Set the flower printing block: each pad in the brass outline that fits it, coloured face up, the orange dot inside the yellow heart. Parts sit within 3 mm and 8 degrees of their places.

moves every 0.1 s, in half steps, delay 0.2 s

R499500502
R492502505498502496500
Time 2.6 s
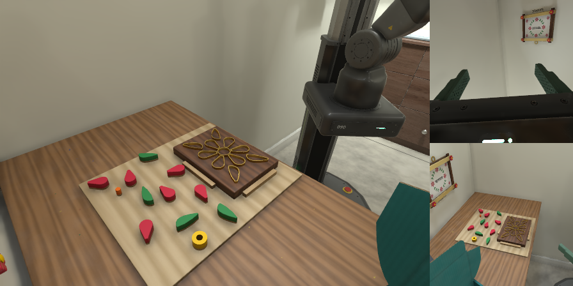C536 R615530366400507507493499400110e650457416

R484504506494506494500
R457514518485516483500
R427528531472528470500
R407536544459538461500
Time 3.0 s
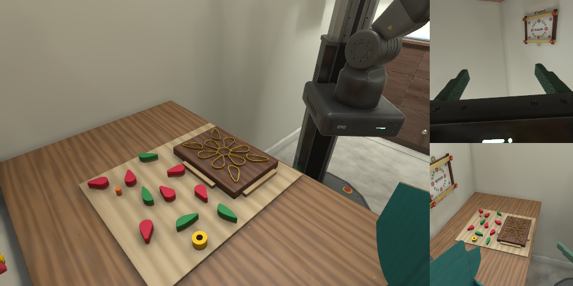C536 R612531367401511510489496401110e649457417

R406542553450546455500
R415542557445552457500
R429540554440554461500
R442534548436556466500
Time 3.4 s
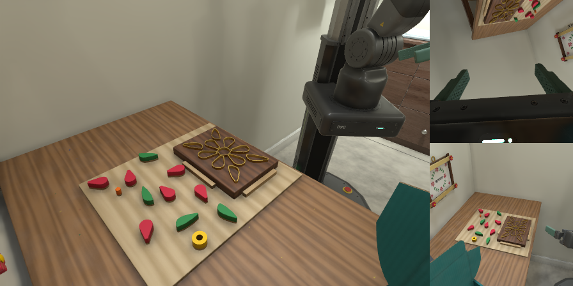C536 R593539377416546530455474414110e636452424

R453528543437558468500
R460520536437558473500
R464512526436560477500
R465502520437560480500
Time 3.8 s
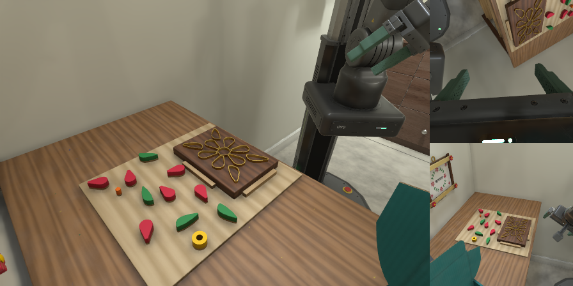C536 R580547387446579530418459460110e626448440

R466494516437560483500
R464484515436562484500
R462476511437562487500
R460468510439558491500
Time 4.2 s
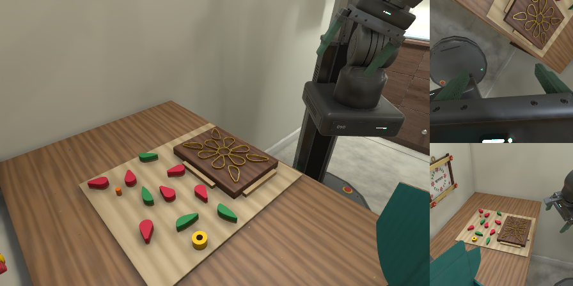C536 R572547391468595506408468521110e626447457

R462462511445554493500
R470468509458542494500
R481480504475524498500
R492490502490510501500
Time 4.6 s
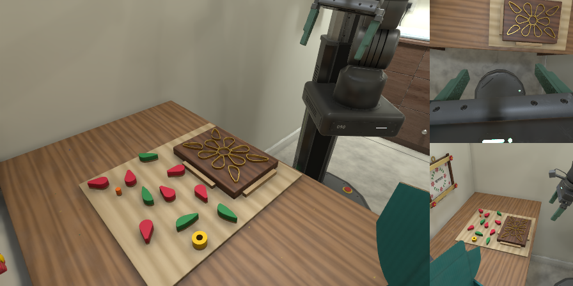C536 R564540394472593477426494567110e634448471

R497496501
R500500500500500500500
hold
hold
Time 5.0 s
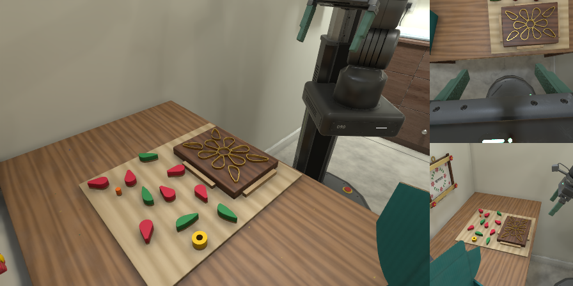C536 R562538394470591472431500572110e637449473

B500496500
B500484500
B500469501
B500456501
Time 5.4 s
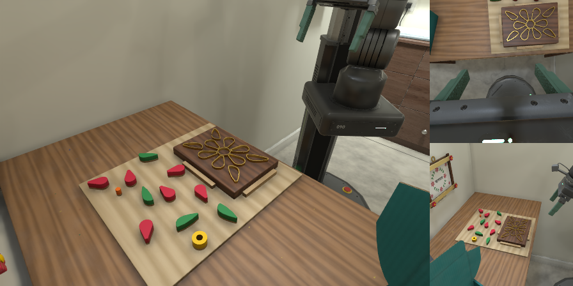C536 R561538394470591472431500572110e636449473

B500447501
B500443501
B500443501
B500447501
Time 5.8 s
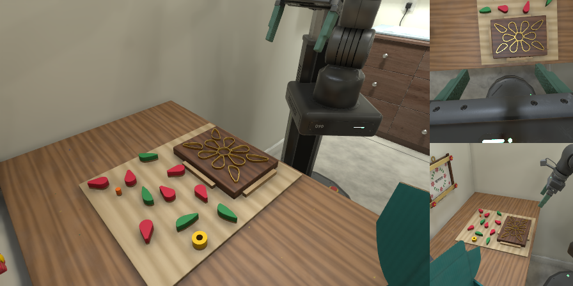C536 R541538395470591472431500572110e619449474

B500456501
B500468501
B500483500
hold
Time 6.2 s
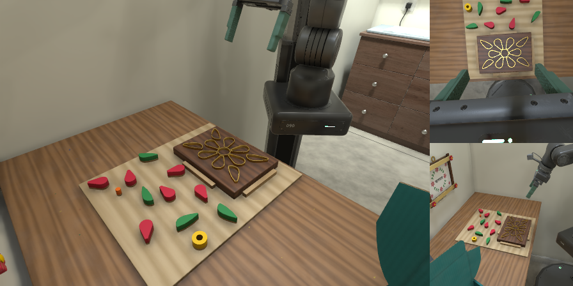C536 R519538396471591471430500572110e596449476

hold
hold
hold
hold
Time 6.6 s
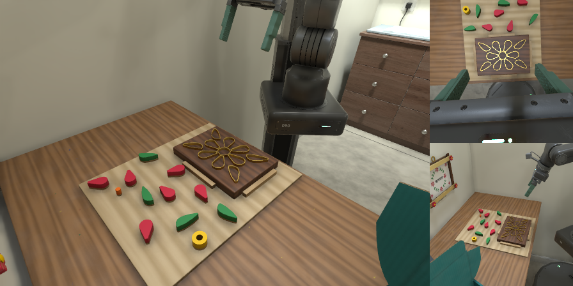C536 R518538396471591471430500572110e591449476

hold
hold
R500502500
R500512500e500512500
R501524498e500526500
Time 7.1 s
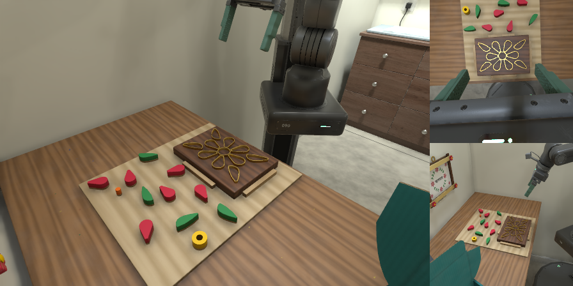C536 R517538396471591471430500572110e591449476

R501534498e500538500
R500544500e500540500
R500554500e498540496
R501548498e498540496
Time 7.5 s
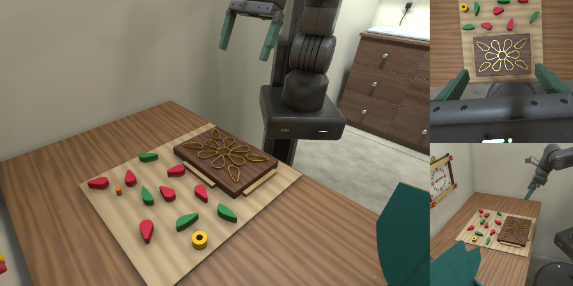C536 R517544396471591471430500572110e591453476

R501542498e500540500
R502540501e502540501
R502538501e502540501
R500538500e502540501
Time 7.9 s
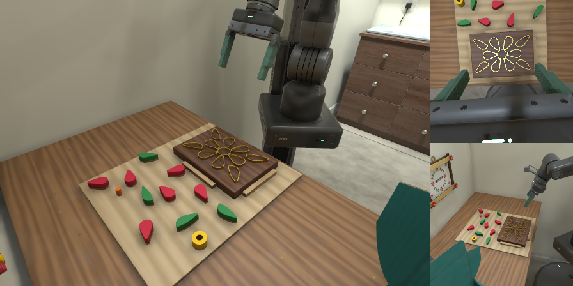C536 R517555396471591471430500572110e591462475

R500538500e500540500
R500536500e500540500
R501536498e500540500
R501540498e500540500
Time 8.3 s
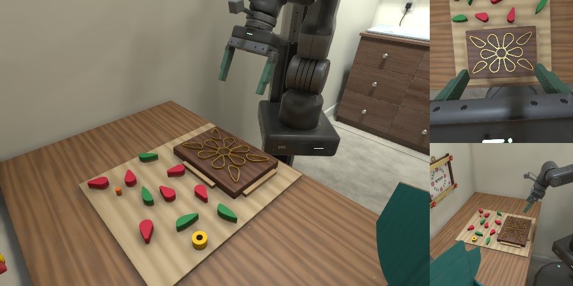C536 R517563397471591471430500572110e591471475

R500542500e500540500
R500540500e500540500
R500538500e500540500
R501534498e501540503
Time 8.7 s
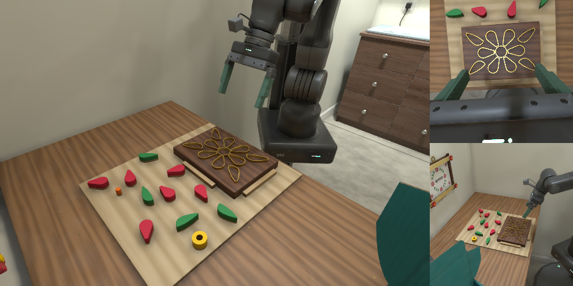C536 R517572396471591471430500572110e591480475

R501526498e504542505
R500514500e504528505
hold
hold
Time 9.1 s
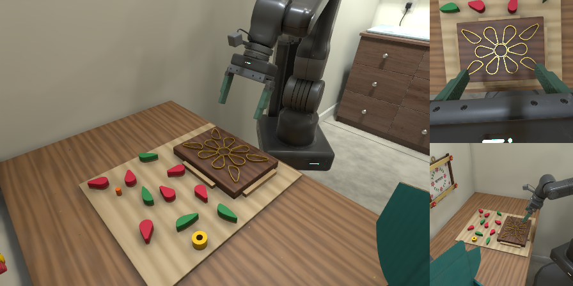C536 R517579396471591471430500572110e591489476

hold
hold
hold
R498506492500500500460
R494510479500498500460
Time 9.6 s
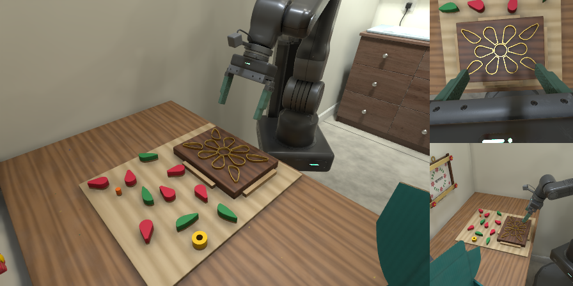C536 R517579396471591471430500572110e591490476

R486516452499496502460
R477522422499492502460
R471532399499490502464
R466536389496490502500
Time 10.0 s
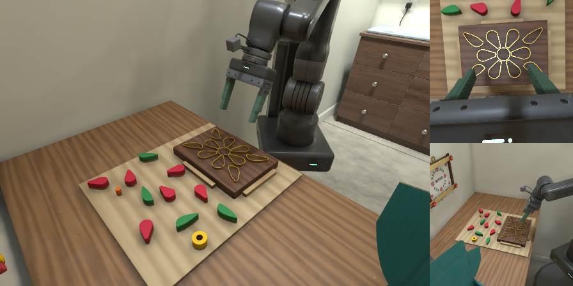C536 R516581391471591471429500571077e588489471

R465540383496490502500
R465544383498490503500
R465544383498488503500
R465542383496488502500
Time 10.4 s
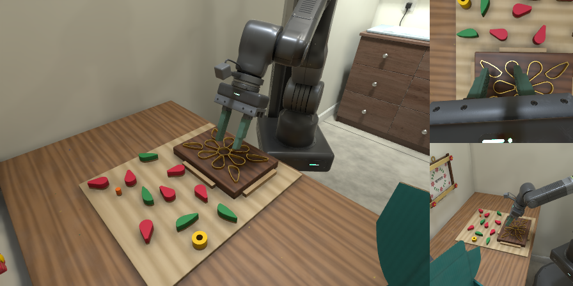C536 R508589368472590467424500565041e575489448

R465540383496490502500
R465538386496490502500
R469530395496490502500
R474524413496492502500
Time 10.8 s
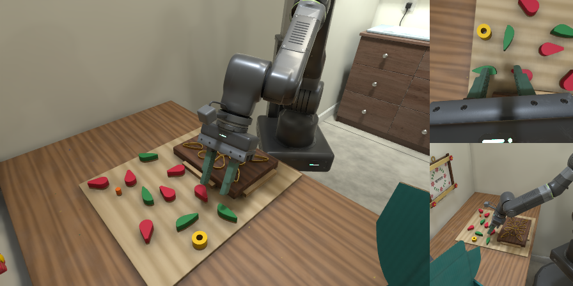C536 R500598342473590464419499559041e564495424

R483514443497494501500
R493508471497496501500
R498502492
hold
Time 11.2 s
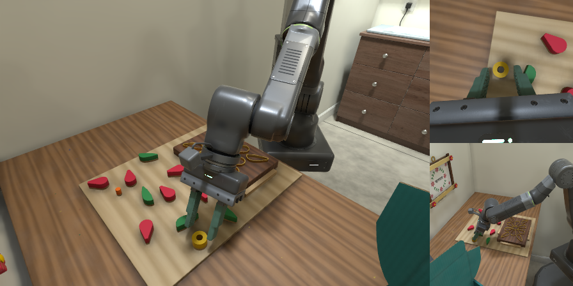C536 R494604323475589462416500554041e557503408

hold
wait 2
R502496501
R503496502
R503496502
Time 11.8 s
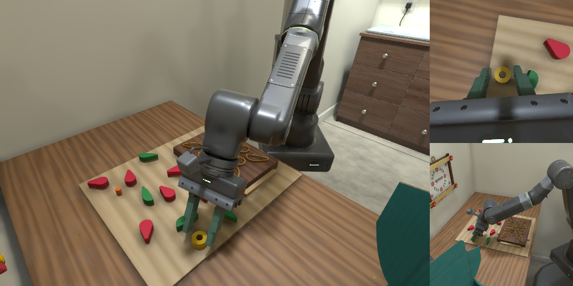C536 R494605322475588460415500553041e556504407

hold
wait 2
R501504503
R501512503
R501516503
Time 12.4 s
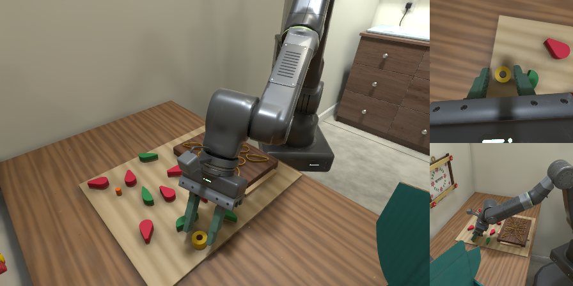C536 R494605322475588460415500553041e557504407

R501514503500500500482
R501510503
R501506503
hold
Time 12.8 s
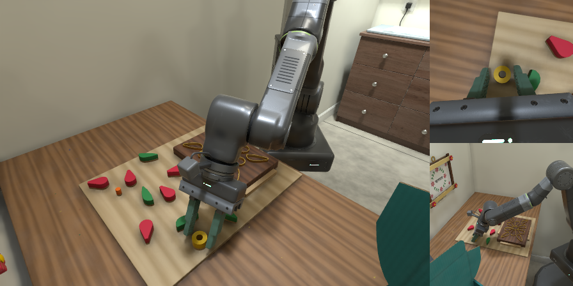C536 R494608322475588461415500553041e556505406

hold
hold
R503488509500502500495
R506474523
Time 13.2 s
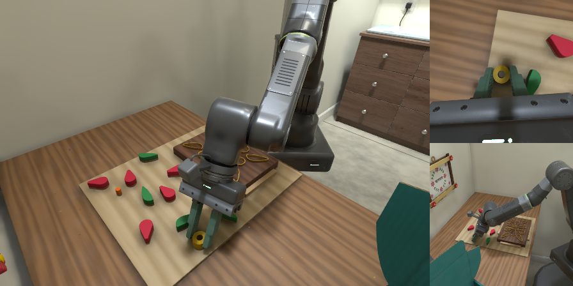C536 R494609322475588460415500553027e556505406

R513458552500504500500
R518450581500508500500
R523458606500512500500
R525474618500512500500
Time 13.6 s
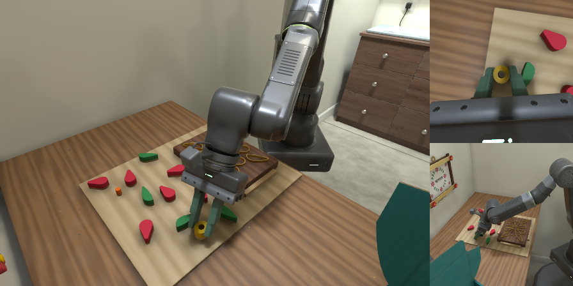C536 R495604328474588461416500555026e558501412

R528488621500512500500
R528496621502512501500
R526498620502512501500
R527500619501512498500
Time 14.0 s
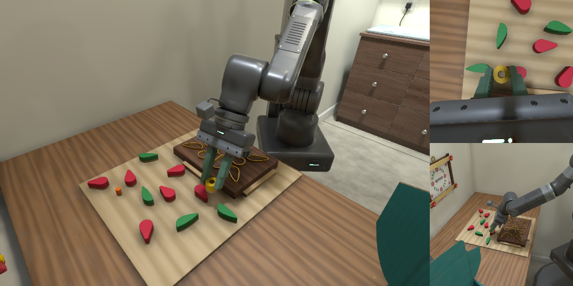C536 R501598352471588463422500562026e566492431

R525504610501512498500
R520506593502510501500
R512506561502506501500
R508506532500504500500
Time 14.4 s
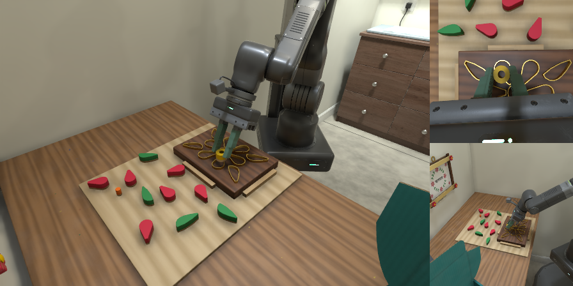C536 R506598378468588466427500569026e575489449

R502504511
R501500503
hold
hold
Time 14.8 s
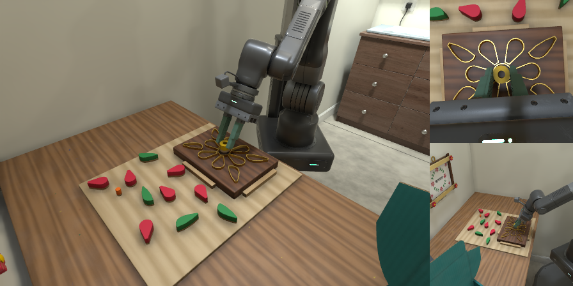C536 R508599387466588467430500571026e578488455

hold
hold
R499500497
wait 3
R500502500
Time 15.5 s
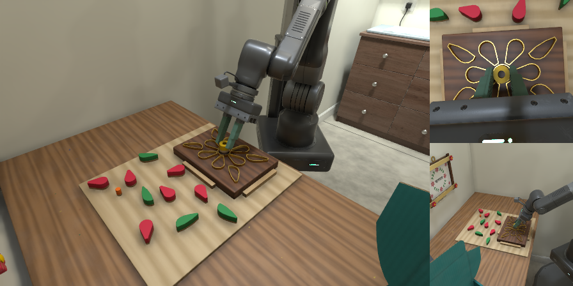C536 R508599387466588467430500571026e578488454

R500506500
R500508500
R502510501
R502512501
R502510501
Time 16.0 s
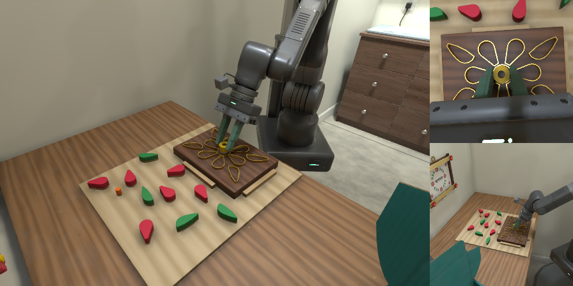C536 R508600386466588467430500571026e578488453

R500506500
hold
hold
R502500501500500500511
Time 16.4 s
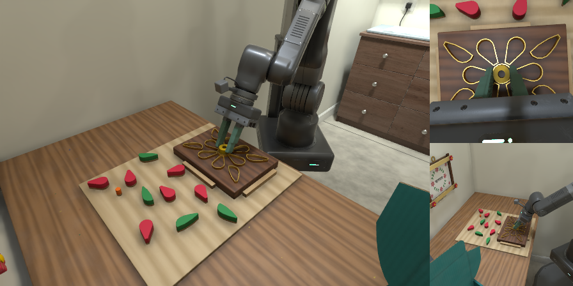C536 R508602387466588467430500571026e577488452

hold
hold
hold
hold
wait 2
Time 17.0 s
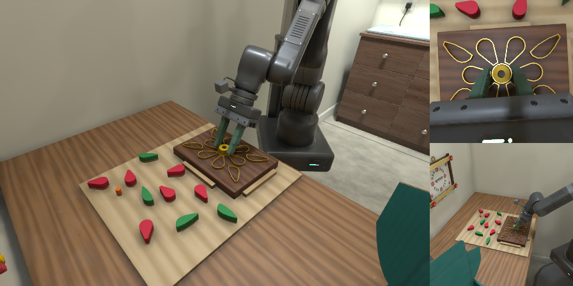C536 R508603387466588467430500571037e577488452

hold
R492488494500498500500
R477476487500494500500
R449470471500486500500
R422470458500480500486
R400482448500474500500
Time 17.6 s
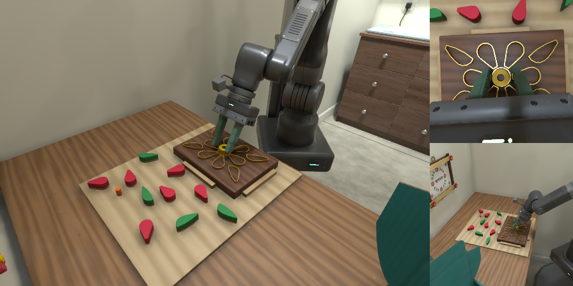C536 R505600385467588466428500570037e576488452

R390492442499470502500
R387498439499470502500
R387500442499470502500
R387502442499470502500
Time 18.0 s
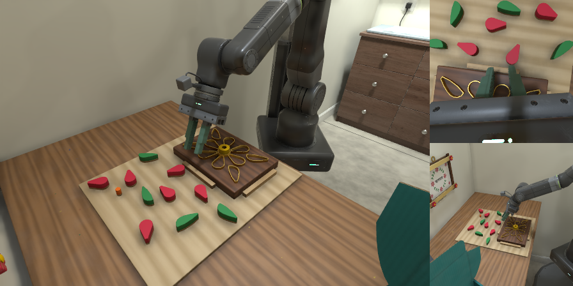C536 R485596374474588460417500555023e563491440

R389504443499470502500
R398518447499472502500
R413532454499476502500
R442534469499484502500
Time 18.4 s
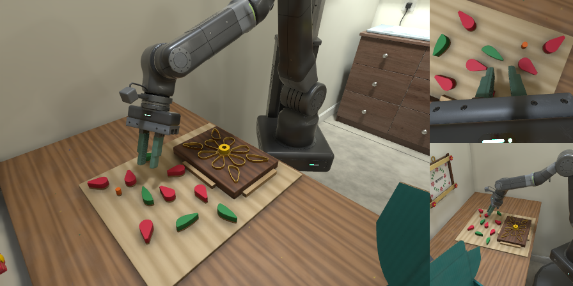C536 R460597361484588455406500535023e542500426

R469528485499492502500
R491514496
hold
R502496501499500502500
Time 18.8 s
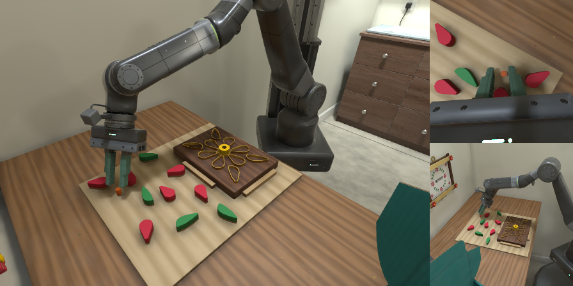C536 R446604354490588453403500522023e527511419

hold
R502498501
R502502501
R500508500
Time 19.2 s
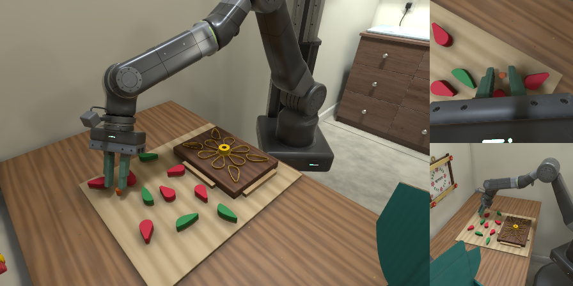C536 R445605354489587453402500522023e527511418

R500510500
R502510501500500500486
R502506501
R502502501
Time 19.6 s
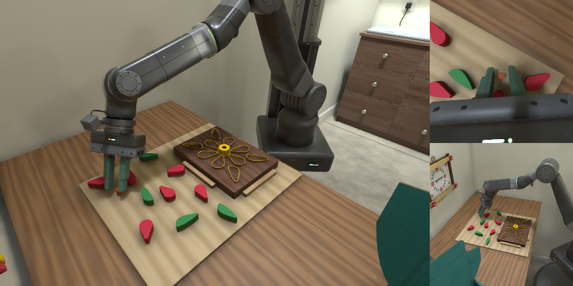C536 R445607354489587453402500522023e526512418

R502500501
hold
hold
R502500501500500500497
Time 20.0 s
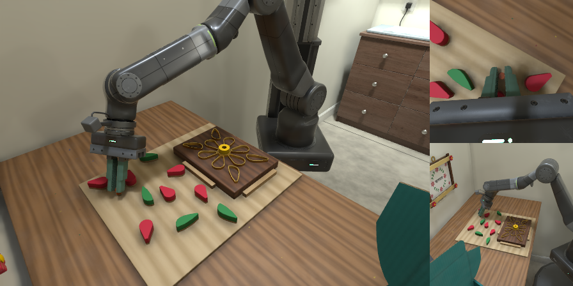C536 R445607354489587453402500522011e526512418

R504498501
R511492505
R524482511
R552468527
R581460541500502500500
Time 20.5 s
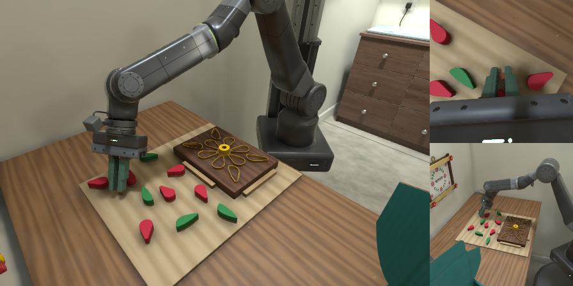C536 R447607354489588453402500522011e527512418

R603454554
R613456558500502500500
R617464558500502500500
R617476558500502500500
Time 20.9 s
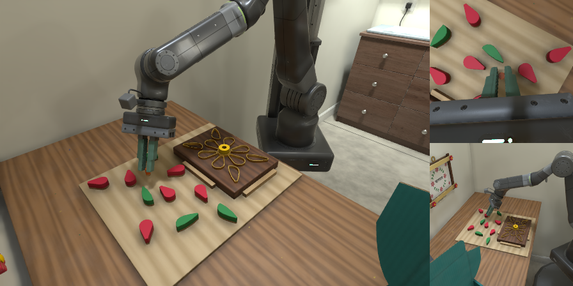C536 R465598364488587453403500523011e540501427

R616486560501502498500
R614494559501502498500
R606500554
R594500546500502500500
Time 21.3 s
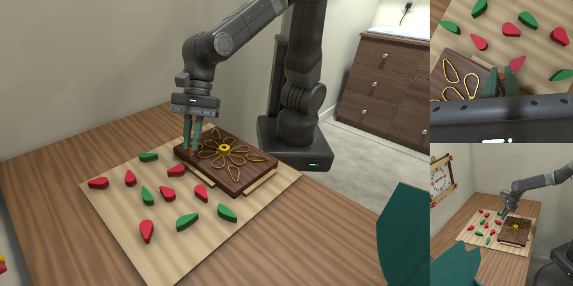C536 R490594377487587453403500525011e562491442

R564500530
R534502518
R513502506
hold
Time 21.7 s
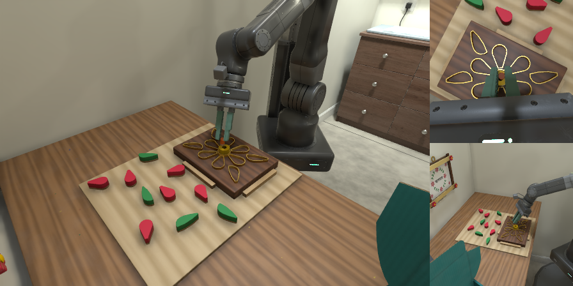C536 R507594385486587453404499527011e577488455

R500500500
hold
hold
hold
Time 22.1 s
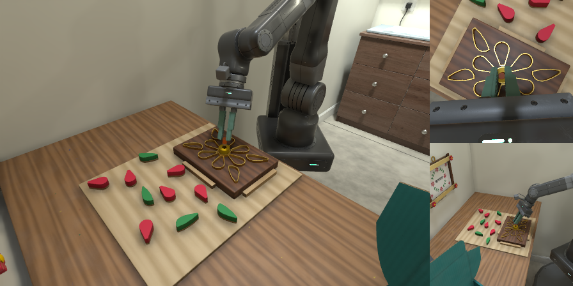C536 R508594386487587453404500526011e578488456

R500502500
R502506501
R502508501
R501506498
R501504498
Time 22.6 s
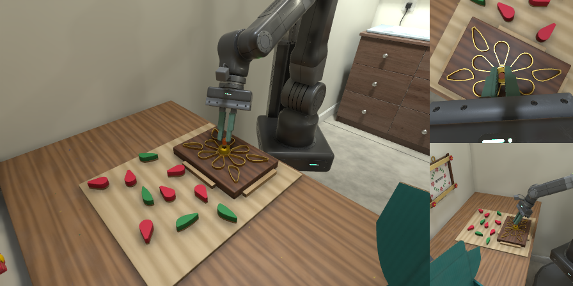C536 R508595386487587453404500526011e578488455

R502504501
R502508501
R500510500
R500510500
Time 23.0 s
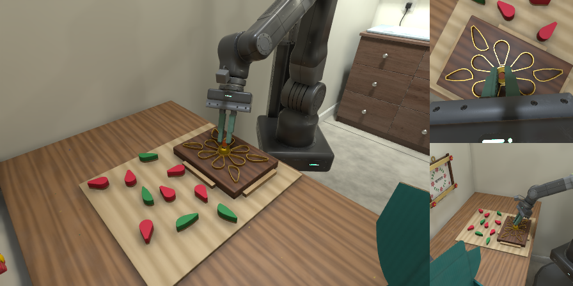C536 R508596386487587453404500526011e577488455

R500510500
R501512498
R503508499
R502504501
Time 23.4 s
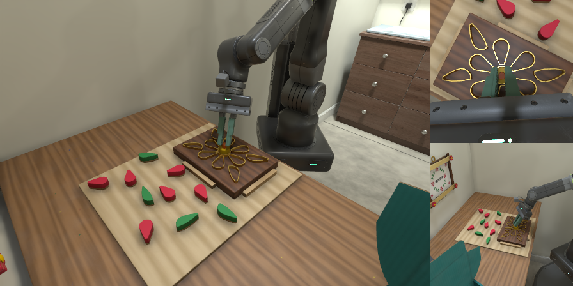C536 R508599386487587453404500526011e576488453

hold
hold
hold
R502498501500500500509
hold
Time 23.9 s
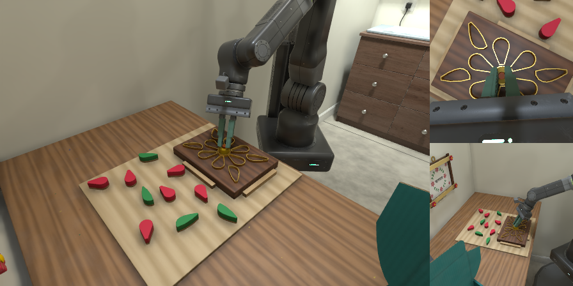C536 R508600386487587453404500526011e575488453

hold
R501500498
hold
hold
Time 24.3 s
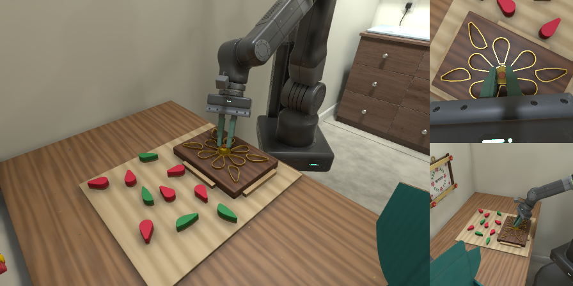C536 R508600386487587453404500526020e575488453

hold
hold
R497492493500494500500
R493484481500486500500
R481480456502470501500
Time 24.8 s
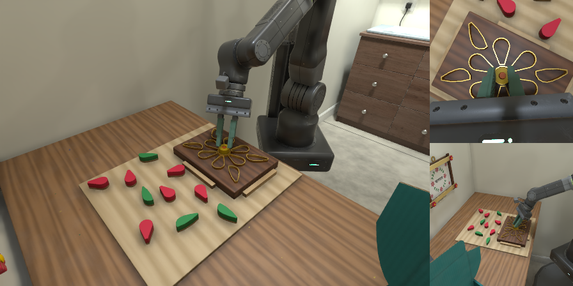C536 R508600385487587453403500526020e575488453

R470484432503454499517
R463492415503442499500
R460504409503436499500
R461520414503438499500
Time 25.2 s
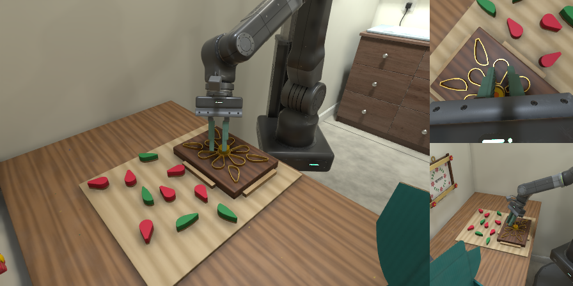C536 R503596374500588453400500499020e568489446

R466536425502446501500
R478536450500464500500
R491528475500482500500
R497514493499492502500
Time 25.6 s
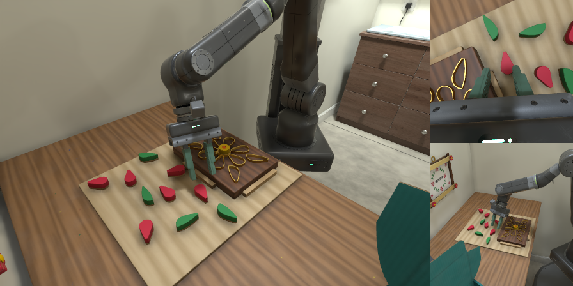C536 R495602356520589459410500457037e550497427

hold
R502498501
hold
hold
hold
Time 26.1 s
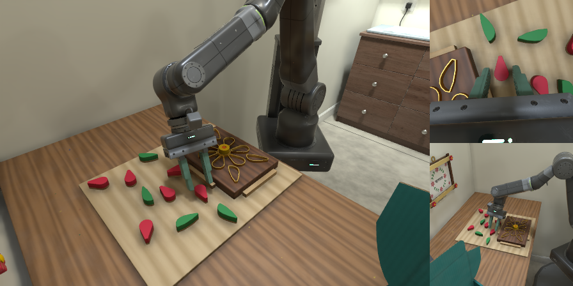C536 R494604355522589460412500452037e545500422

hold
R502496504
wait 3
R502506501
R503514499
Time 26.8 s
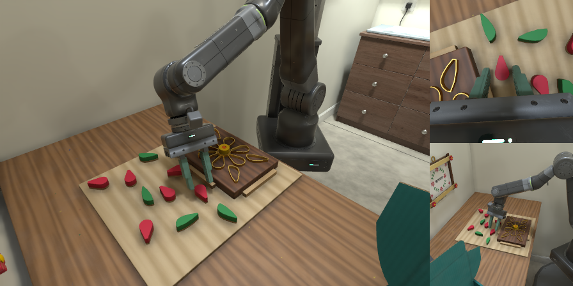C536 R494604355522589460412500452037e545500423

R503516499
R502516501500500500485
R502512501
R502506501
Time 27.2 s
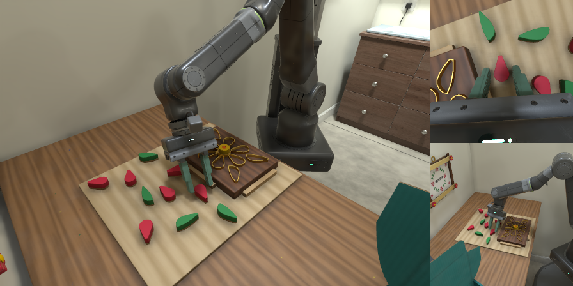C536 R494607355522589460412500452037e545501422

hold
hold
hold
R504488512500498500495
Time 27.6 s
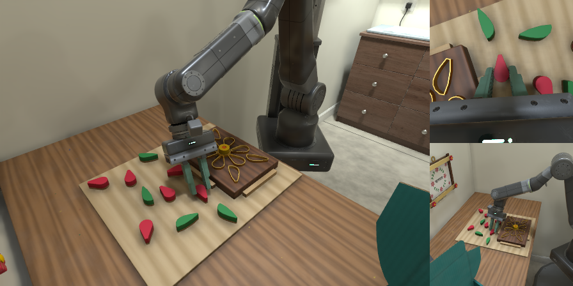C536 R494608355522589460412500452026e544501421

R506472528500496500500
R509452559500490500500
R514438591500484500500
R518438618500482500500
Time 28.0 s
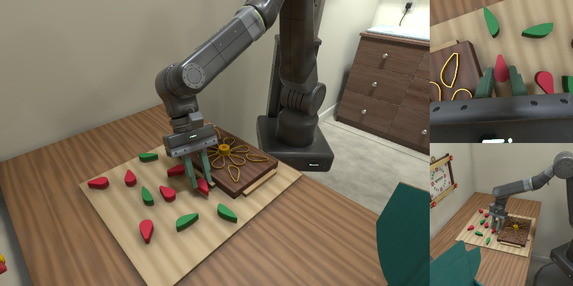C536 R495605359523589461413500450025e545500423

R520448626500480500500
R519468620501480498500
R515488604501482498500
R511510570500486500500
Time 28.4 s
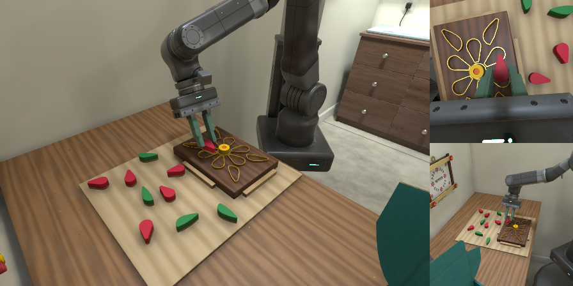C536 R498593384528589463421499439025e554493438

R506526538502492501500
R504532515
R502528504
R502516501
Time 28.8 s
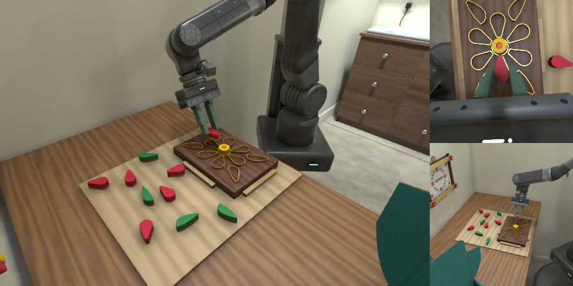C536 R500596397531589466426500432025e556492443

hold
hold
hold
hold
hold
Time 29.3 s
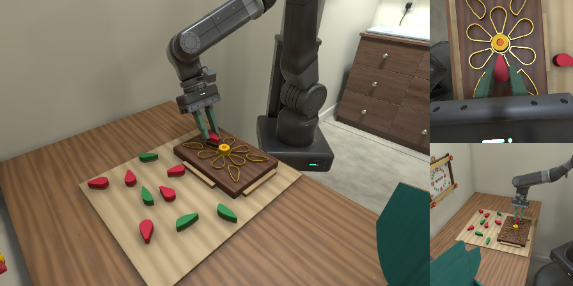C536 R500599397531589467426500432025e554493442

R501500498
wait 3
R503502499
R501504498
R501508498500502500500
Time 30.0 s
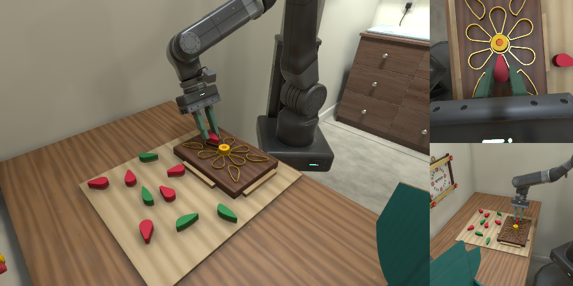C536 R500599397531589466426500432025e554493442

R500510500
R502510501
R502510501
hold
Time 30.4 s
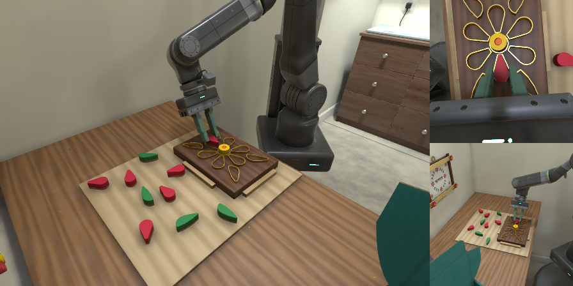C536 R500601397531589466426500433025e553493442

R502502501
hold
hold
R502500501500500500510
R502500501500500500509
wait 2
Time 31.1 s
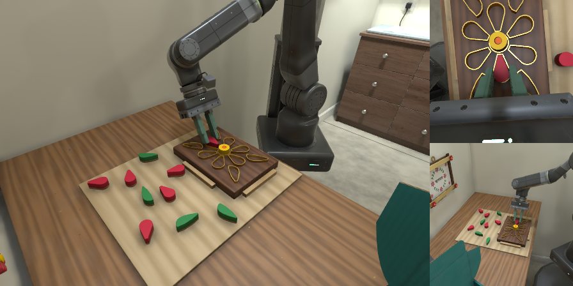C536 R500602397531589466426500433025e552493441

hold
R503498499
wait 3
R501488498
R499476494
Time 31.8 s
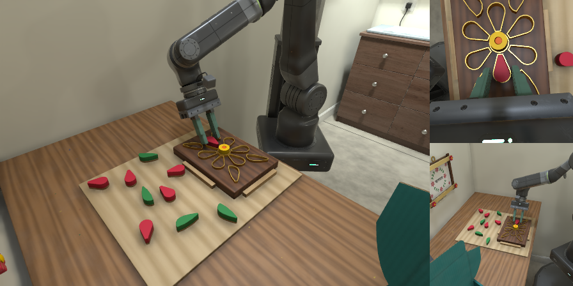C536 R500602397531589466426500433034e552493441

R489470473500496500500
R477472448500494500504
R460482419500494500500
R450492395498492499500
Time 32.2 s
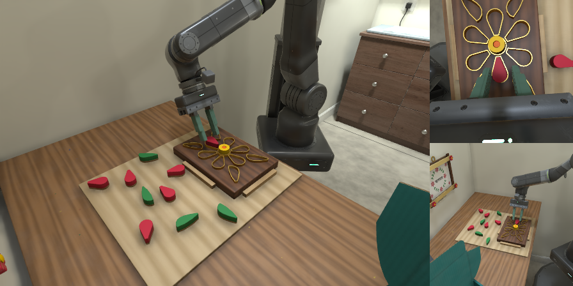C536 R498598394531589466427500432034e553493441

R445502384498490499500
R445506384498490499500
R449520392497492501500
R456534406497494501500
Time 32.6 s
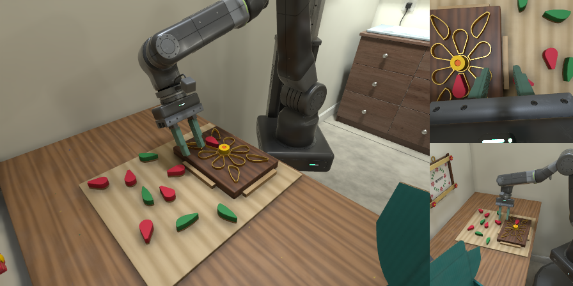C536 R488596373534589469431501428038e542500429

R470536437498496499500
R484530466
R495516489499500502500
hold
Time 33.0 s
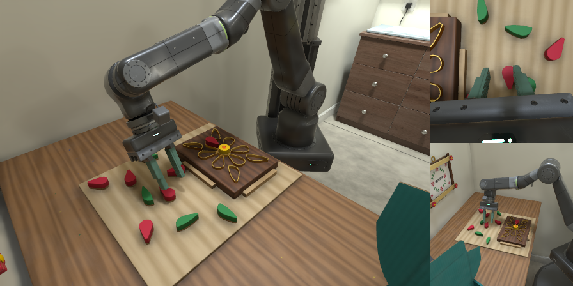C536 R478602353536588470435501424038e530511415

hold
hold
hold
R502498501
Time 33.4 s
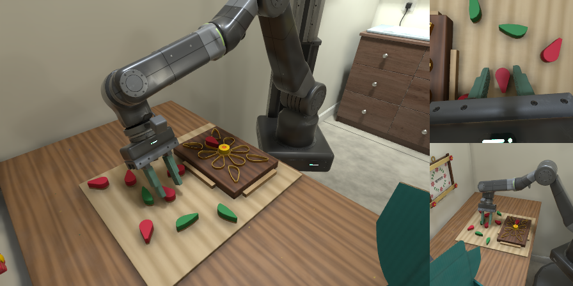C536 R477604351536588470435500424038e529513413

hold
hold
R501498503
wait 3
R502504501
R502512501
R502516501500502500500
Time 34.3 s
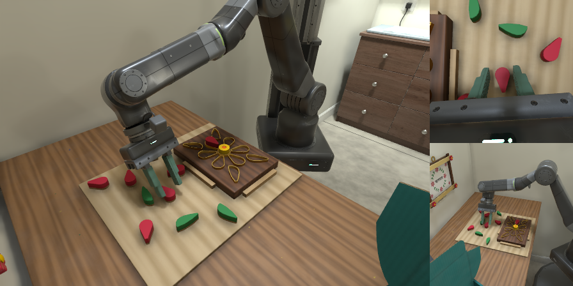C536 R477604352536588470435500424038e529513413

R502514501500502500483
R502510501
R502506501
hold
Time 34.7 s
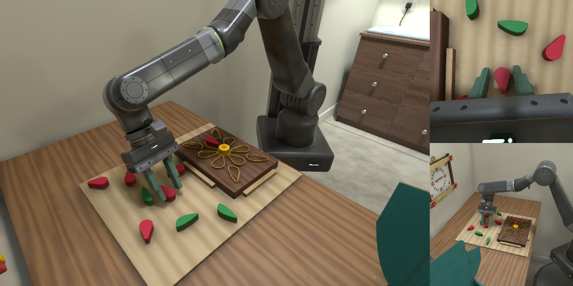C536 R477608351536588470435500424038e528513412

hold
hold
R502498501
R502498501499500502495
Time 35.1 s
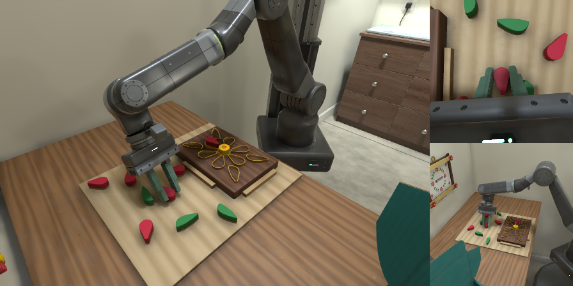C536 R477609351536588470435500424026e528514412

hold
hold
hold
R505486503500504500500
R510472507500510500500
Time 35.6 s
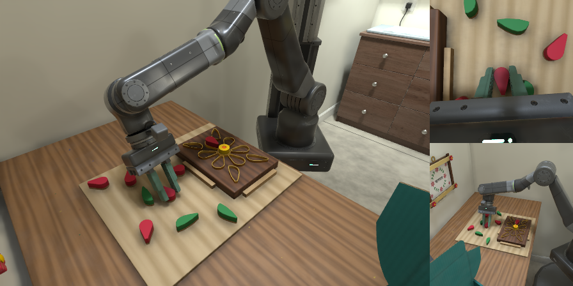C536 R477609351535588469435500424025e528514412

R522456517500526500500
R536448526500542500500
R546448535500552500500
R551460539500558500500
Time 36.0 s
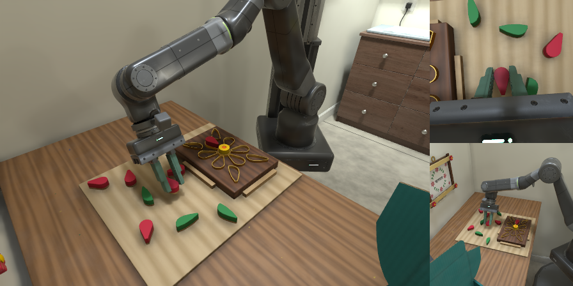C536 R480602354530588465424500435025e532509416

R553478540500562500500
R552490541500562500500
R552496541500562500500
R549500542500562500500
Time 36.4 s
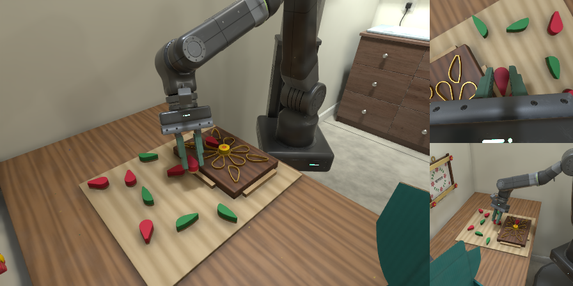C536 R491595362512588455403500474025e550496430

R546508540500556500500
R540514534500548500500
R527516520502532501500
R514516512503516499500
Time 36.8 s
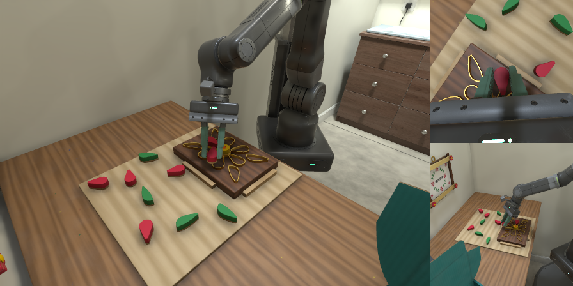C536 R501596371491588454402500518025e566490442

R505510503501506498500
hold
hold
hold
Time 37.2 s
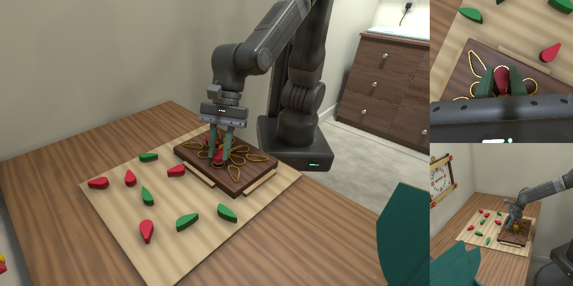C536 R504599373486589456404500529025e569490444

R500500500
R500504500500502500500
R502508501
R502510501
R502510501
R502510501
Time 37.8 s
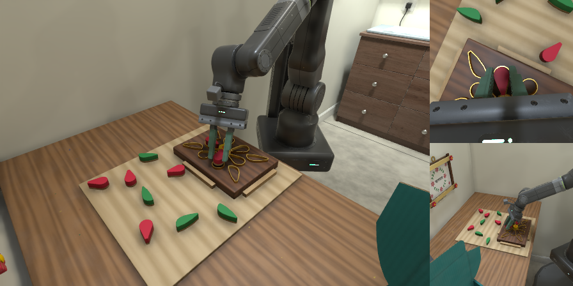C536 R504600373486589456405500530025e569490444

R502508501
hold
hold
hold
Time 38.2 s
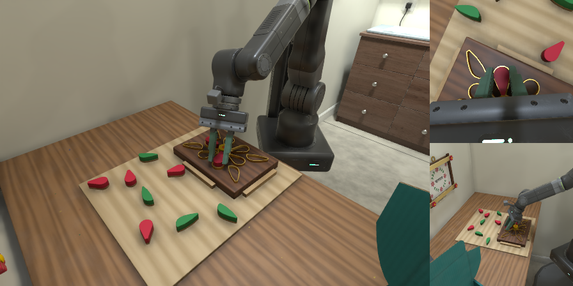C536 R504602373486589456405500530025e568490442

R501500503500500500510
R501500503500500500509
hold
hold
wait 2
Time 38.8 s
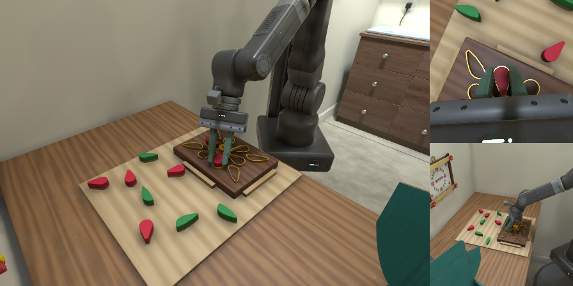C536 R504602373486588456405500530034e568490442

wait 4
R501500498
hold
hold
hold
R500488500
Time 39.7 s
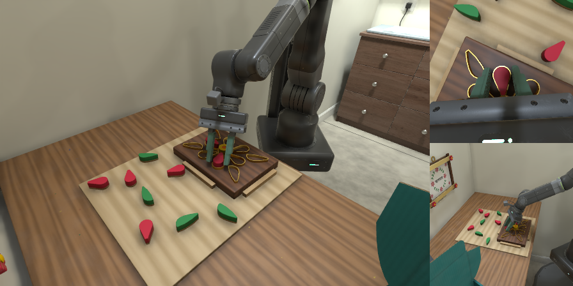C536 R504603373486589456405500530034e568490442

R499476497500498500500
R488470482500494500500
R471470464500488500504
R452480442500478500500
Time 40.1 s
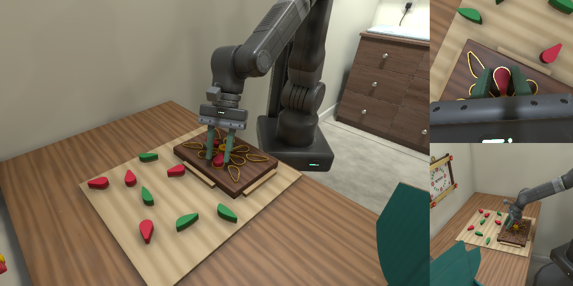C536 R503599372487589456404500529034e569490443

R437490422500472500500
R427498411500470500500
R425500410499468502500
R425504410497466501500
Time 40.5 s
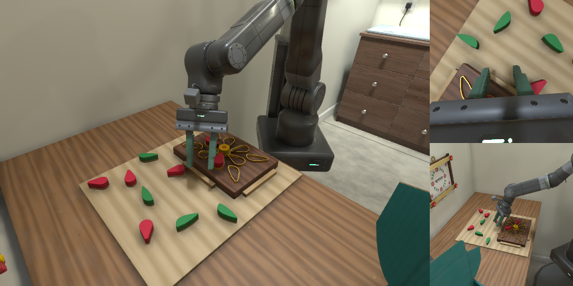C536 R492596358494589454401500512038e560493434

R427508411498468499500
R432522419500472500500
R443532431499476502500
R462532456497484501500
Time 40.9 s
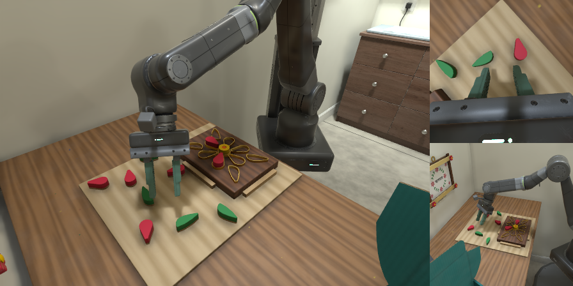C536 R475598338506589454401501487038e542504417

R483524479497492501500
R494512494
hold
hold
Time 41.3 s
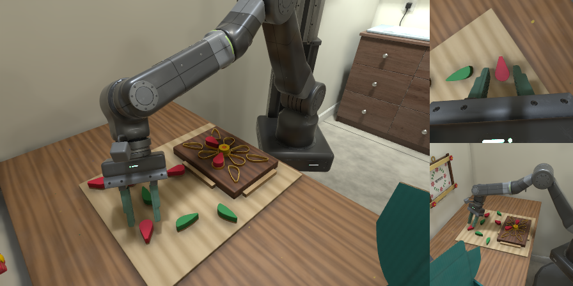C536 R468604329511588455403500477038e531515407

hold
hold
hold
R503496502
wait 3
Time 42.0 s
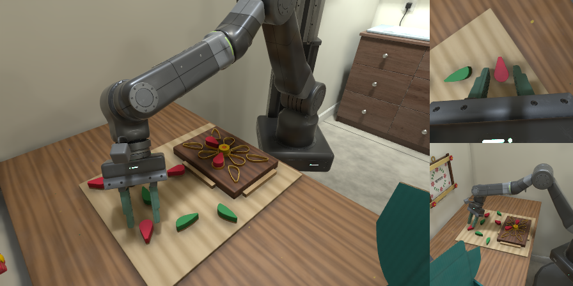C536 R468605329511588454403500477038e531515407

R501504503500498500500
R502512504
R502516504
R501514503499500502483
R501510503
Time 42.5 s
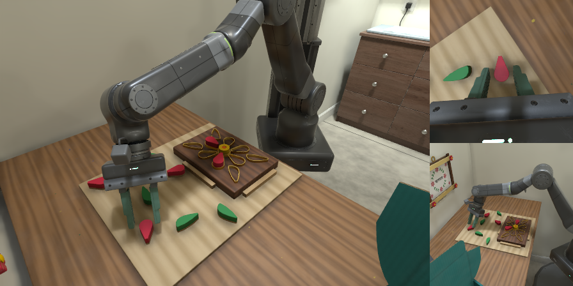C536 R468606329511588455403500476038e530516406

R502506501500500500500
hold
hold
hold
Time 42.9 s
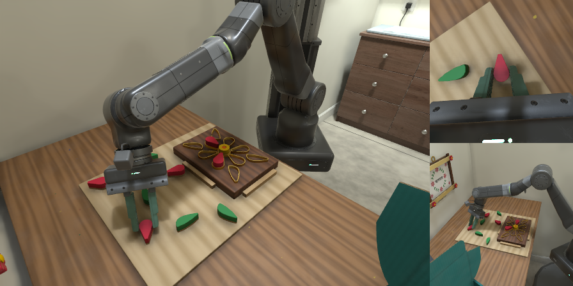C536 R468609330511588454403500476026e530516406

R506488509500502500495
R514474519500504500500
R529454543500508500500
R546442569500514500500
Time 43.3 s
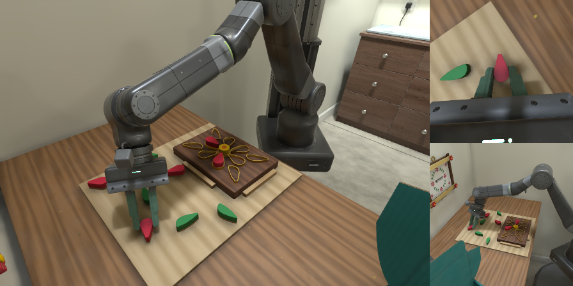C536 R468607331511588454403500477025e530516406

R557438588500520500500
R564446600500522500500
R564464602500522500500
R567480602503522499500
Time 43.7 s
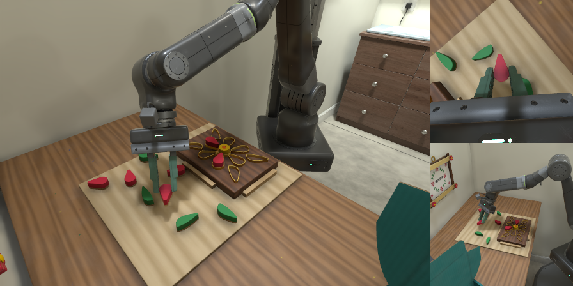C536 R478596346505588453401500489025e542503419

R567492602503522499500
R566498604500522500500
R564500602500522500500
R565498601501522498500
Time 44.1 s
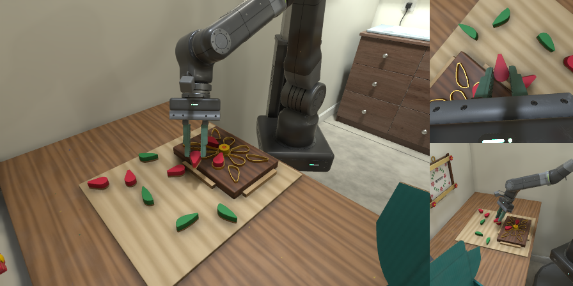C536 R493592369497588453400500506025e559492437

R565500598503522499500
R561504593502522501500
R547516574500516500500
R532528550501510498500
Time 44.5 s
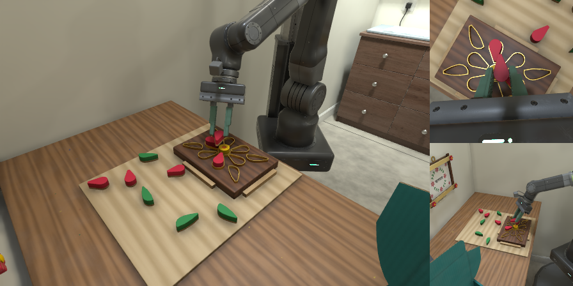C536 R506592391489588454403499523025e577488455

R515532524501506498500
R506526509
R502514501
hold
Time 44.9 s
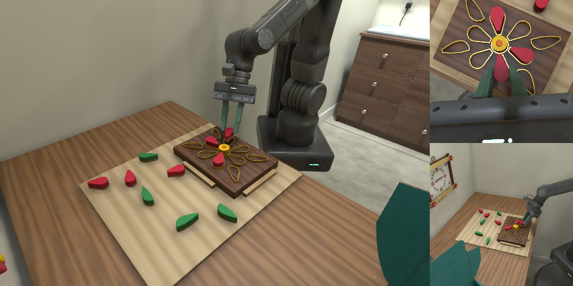C536 R512598400486588455405500530025e585488462

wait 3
R499500497
R499502497
R499502497
hold
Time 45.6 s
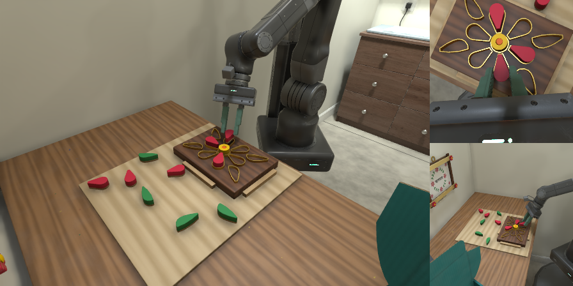C536 R512599400486588455405500530025e584488461

hold
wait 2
R502504501
R502508501500502500500
R500512500
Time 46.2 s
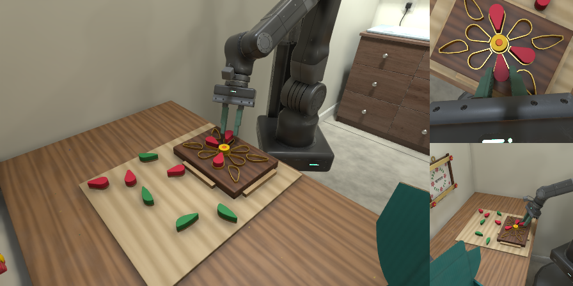C536 R512599400486588455405500530025e583488461

R500512500
R500510500
hold
R502502501
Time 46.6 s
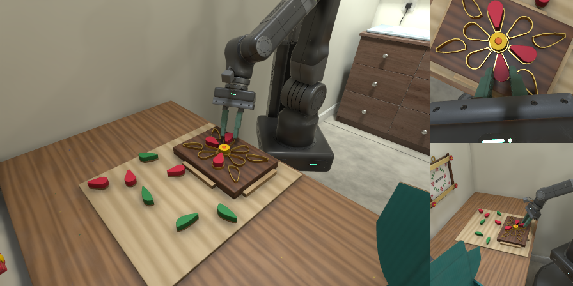C536 R512601400485588455405500531025e582488459

hold
hold
R502500501500500500510
R502500501500500500509
hold
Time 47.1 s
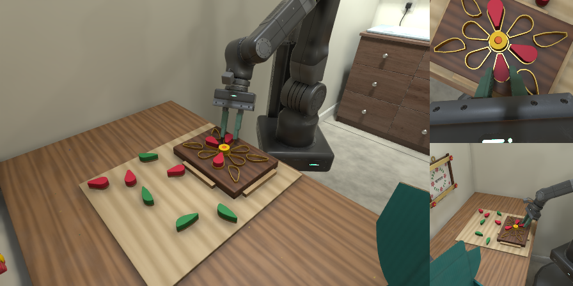C536 R512602400485588455405500531025e582488459

hold
hold
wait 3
R498488499
R495476497500498500500
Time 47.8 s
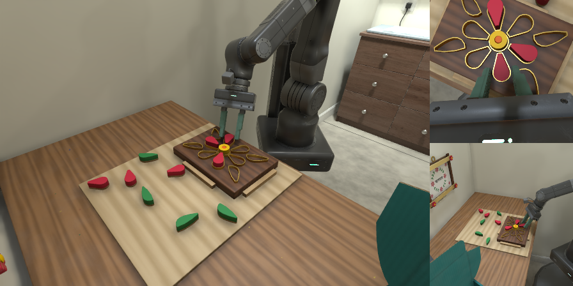C536 R512602400485588455405500531034e582488459

R480470487500492500500
R460472473500486500504
R432482457500478500500
R411494446500472500500
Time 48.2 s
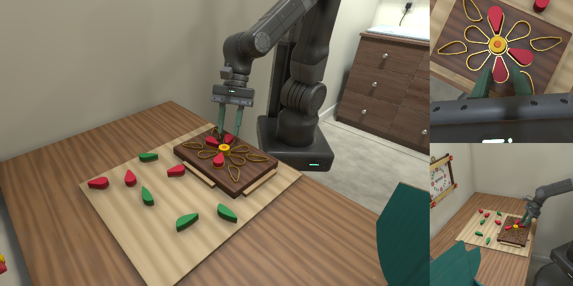C536 R510598399487588455404500528034e582488459

R399500438500468500500
R398500437499466502500
R397500439497466501500
R397500439497466501500
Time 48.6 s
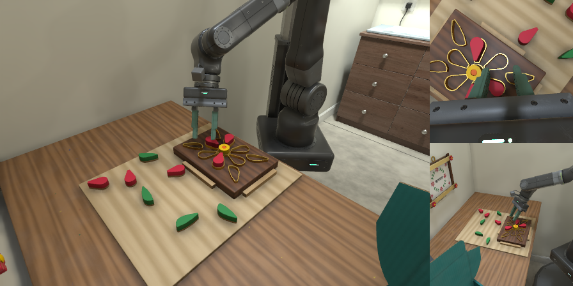C536 R492596388496588453400500508038e564490446

R397502439499466502500
R401506439499466502500
R409520445499470502500
R421534453497476501500
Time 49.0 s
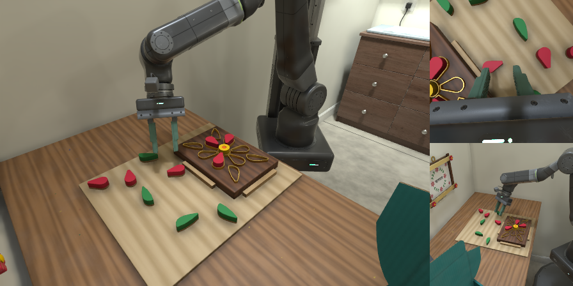C536 R469596374509588453402500482038e540499432

R447534467497484501500
R472526484499492502500
R492512494
R500502500500500500500
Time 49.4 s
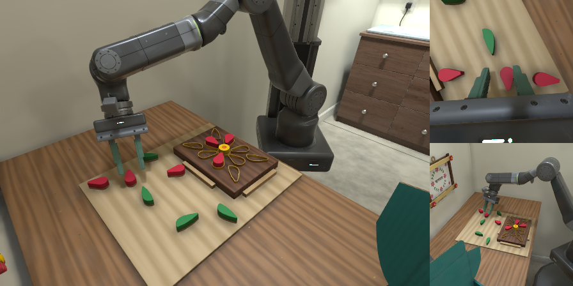C536 R452603364518587455407500464038e521513422

hold
hold
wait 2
R503498502
R502496504
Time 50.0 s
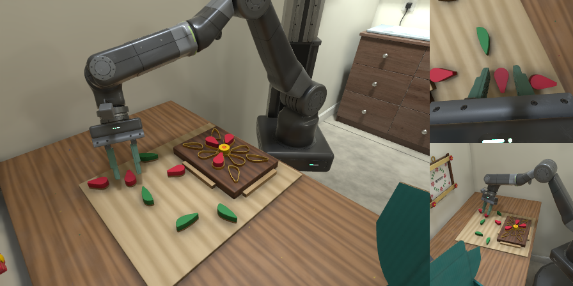C536 R451604363518588455407500462038e520515421

hold
R502498501
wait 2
R502506501
R502512501
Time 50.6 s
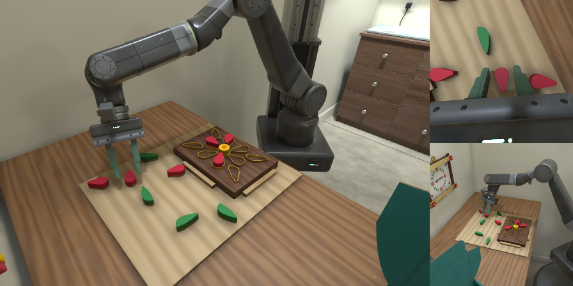C536 R451604363518588455407500462038e520515421

R502516501
R502514501499500502483
R502510501
R502506501
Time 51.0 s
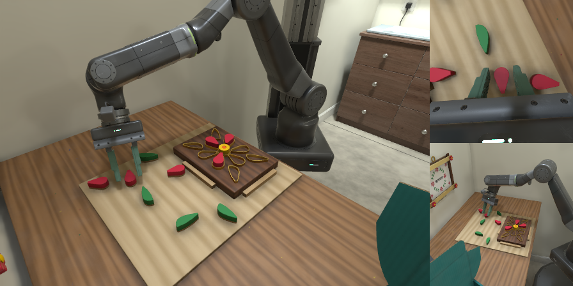C536 R451607363518588455407500462038e519516421

hold
hold
hold
R508488503500506500495
R514474504500512500500
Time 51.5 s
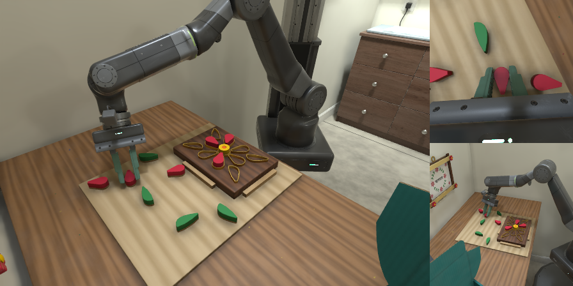C536 R451608363518587455407499462025e519516421

R527454510500528500500
R539444517500544500500
R548446522500556500500
R554460524500562500500
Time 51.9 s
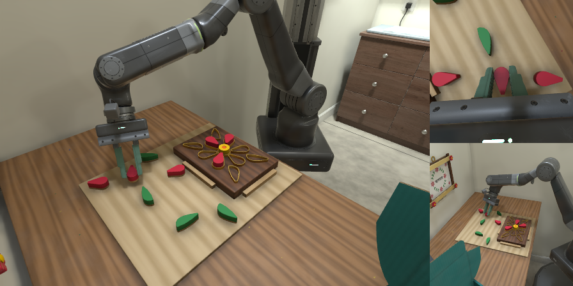C536 R453604364513587453404500473025e524511423

R556478525500564500500
R557492526502564501500
R556498528501564498500
R556498528500564500500
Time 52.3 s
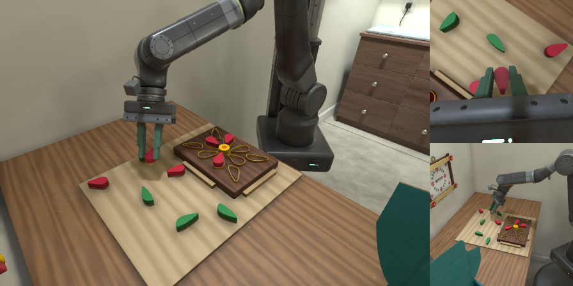C536 R465595369491587452402499518025e544498432

R553498528500564500500
R554498526500562500500
R554500526500560500500
R553500528500560500500
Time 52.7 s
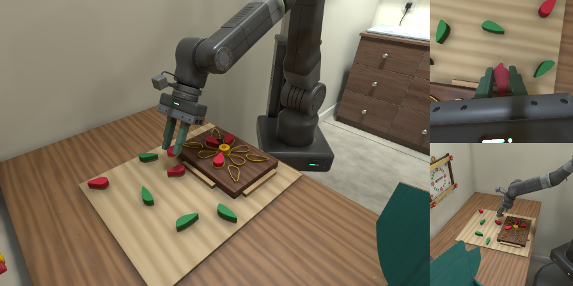C536 R476595375470588462421499562025e560492438

R552504527500558500500
R550512526500554500500
R537516520500542500500
R521516512500526500500
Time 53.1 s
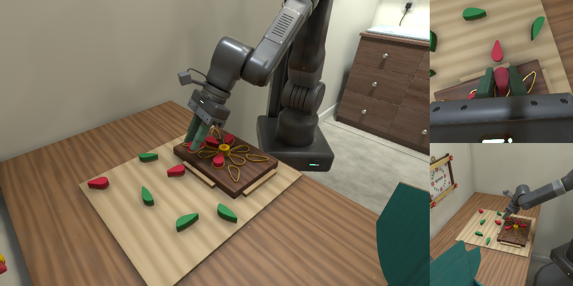C536 R488595381456588479455499590025e569490442

R510512507498512499500
hold
hold
R500500500
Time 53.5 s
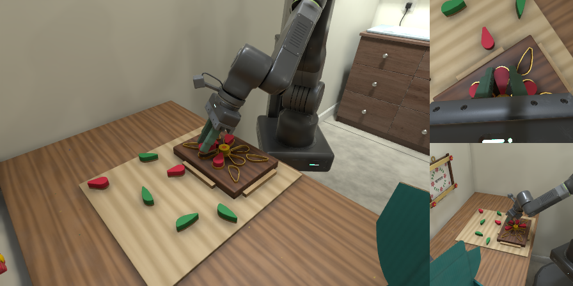C536 R494599384453588489476499597025e570490442

hold
hold
R500502500
hold
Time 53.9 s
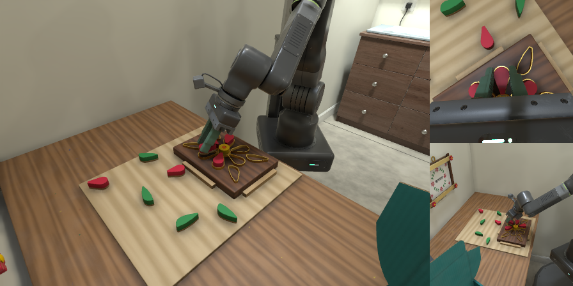C536 R494599384453588489476499597025e570490442

hold
hold
R500500500
R500504500
R502508501
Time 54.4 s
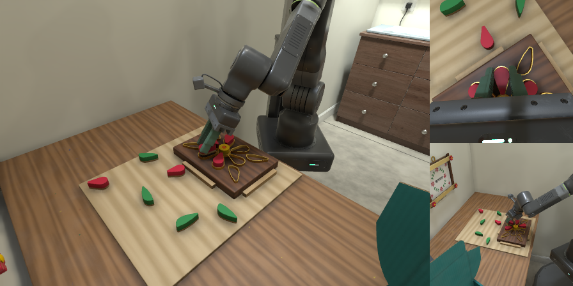C536 R494599384453588489476499597025e570490441

R503508499
R501510498
R502510501
R502506501
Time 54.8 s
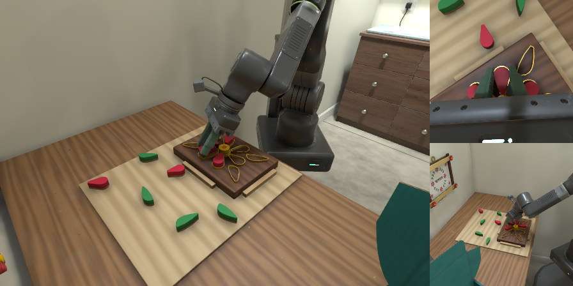C536 R494601384453588489476499597025e569490440

hold
hold
R502500501500500500510
R502500501500500500509
hold
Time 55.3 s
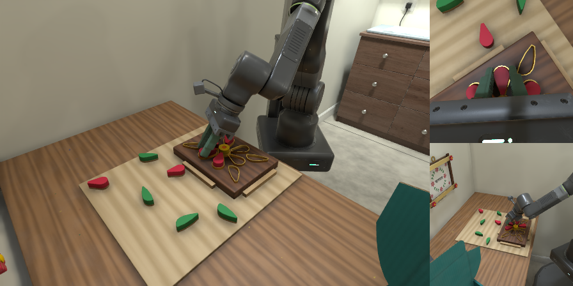C536 R494602384453588489476499597025e568490439

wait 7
R500498500
hold
hold
R502498501
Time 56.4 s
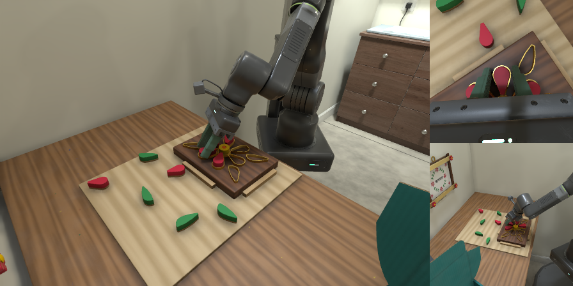C536 R494602384453588489476499597034e568490439

hold
R502496501
R500488500
R497480498
R480476487501494498500
R463478473499488497504
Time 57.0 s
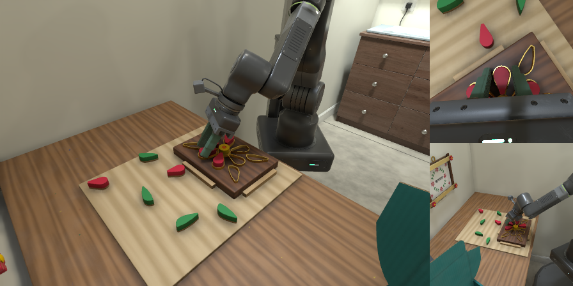C536 R493601384453588489476499597034e569490440

R444504461499482497500
R438528456502480497500
R452534468502484497500
R473526482498490499500
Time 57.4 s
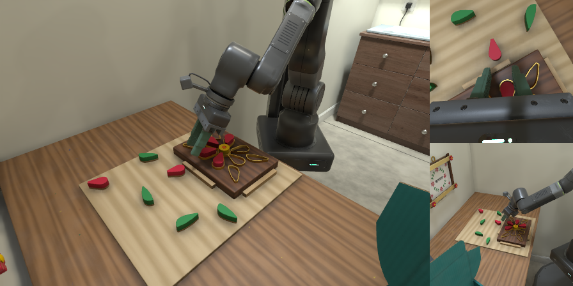C536 R486598379456588485468500595034e565491437

R493512493
hold
hold
hold
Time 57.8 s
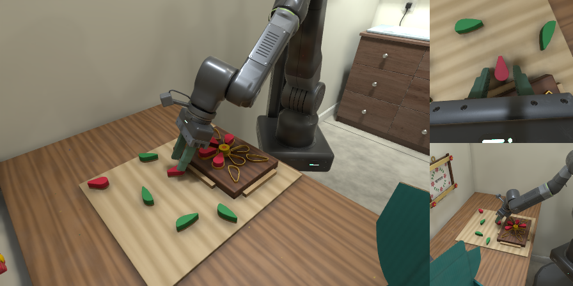C536 R478604373459589482460500592038e558494429

R501500503
hold
hold
hold
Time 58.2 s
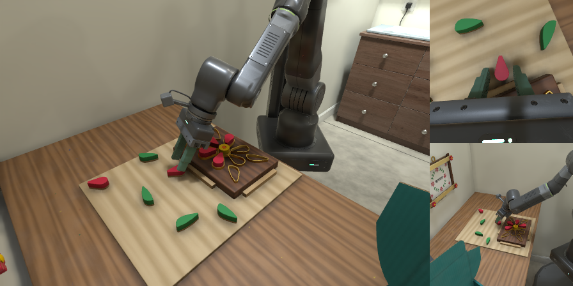C536 R479604374458589482460500592038e558494430

R503506499
R503512499
R500516500
R500514500500500500483
R502510501
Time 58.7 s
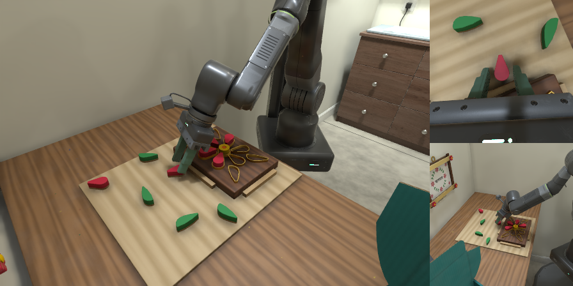C536 R479606374458589482460500592038e557495429

R502506501
hold
hold
hold
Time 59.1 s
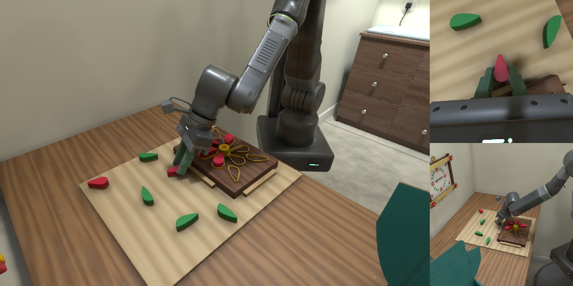C536 R479608373458589482460500592026e556495427

R502490501502500501495
R503476502
R508456503
R519440508498502499500
R547438519500506500500
R578446530500510500500
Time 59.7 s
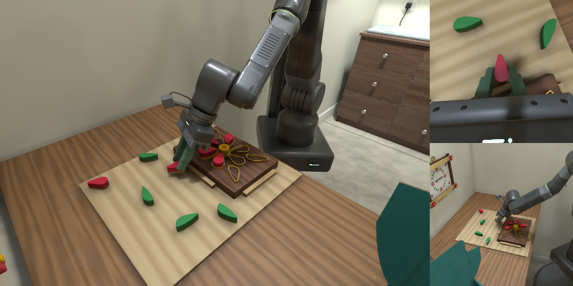C536 R479603374458589483460499592025e559494430

R601466540500512500500
R612484545500514500500
R616496546500514500500
R611502542501514498500
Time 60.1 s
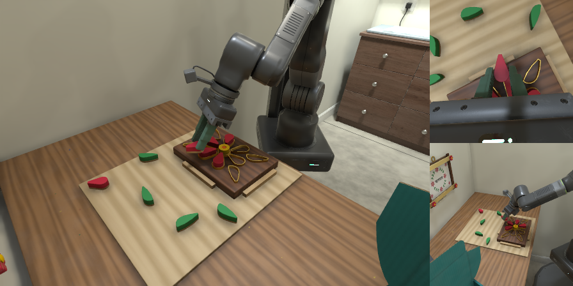C536 R494593380457589485467500594025e572489444

R588516534501512498500
R561530524501508498500
R531534511
R512528503498502499500
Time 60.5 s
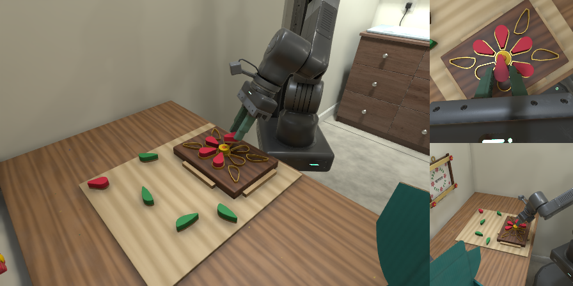C536 R517593389455589490476499597025e581488458

R504516501
hold
hold
hold
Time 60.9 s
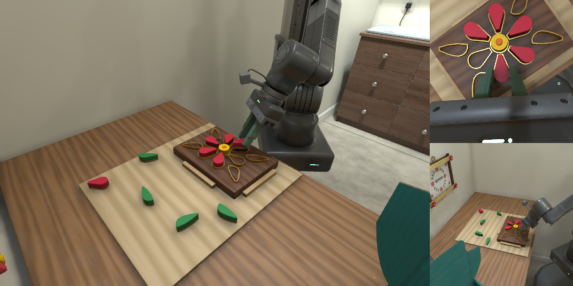C536 R521599390456589490478500598025e580488457

R498502499
R498506499
R498510499
R500510500
R502512501
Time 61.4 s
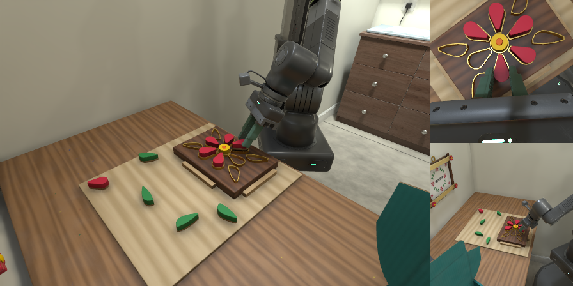C536 R521600390456589490478500598025e580488457

R502510501
hold
hold
hold
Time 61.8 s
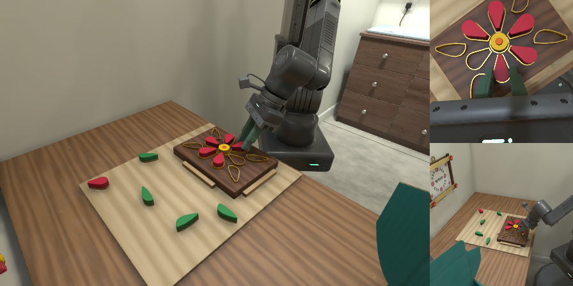C536 R521602390455589490478500598025e579488455

R500500500500500500510
R500500500500500500509
hold
hold
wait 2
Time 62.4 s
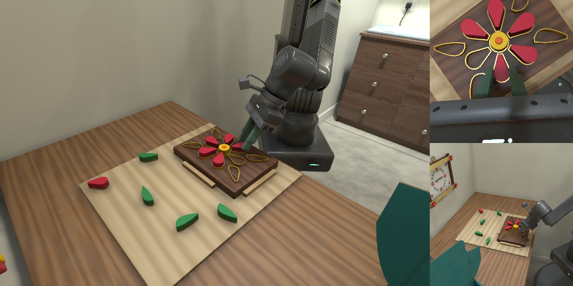C536 R521602390455589490478500598025e579488454

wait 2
R492488497
R480478494
R452472485
R423472475502500501504
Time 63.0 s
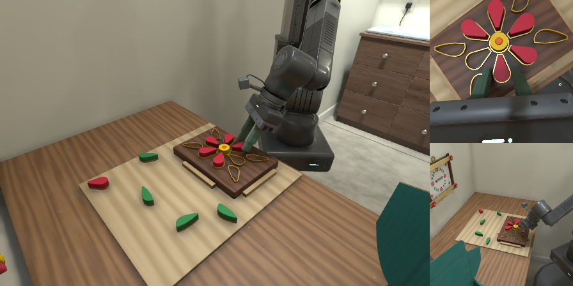C536 R520601390456589490478500598034e579488455

R400482467
R387494464499502502500
R383498463
R382498465501500503500
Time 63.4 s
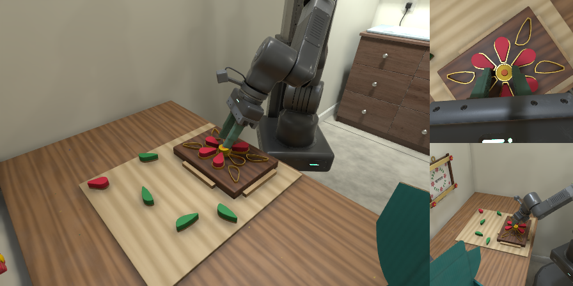C536 R505596385456589491478499598038e575489448

R383500463501500503500
R383500463499502504500
R383498463
R383498463
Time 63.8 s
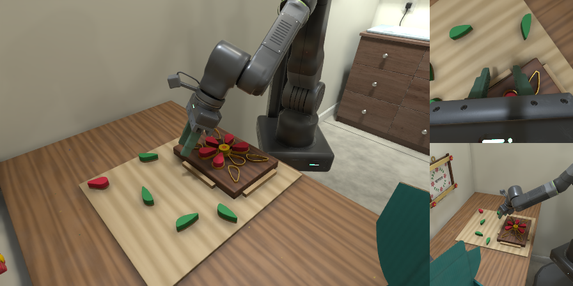C536 R479596377455589491479500598038e562493433

R383502463
R386508465
R397522468498502503500
R413534471
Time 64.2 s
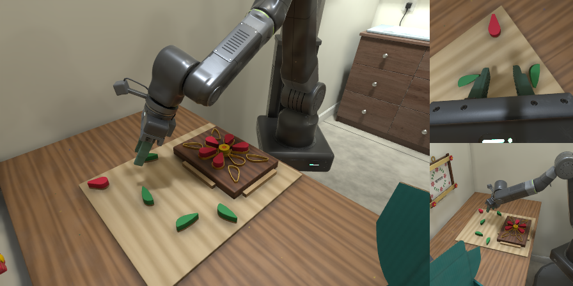C536 R453596369454588491480499598038e546501421

R443532481
R471526490
R492512497
R500502500
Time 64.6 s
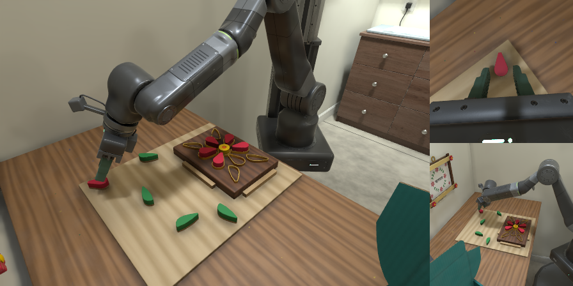C536 R434603363453588491481500598038e532511413

hold
hold
hold
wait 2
R503498502
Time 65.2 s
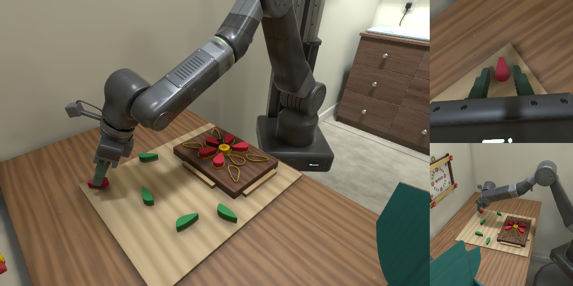C536 R433604362453588491481500598038e530513412

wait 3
R503504502
R503512502
R503516502
R502514501502500501483
R501510503
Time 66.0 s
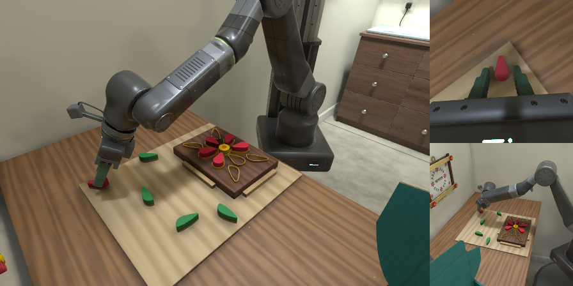C536 R433606362453588491480500598038e530513411

R502506501
hold
R502498501
hold
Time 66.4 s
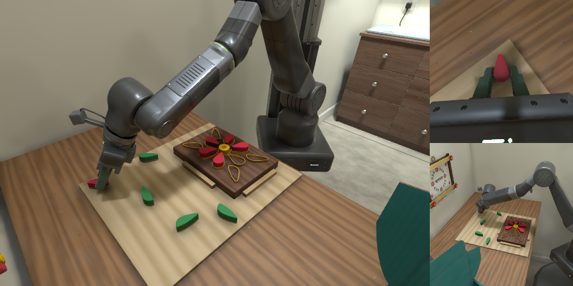C536 R433609362452588491481499598026e529514410

R502498501498500499495
hold
hold
R512484503499504502500
R529468507499510502500
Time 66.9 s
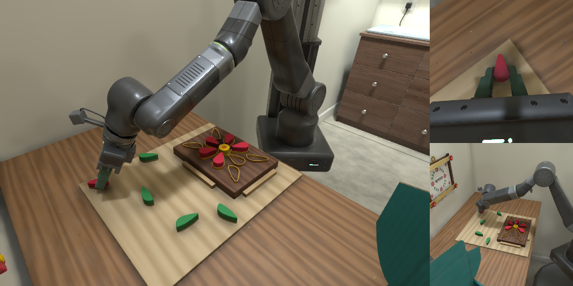C536 R433609362453588491480500598025e529514411

R565446514500522500500
R602436520501536498500
R626438524501544498500
R634452526500546500500
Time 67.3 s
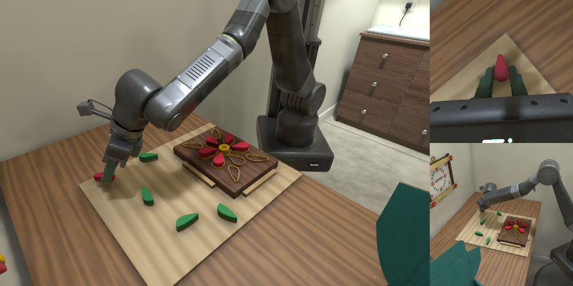C536 R440603364452587495489500599025e535509413

R637472529500548500500
R640490528501548498500
R641498526501548498500
R641500526501548498500
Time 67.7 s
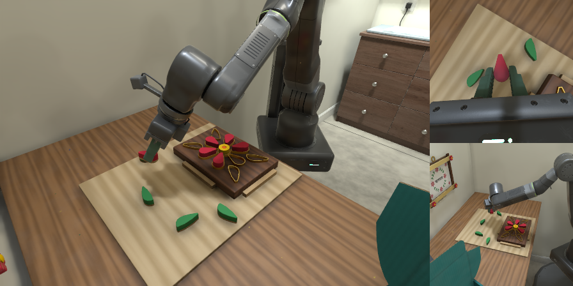C536 R468592369452587511523500597025e553499420

R641500526501548498500
R637502526501546498500
R614514520499540497500
R585528516499530497500
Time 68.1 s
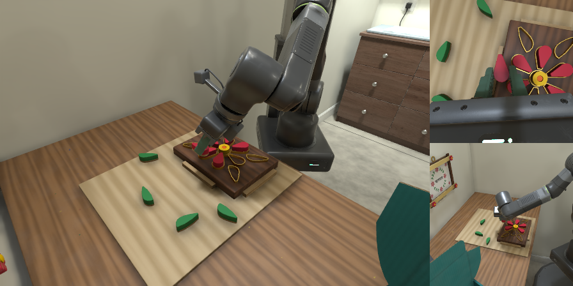C536 R498592375459587527555500583025e566495424

R548532510501518498500
R519530503
R504518501
R502506501
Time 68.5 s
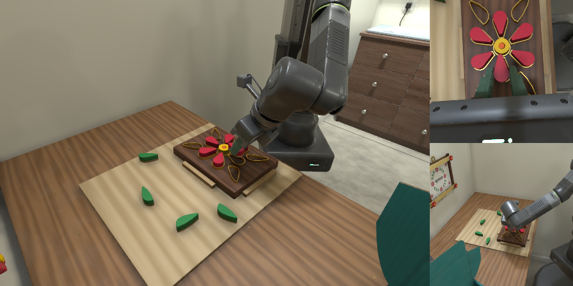C536 R517597378467587535573500569025e571494424

hold
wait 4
R500500500
hold
hold
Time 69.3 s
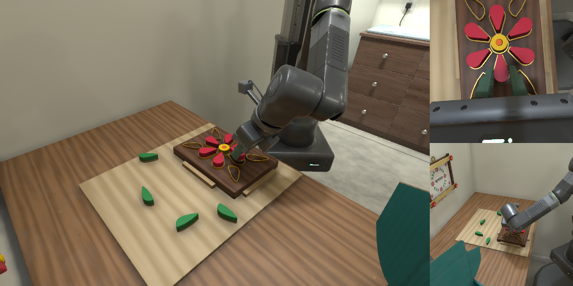C536 R517599378467588536573499568025e571494423

hold
R501500503
R500504500
R500508500
R500510500
R502510501
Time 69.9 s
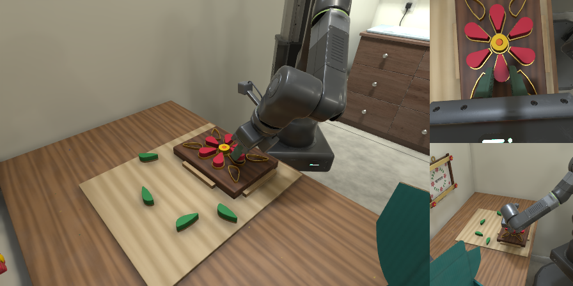C536 R517600378467588536573499568025e570495422

R502508501
R502506501
hold
R502500501
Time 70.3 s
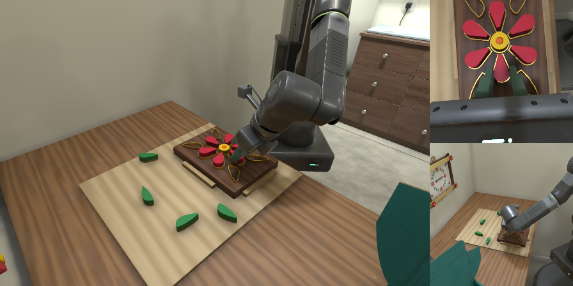C536 R517602378467587536573499568025e570495421

hold
R502500501500502500510
R502500501500502500509
hold
hold
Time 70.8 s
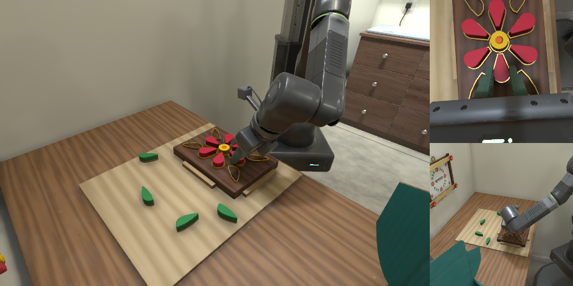C536 R517602378467587536573499568025e570495421

hold
hold
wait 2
R500486500
R494474498
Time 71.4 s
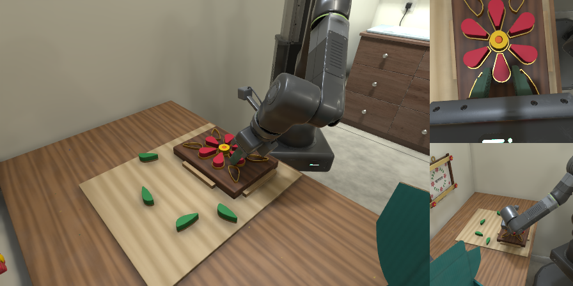C536 R517603378468587536573499568034e570495421

R478470490
R455470477500502500497
R426480463500504500500
R402492452500506500500
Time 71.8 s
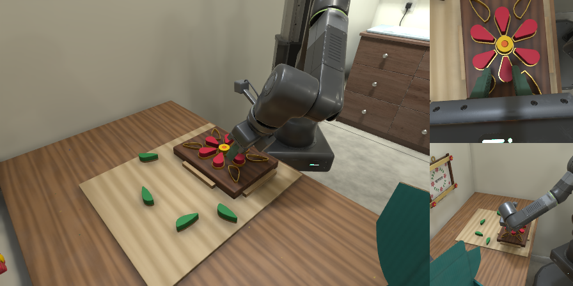C536 R514597376468588536574499568034e570495422

R391500447500506500500
R388500448501506503500
R387502446501506503500
R389506446499504502500
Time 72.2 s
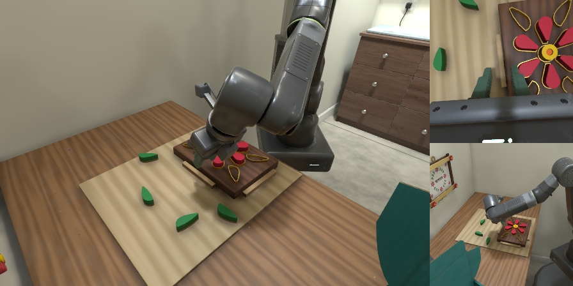C536 R492596365470588538577498564031e559501411

R398520451499504502500
R414532460499504502500
R444536472
R471528486499502502500
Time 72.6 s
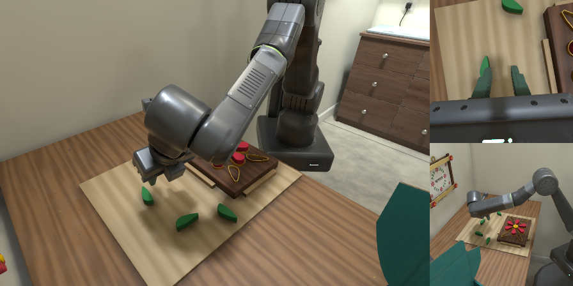C536 R469599354472588539579499561031e544515397

R492514494
hold
hold
hold
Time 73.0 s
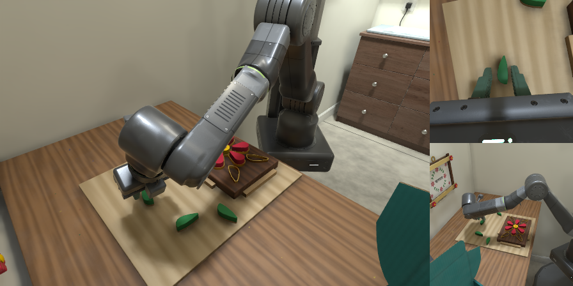C536 R463604351472588539580499560031e538523392

hold
hold
hold
R503496502
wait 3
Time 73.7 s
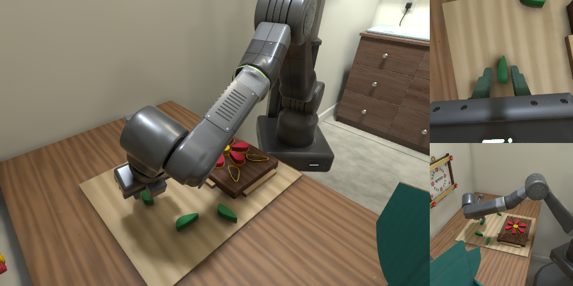C536 R463604351472588539580499560031e538522392

R502506501
R502512501
R502516501
R503514502499500502484
R503510502
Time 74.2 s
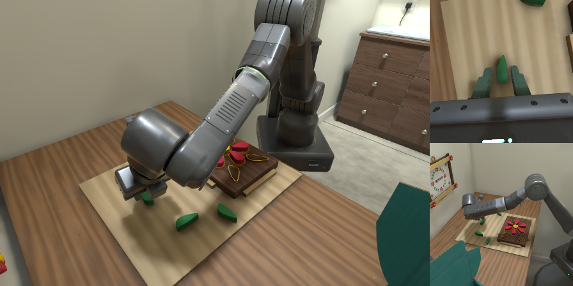C536 R463606351472588539580499560031e538523391

R502504501
R502502501
hold
hold
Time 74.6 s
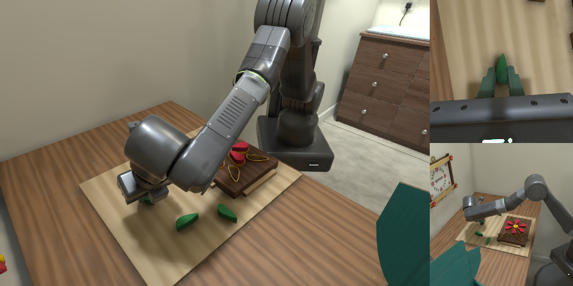C536 R463608351471587539580500560019e538523391

R503488502500496500495
R507474504500488500500
R516454508500472500500
R527444510500456500500
R533448512500444500500
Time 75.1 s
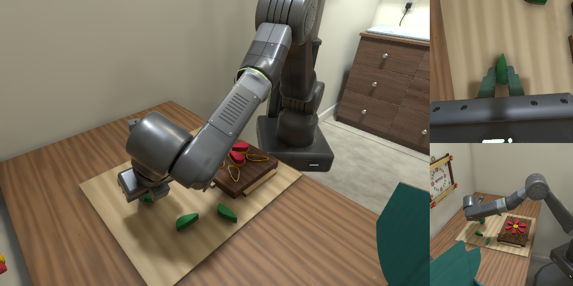C536 R464606351470587538578500563019e539521392

R534460513500438500500
R537476513500436500500
R540490512500436500500
R540498512500436500500
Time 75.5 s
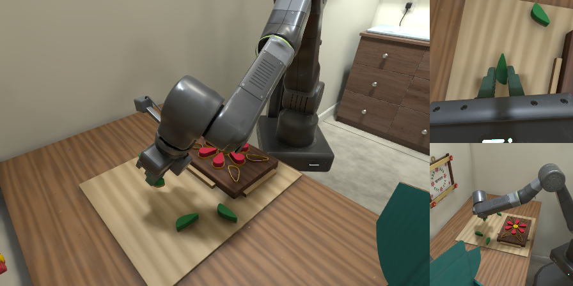C536 R470596353457587523547500588019e549508404

R540498512500436500500
R543498512498434499500
R543498512498434499500
R543498514500436500500
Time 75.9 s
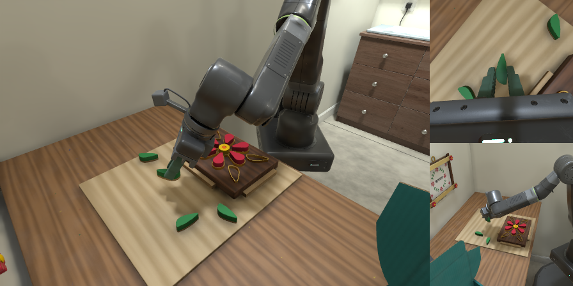C536 R478595356451587500499499600019e557499417

R544498513500436500500
R544498513500434500500
R546498514500434500500
R548498515501434498500
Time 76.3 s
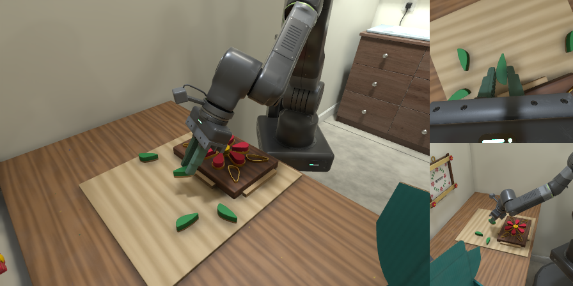C536 R488595358457587476452500588019e564493429

R548500515503434499500
R549500513502434501500
R549498516500434500500
R549498516501434498500
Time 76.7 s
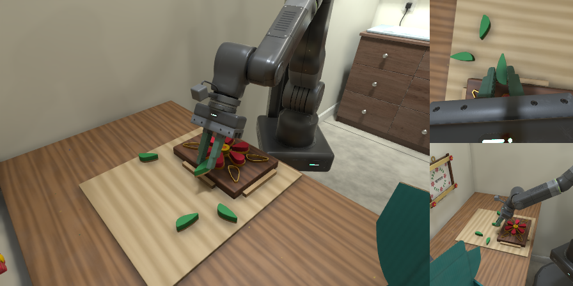C536 R498595361474587459416500554019e567491438

R548500518500434500500
R544508517500438500500
R539514514500448500500
R527518510500466500500
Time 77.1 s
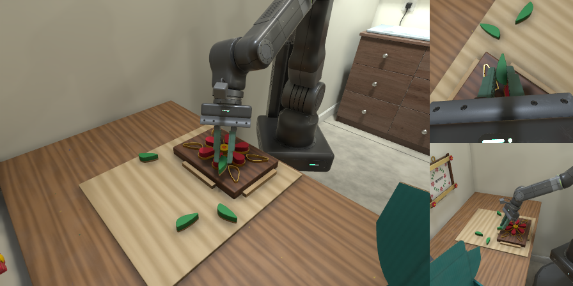C536 R508595364496587451400500508019e568490443

R514516507500480500500
R505508503
R502502501
hold
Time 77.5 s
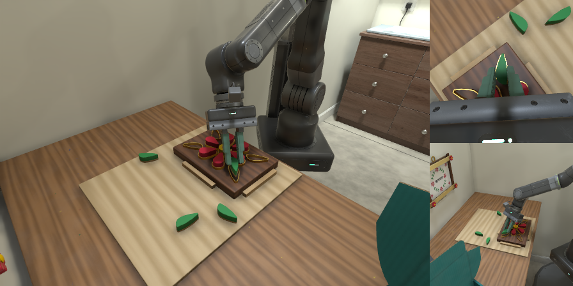C536 R514598367510587452402500480019e566490441

hold
hold
hold
R500500500
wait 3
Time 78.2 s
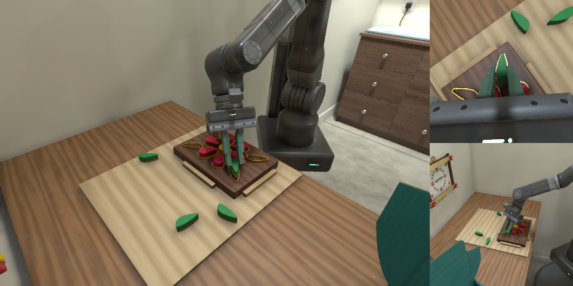C536 R514599367510587452402500479019e566490441

R502502501
R502506501500498500500
R500508500
R500510500
R502510501
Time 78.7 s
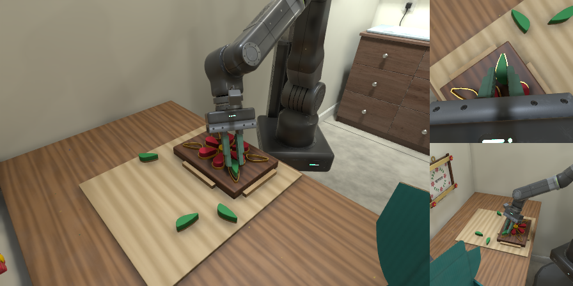C536 R514600367510587452402500478019e566491441

R502510501
hold
hold
hold
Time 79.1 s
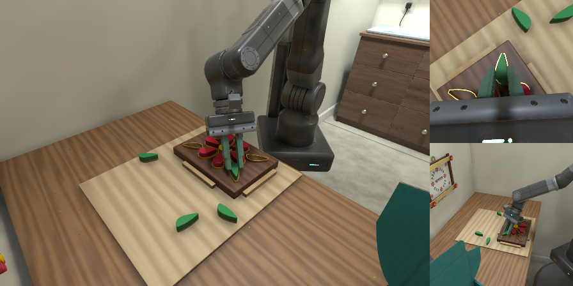C536 R514602367511587452402500478019e564491439

R502500501500500500510
R502500501500500500509
hold
hold
hold
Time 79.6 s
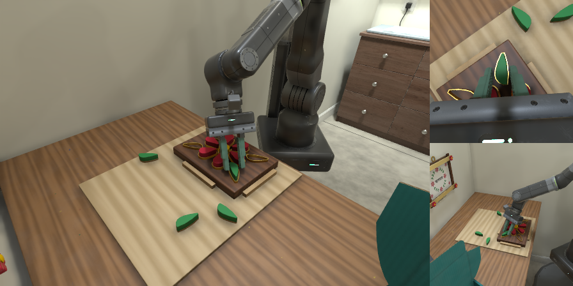C536 R514602367511587452402500478029e564491439

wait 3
R500488500
R501478496500498500500
R496470481502490501500
R492472458502478501503
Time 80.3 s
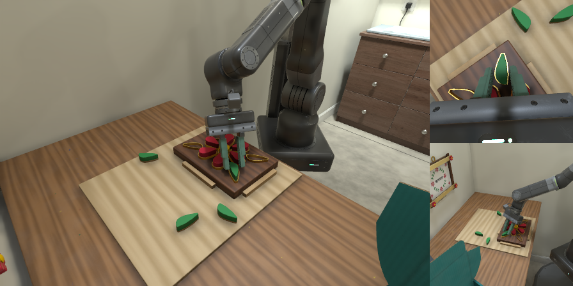C536 R514601367511587452402500478028e564491439

R486486431502462501500
R480502410502450501500
R478522406502448501500
R480536417500454500500
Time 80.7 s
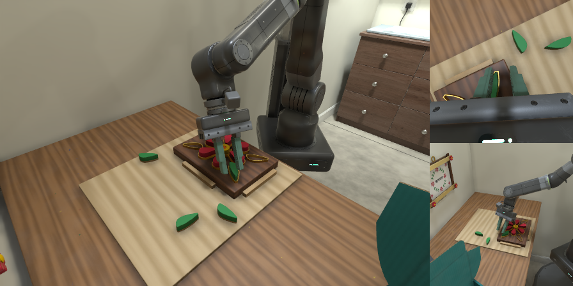C536 R511596355520588457409500458030e561493434

R488534446500470500500
R496526473499484502500
R500512493
hold
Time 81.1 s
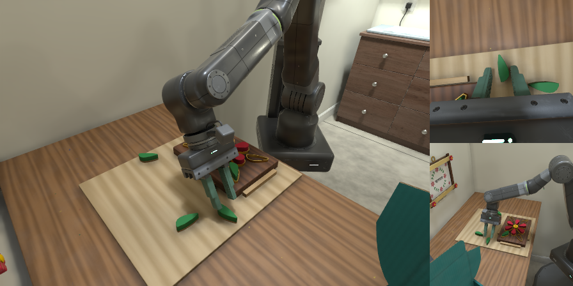C536 R507603340531588465426500433031e548502415

hold
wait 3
R503496502
hold
hold
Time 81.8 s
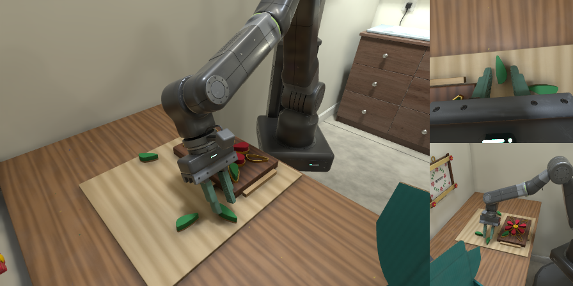C536 R507605339531588465426499432031e547503414

hold
R501506503
R501512503
R502516501
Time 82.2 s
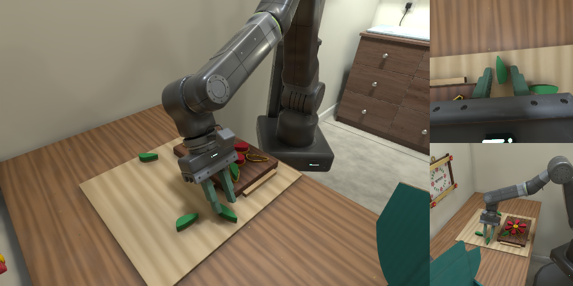C536 R507604339531588465426499432031e547503414

R502514501500500500484
R502510501
R502506501
hold
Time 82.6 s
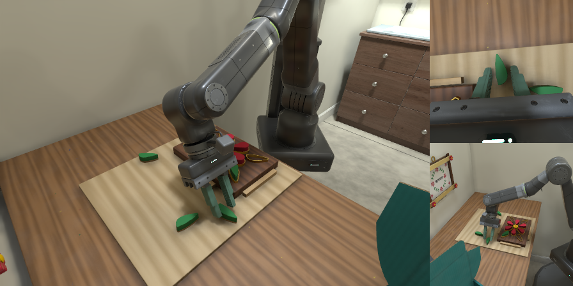C536 R507608339531588465426500432031e546504413

hold
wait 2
R501498503500500500495
hold
hold
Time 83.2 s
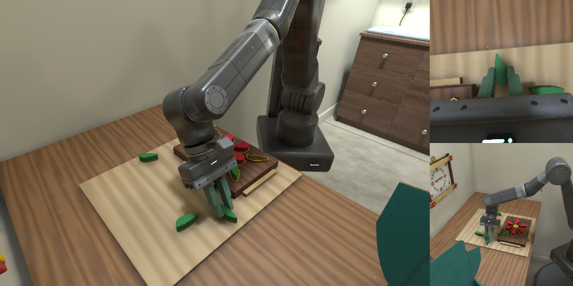C536 R507609339531588465426500432019e546505412

hold
R502484504500504500500
R499468509500514500500
R493450522500532500500
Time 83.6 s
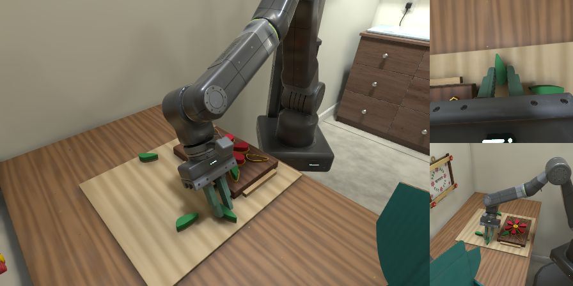C536 R507608340532588465426500433019e546505412

R488438533500548500500
R485438541500560500500
R483450544500566500500
R482470546500568500500
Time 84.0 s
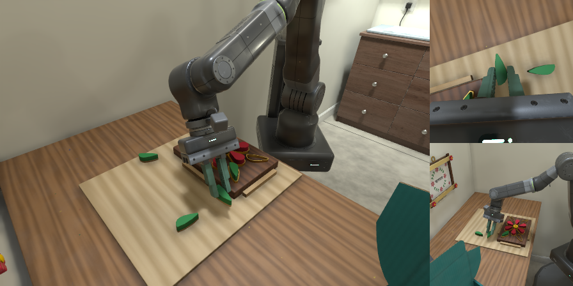C536 R505597345521588458410500456019e552499421

R481488547502568501500
R481496547502568501500
R482498548499568502500
R482498548499568502500
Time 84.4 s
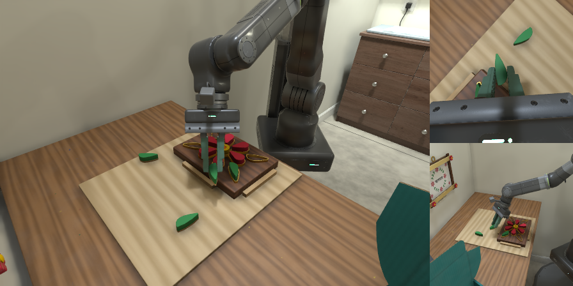C536 R500592355497589454400500506019e561493433

R481498550500570500500
R483500551500570500500
R485500552500570500500
R484498554500570500500
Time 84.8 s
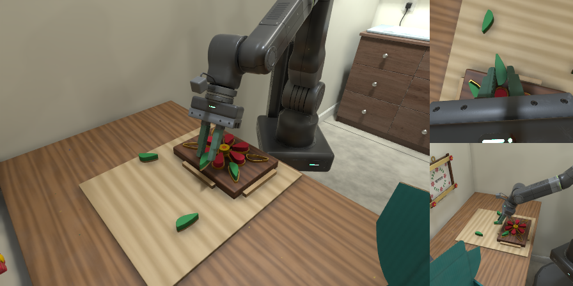C536 R496592366474588461416500555019e568490441

R484500554500570500500
R484500554500570500500
R485498555500570500500
R487498556500570500500
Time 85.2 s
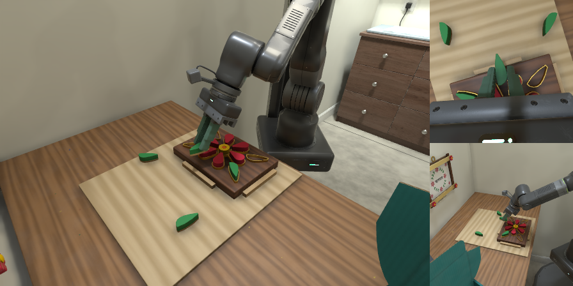C536 R493592377458588479455500589019e571490443

R488502554500568500500
R489516553502564501500
R492528545502556501500
R495532530500538500500
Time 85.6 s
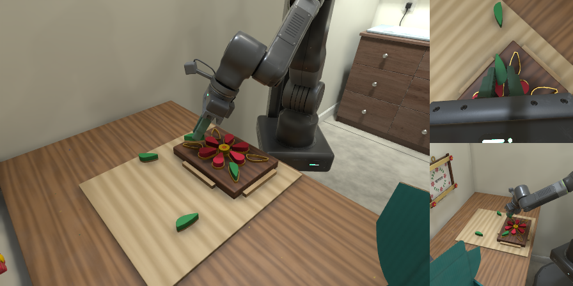C536 R489592389453588502505500600019e570490442

R499526516500520500500
R500514507500508500500
R501504503
R502500501
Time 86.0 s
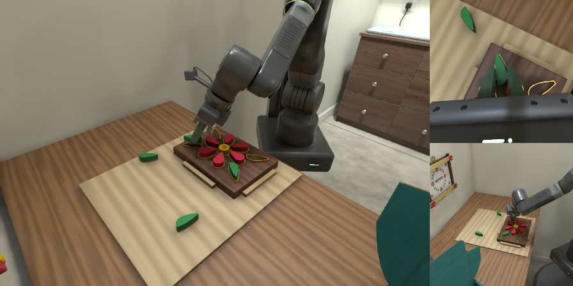C536 R488599395455588514529499596019e566491437

hold
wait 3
R501500498
hold
hold
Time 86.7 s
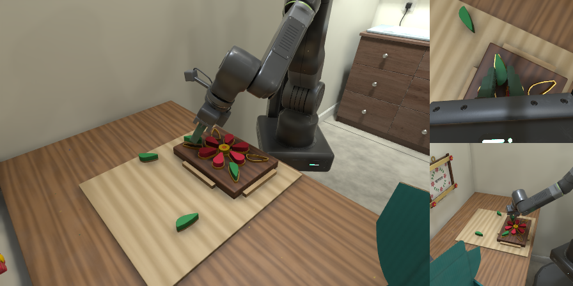C536 R488599395455588514529499596019e566491437

hold
R502500501
R502504501
R500508500
R500510500500502500500
R502510501
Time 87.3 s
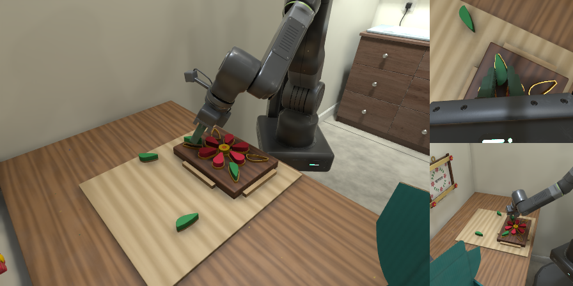C536 R488600395455588514529499596019e566491436

R502510501
R502506501
hold
R502500501
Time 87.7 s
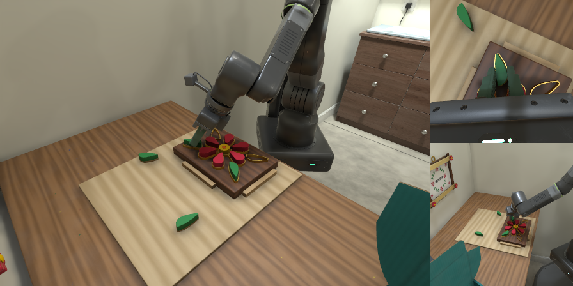C536 R488602395456588515530499595019e564492435

hold
R502498501500500500510
R502498501500500500508
hold
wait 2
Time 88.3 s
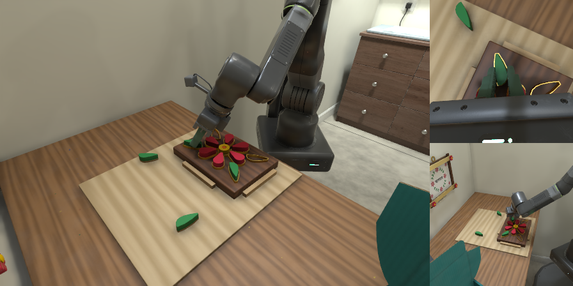C536 R488602395456588514530499595019e564492435

hold
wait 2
R500488500
R494476498500498500500
R473468494500492500500
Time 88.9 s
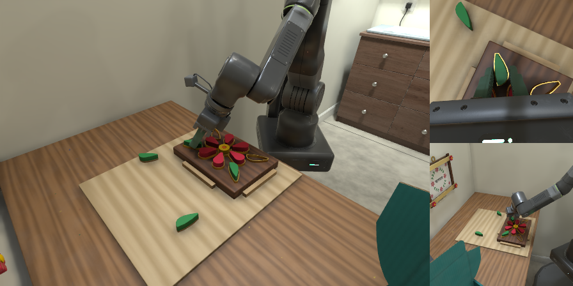C536 R488602395456588515530499595027e564492435

R445470490500488500504
R413484483498482499500
R388500476498476499500
R384520476500474500500
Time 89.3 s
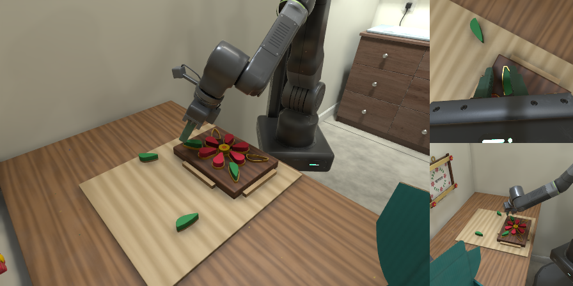C536 R479596393455589511523500597027e563492436

R398534480500478500500
R431536488500486500500
R464530493499492502500
R488516497499496502500
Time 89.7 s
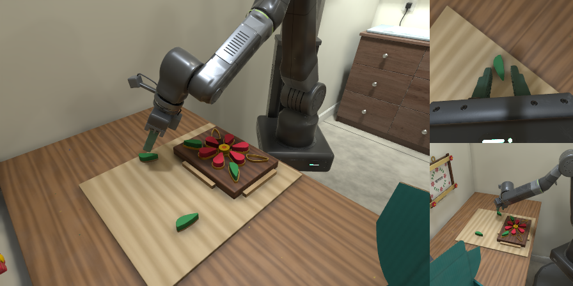C536 R456601388455589503507500600031e549497428

hold
hold
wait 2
R503506499500498500500
R503512499
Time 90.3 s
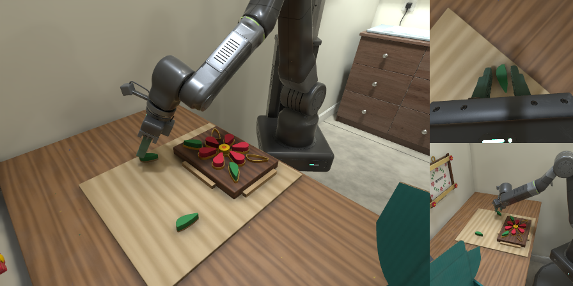C536 R453605387455589502504500600031e544500425

R502516501500498500500
R500514500500498500484
R500510500
R502506501
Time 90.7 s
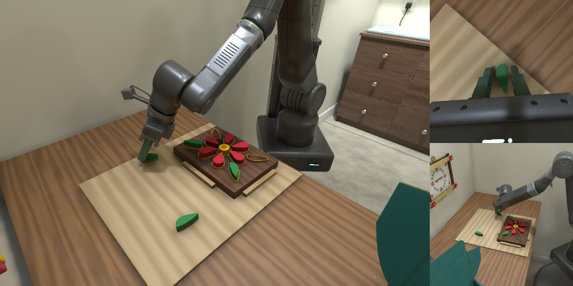C536 R453607387455589501502500600031e543501424

hold
hold
hold
hold
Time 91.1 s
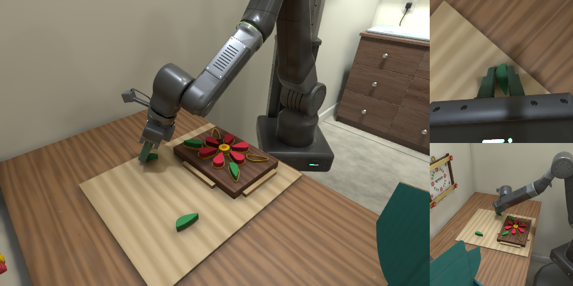C536 R453609387455589501502500600019e542501424

R503498499499500502495
hold
R502498501500500500500
hold
hold
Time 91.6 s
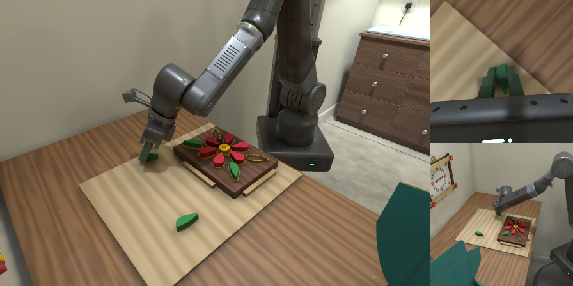C536 R453609387454589501502500600019e542501424

R510488499
R524472499500502500500
R555454496500506500500
R587442493500510500500
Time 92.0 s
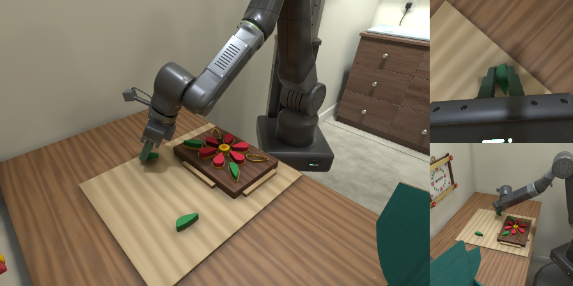C536 R454607387455589501502500600019e543501424

R609440491500512500500
R621448491500512500500
R625466489500512500500
R626484490501514498500
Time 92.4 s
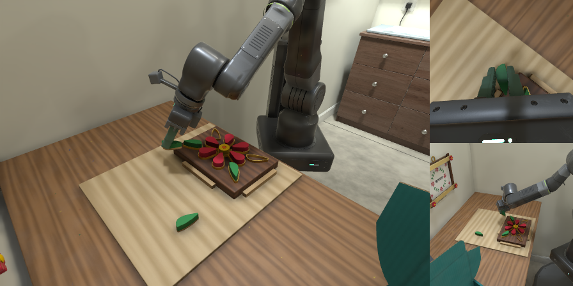C536 R474595385454589504510500600019e557494431

R626496490499514497500
R628500489499514497500
R625502489501512498500
R618504489501512498500
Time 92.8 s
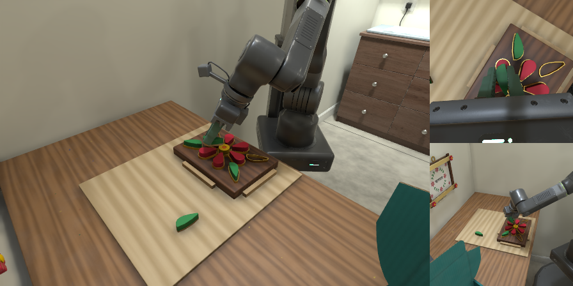C536 R501592383455589509520500598019e571490439

R594516493498510499500
R565530495498508499500
R535532497
R513528499
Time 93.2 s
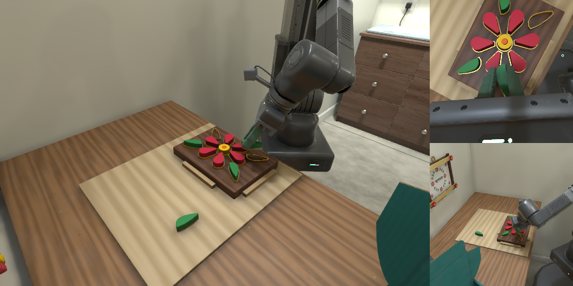C536 R523594381456589512527500596019e577489443

R503516499
hold
hold
hold
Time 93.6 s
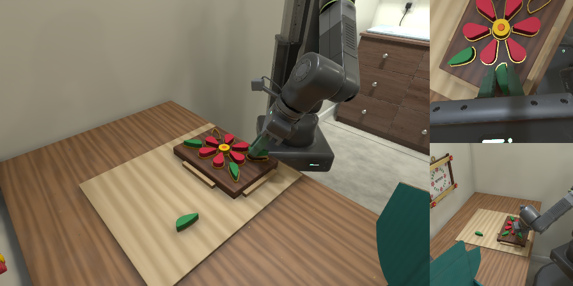C536 R526599381456589513529500596019e577490439

R500504500
R500508500
R500510500
R501510503
R501510503
R500508500
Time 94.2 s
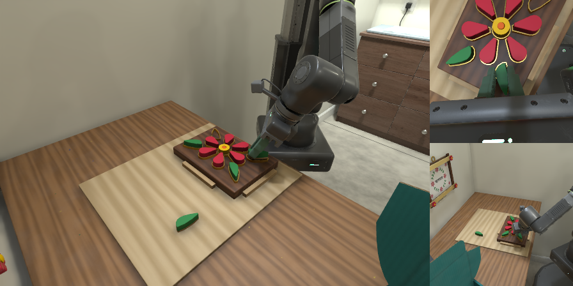C536 R526601381456589513529500596019e577490438

hold
hold
hold
R502498501500500500510
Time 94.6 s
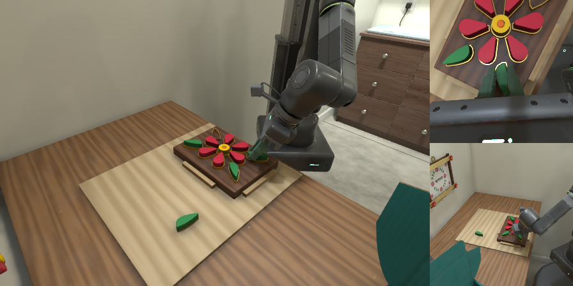C536 R526603381456589513529500596019e577490437

R502498501500500500508
hold
hold
hold
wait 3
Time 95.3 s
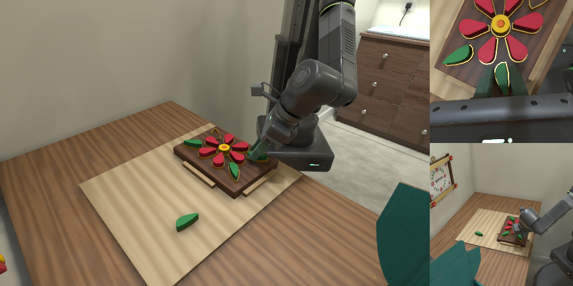C536 R527602381456589513529500596027e577490437

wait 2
R500488500
R498474499
R491468492500496500500
R478472478500486500504
R454482450500470500500
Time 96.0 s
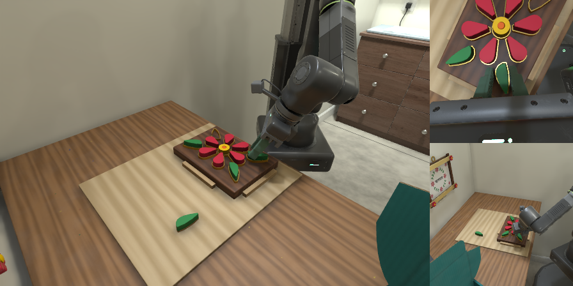C536 R526600380456589513528500596027e577490439

R432494421502454501500
R415500403501444503500
R408500396499440502500
R408500393499438502500
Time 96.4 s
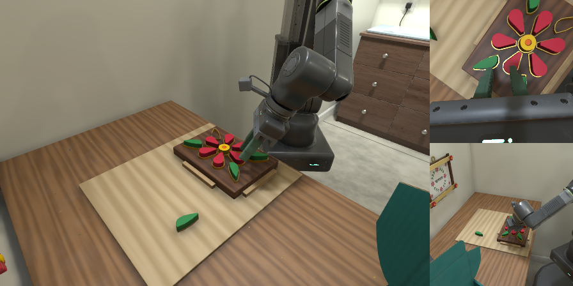C536 R517596370455589504507500600027e575491435

R409504394499438502500
R415518400499440502500
R424532411499446502500
R449536440497464501500
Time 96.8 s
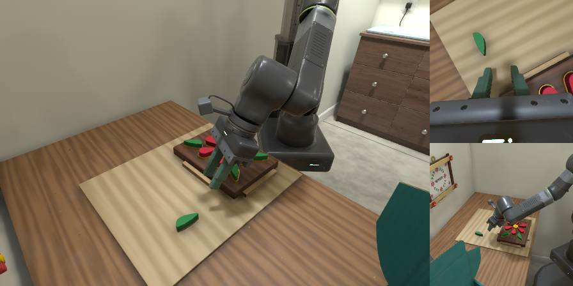C536 R497596347457589483463500593031e565496421

R473532468497480501500
R492518487
R499504497499498502500
hold
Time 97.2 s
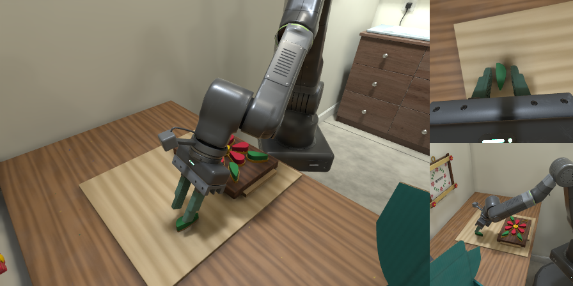C536 R485604333464589471438500578031e555503410

hold
R502506504
R502514504
R502516501
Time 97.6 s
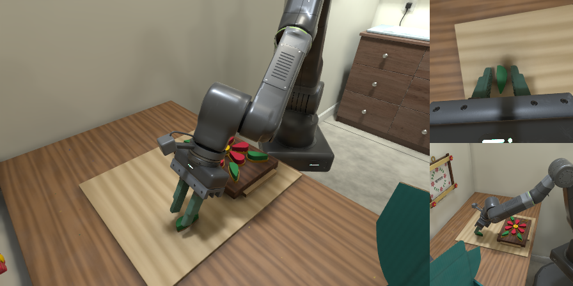C536 R485604332463588471437500578031e555503410

R502514501500500500484
R502510501
R502504501
hold
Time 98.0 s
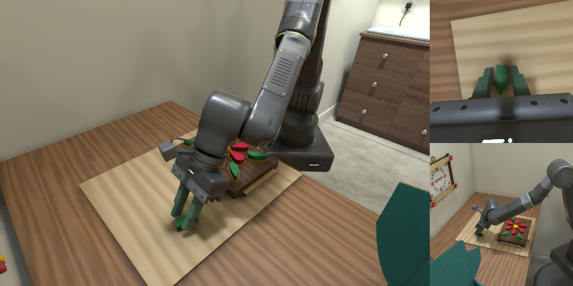C536 R485608333464588471437500578031e554504408

hold
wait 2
R501500503500500500495
hold
hold
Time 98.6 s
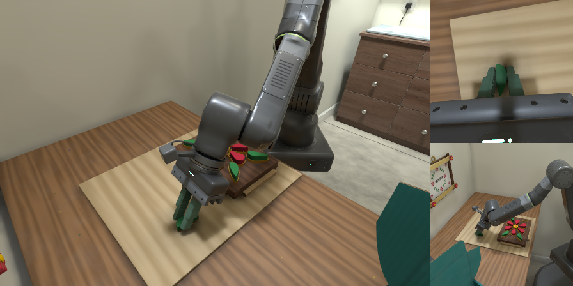C536 R485609332464588471437500578019e554504408

R503486509500496500500
R508472524500490500500
R514452555499476502500
R523440585500462500500
R527438607500454500500
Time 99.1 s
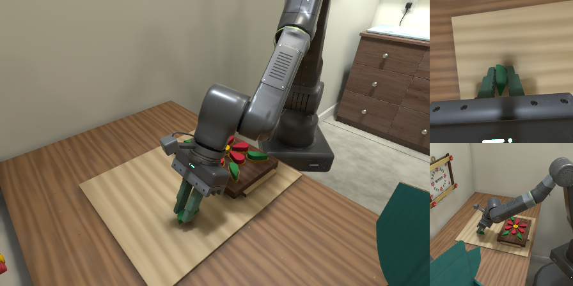C536 R486605336465588469433500574019e555502411

R531448619501450498500
R534468623501448498500
R534486623501446498500
R533496625503446499500
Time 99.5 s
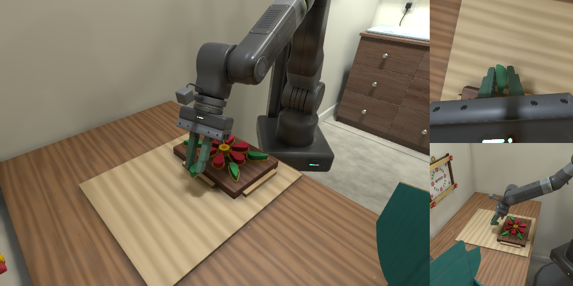C536 R491593360478588458411500546019e562493433

R533498625503446499500
R534500623501446498500
R532504618501448498500
R525516596503458499500
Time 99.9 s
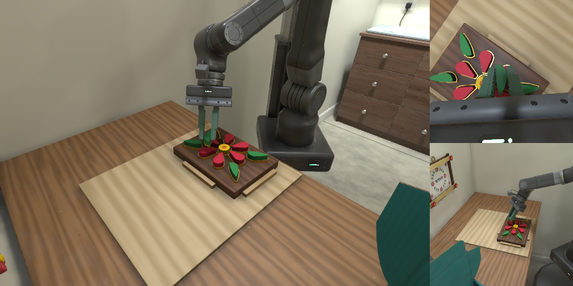C536 R498592387496588453400500507019e569489449

R518528567503472499500
R512532537501484498500
R506528513
R502518504
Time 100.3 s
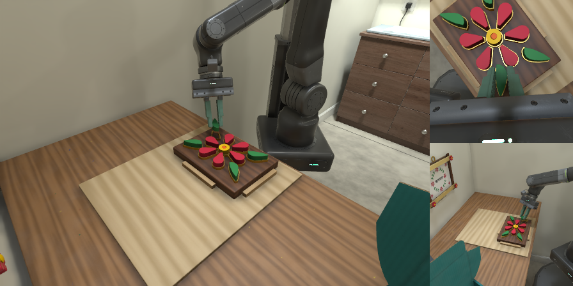C536 R503596405509588454402500480019e570489453

hold
hold
hold
R500500500
R500504500
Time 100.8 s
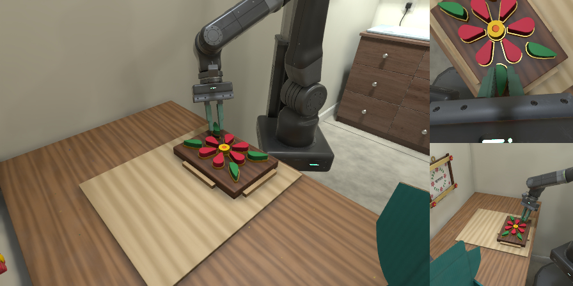C536 R503599406510588454402501479019e568489452

R501508498
R501510498
R500510500
R500510500
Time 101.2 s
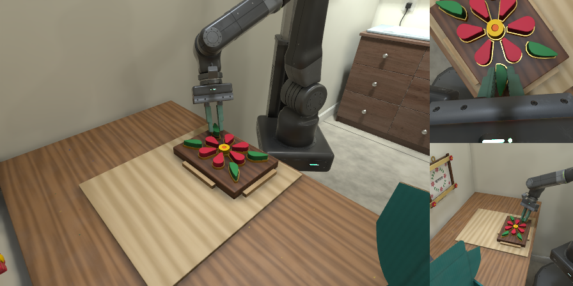C536 R503601406510588454402501479019e567489451

R503506499
R503502499
hold
hold
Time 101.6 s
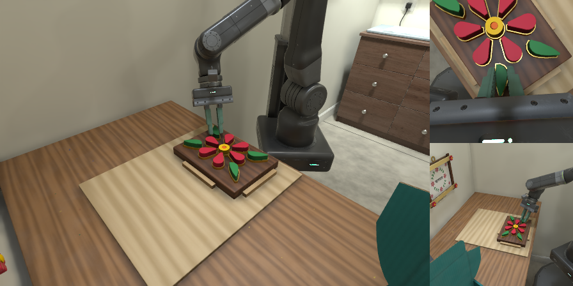C536 R503602406510588454402500479019e566489451

R502500501500500500510
R502500501500500500508
hold
hold
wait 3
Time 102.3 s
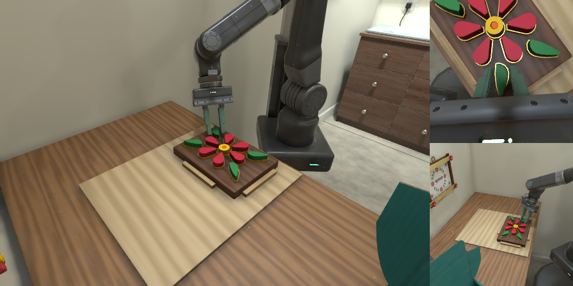C536 R503602406510588454402501479029e565489451

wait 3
R501486503
R500468507
R500448522
R500432533499498502540
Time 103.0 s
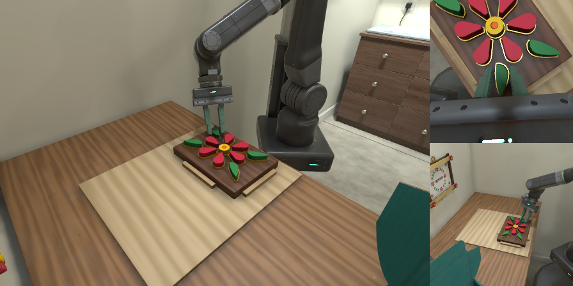C536 R503601406510588454402501479027e566489451

R499424538499500502540
R498426535500500500540
R499444523501500498540
R499464512500500500540
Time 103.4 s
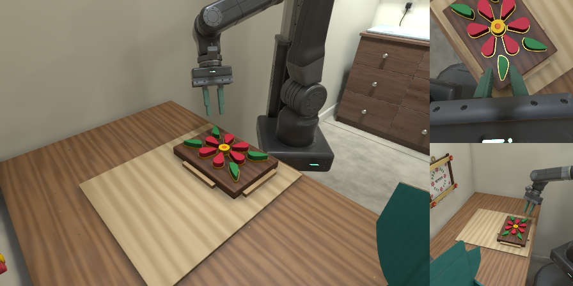C536 R503588412510588454402500479032e576488456

R501482503500500500538
hold
hold
hold
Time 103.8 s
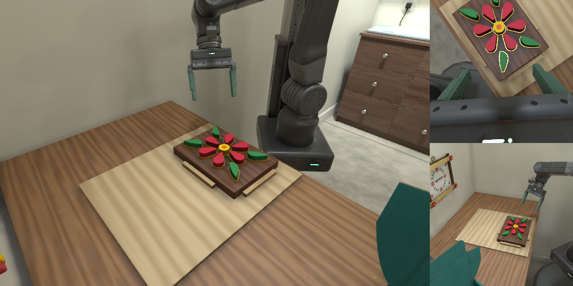C536 R502579416510588454402500479110e580488458

hold
hold
hold
hold
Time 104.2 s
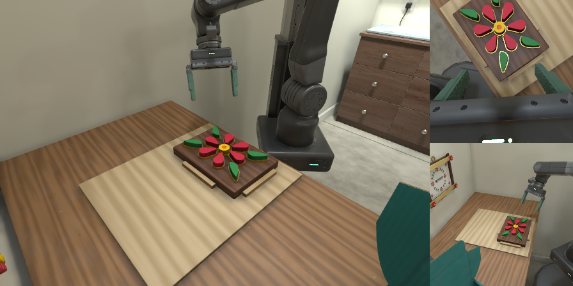C536 R502579416510588454402500479110e580488458

hold
hold
hold
hold
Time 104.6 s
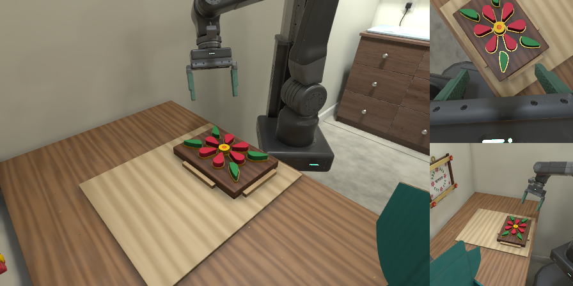C536 R502579416510588454402500479110e580488458

done
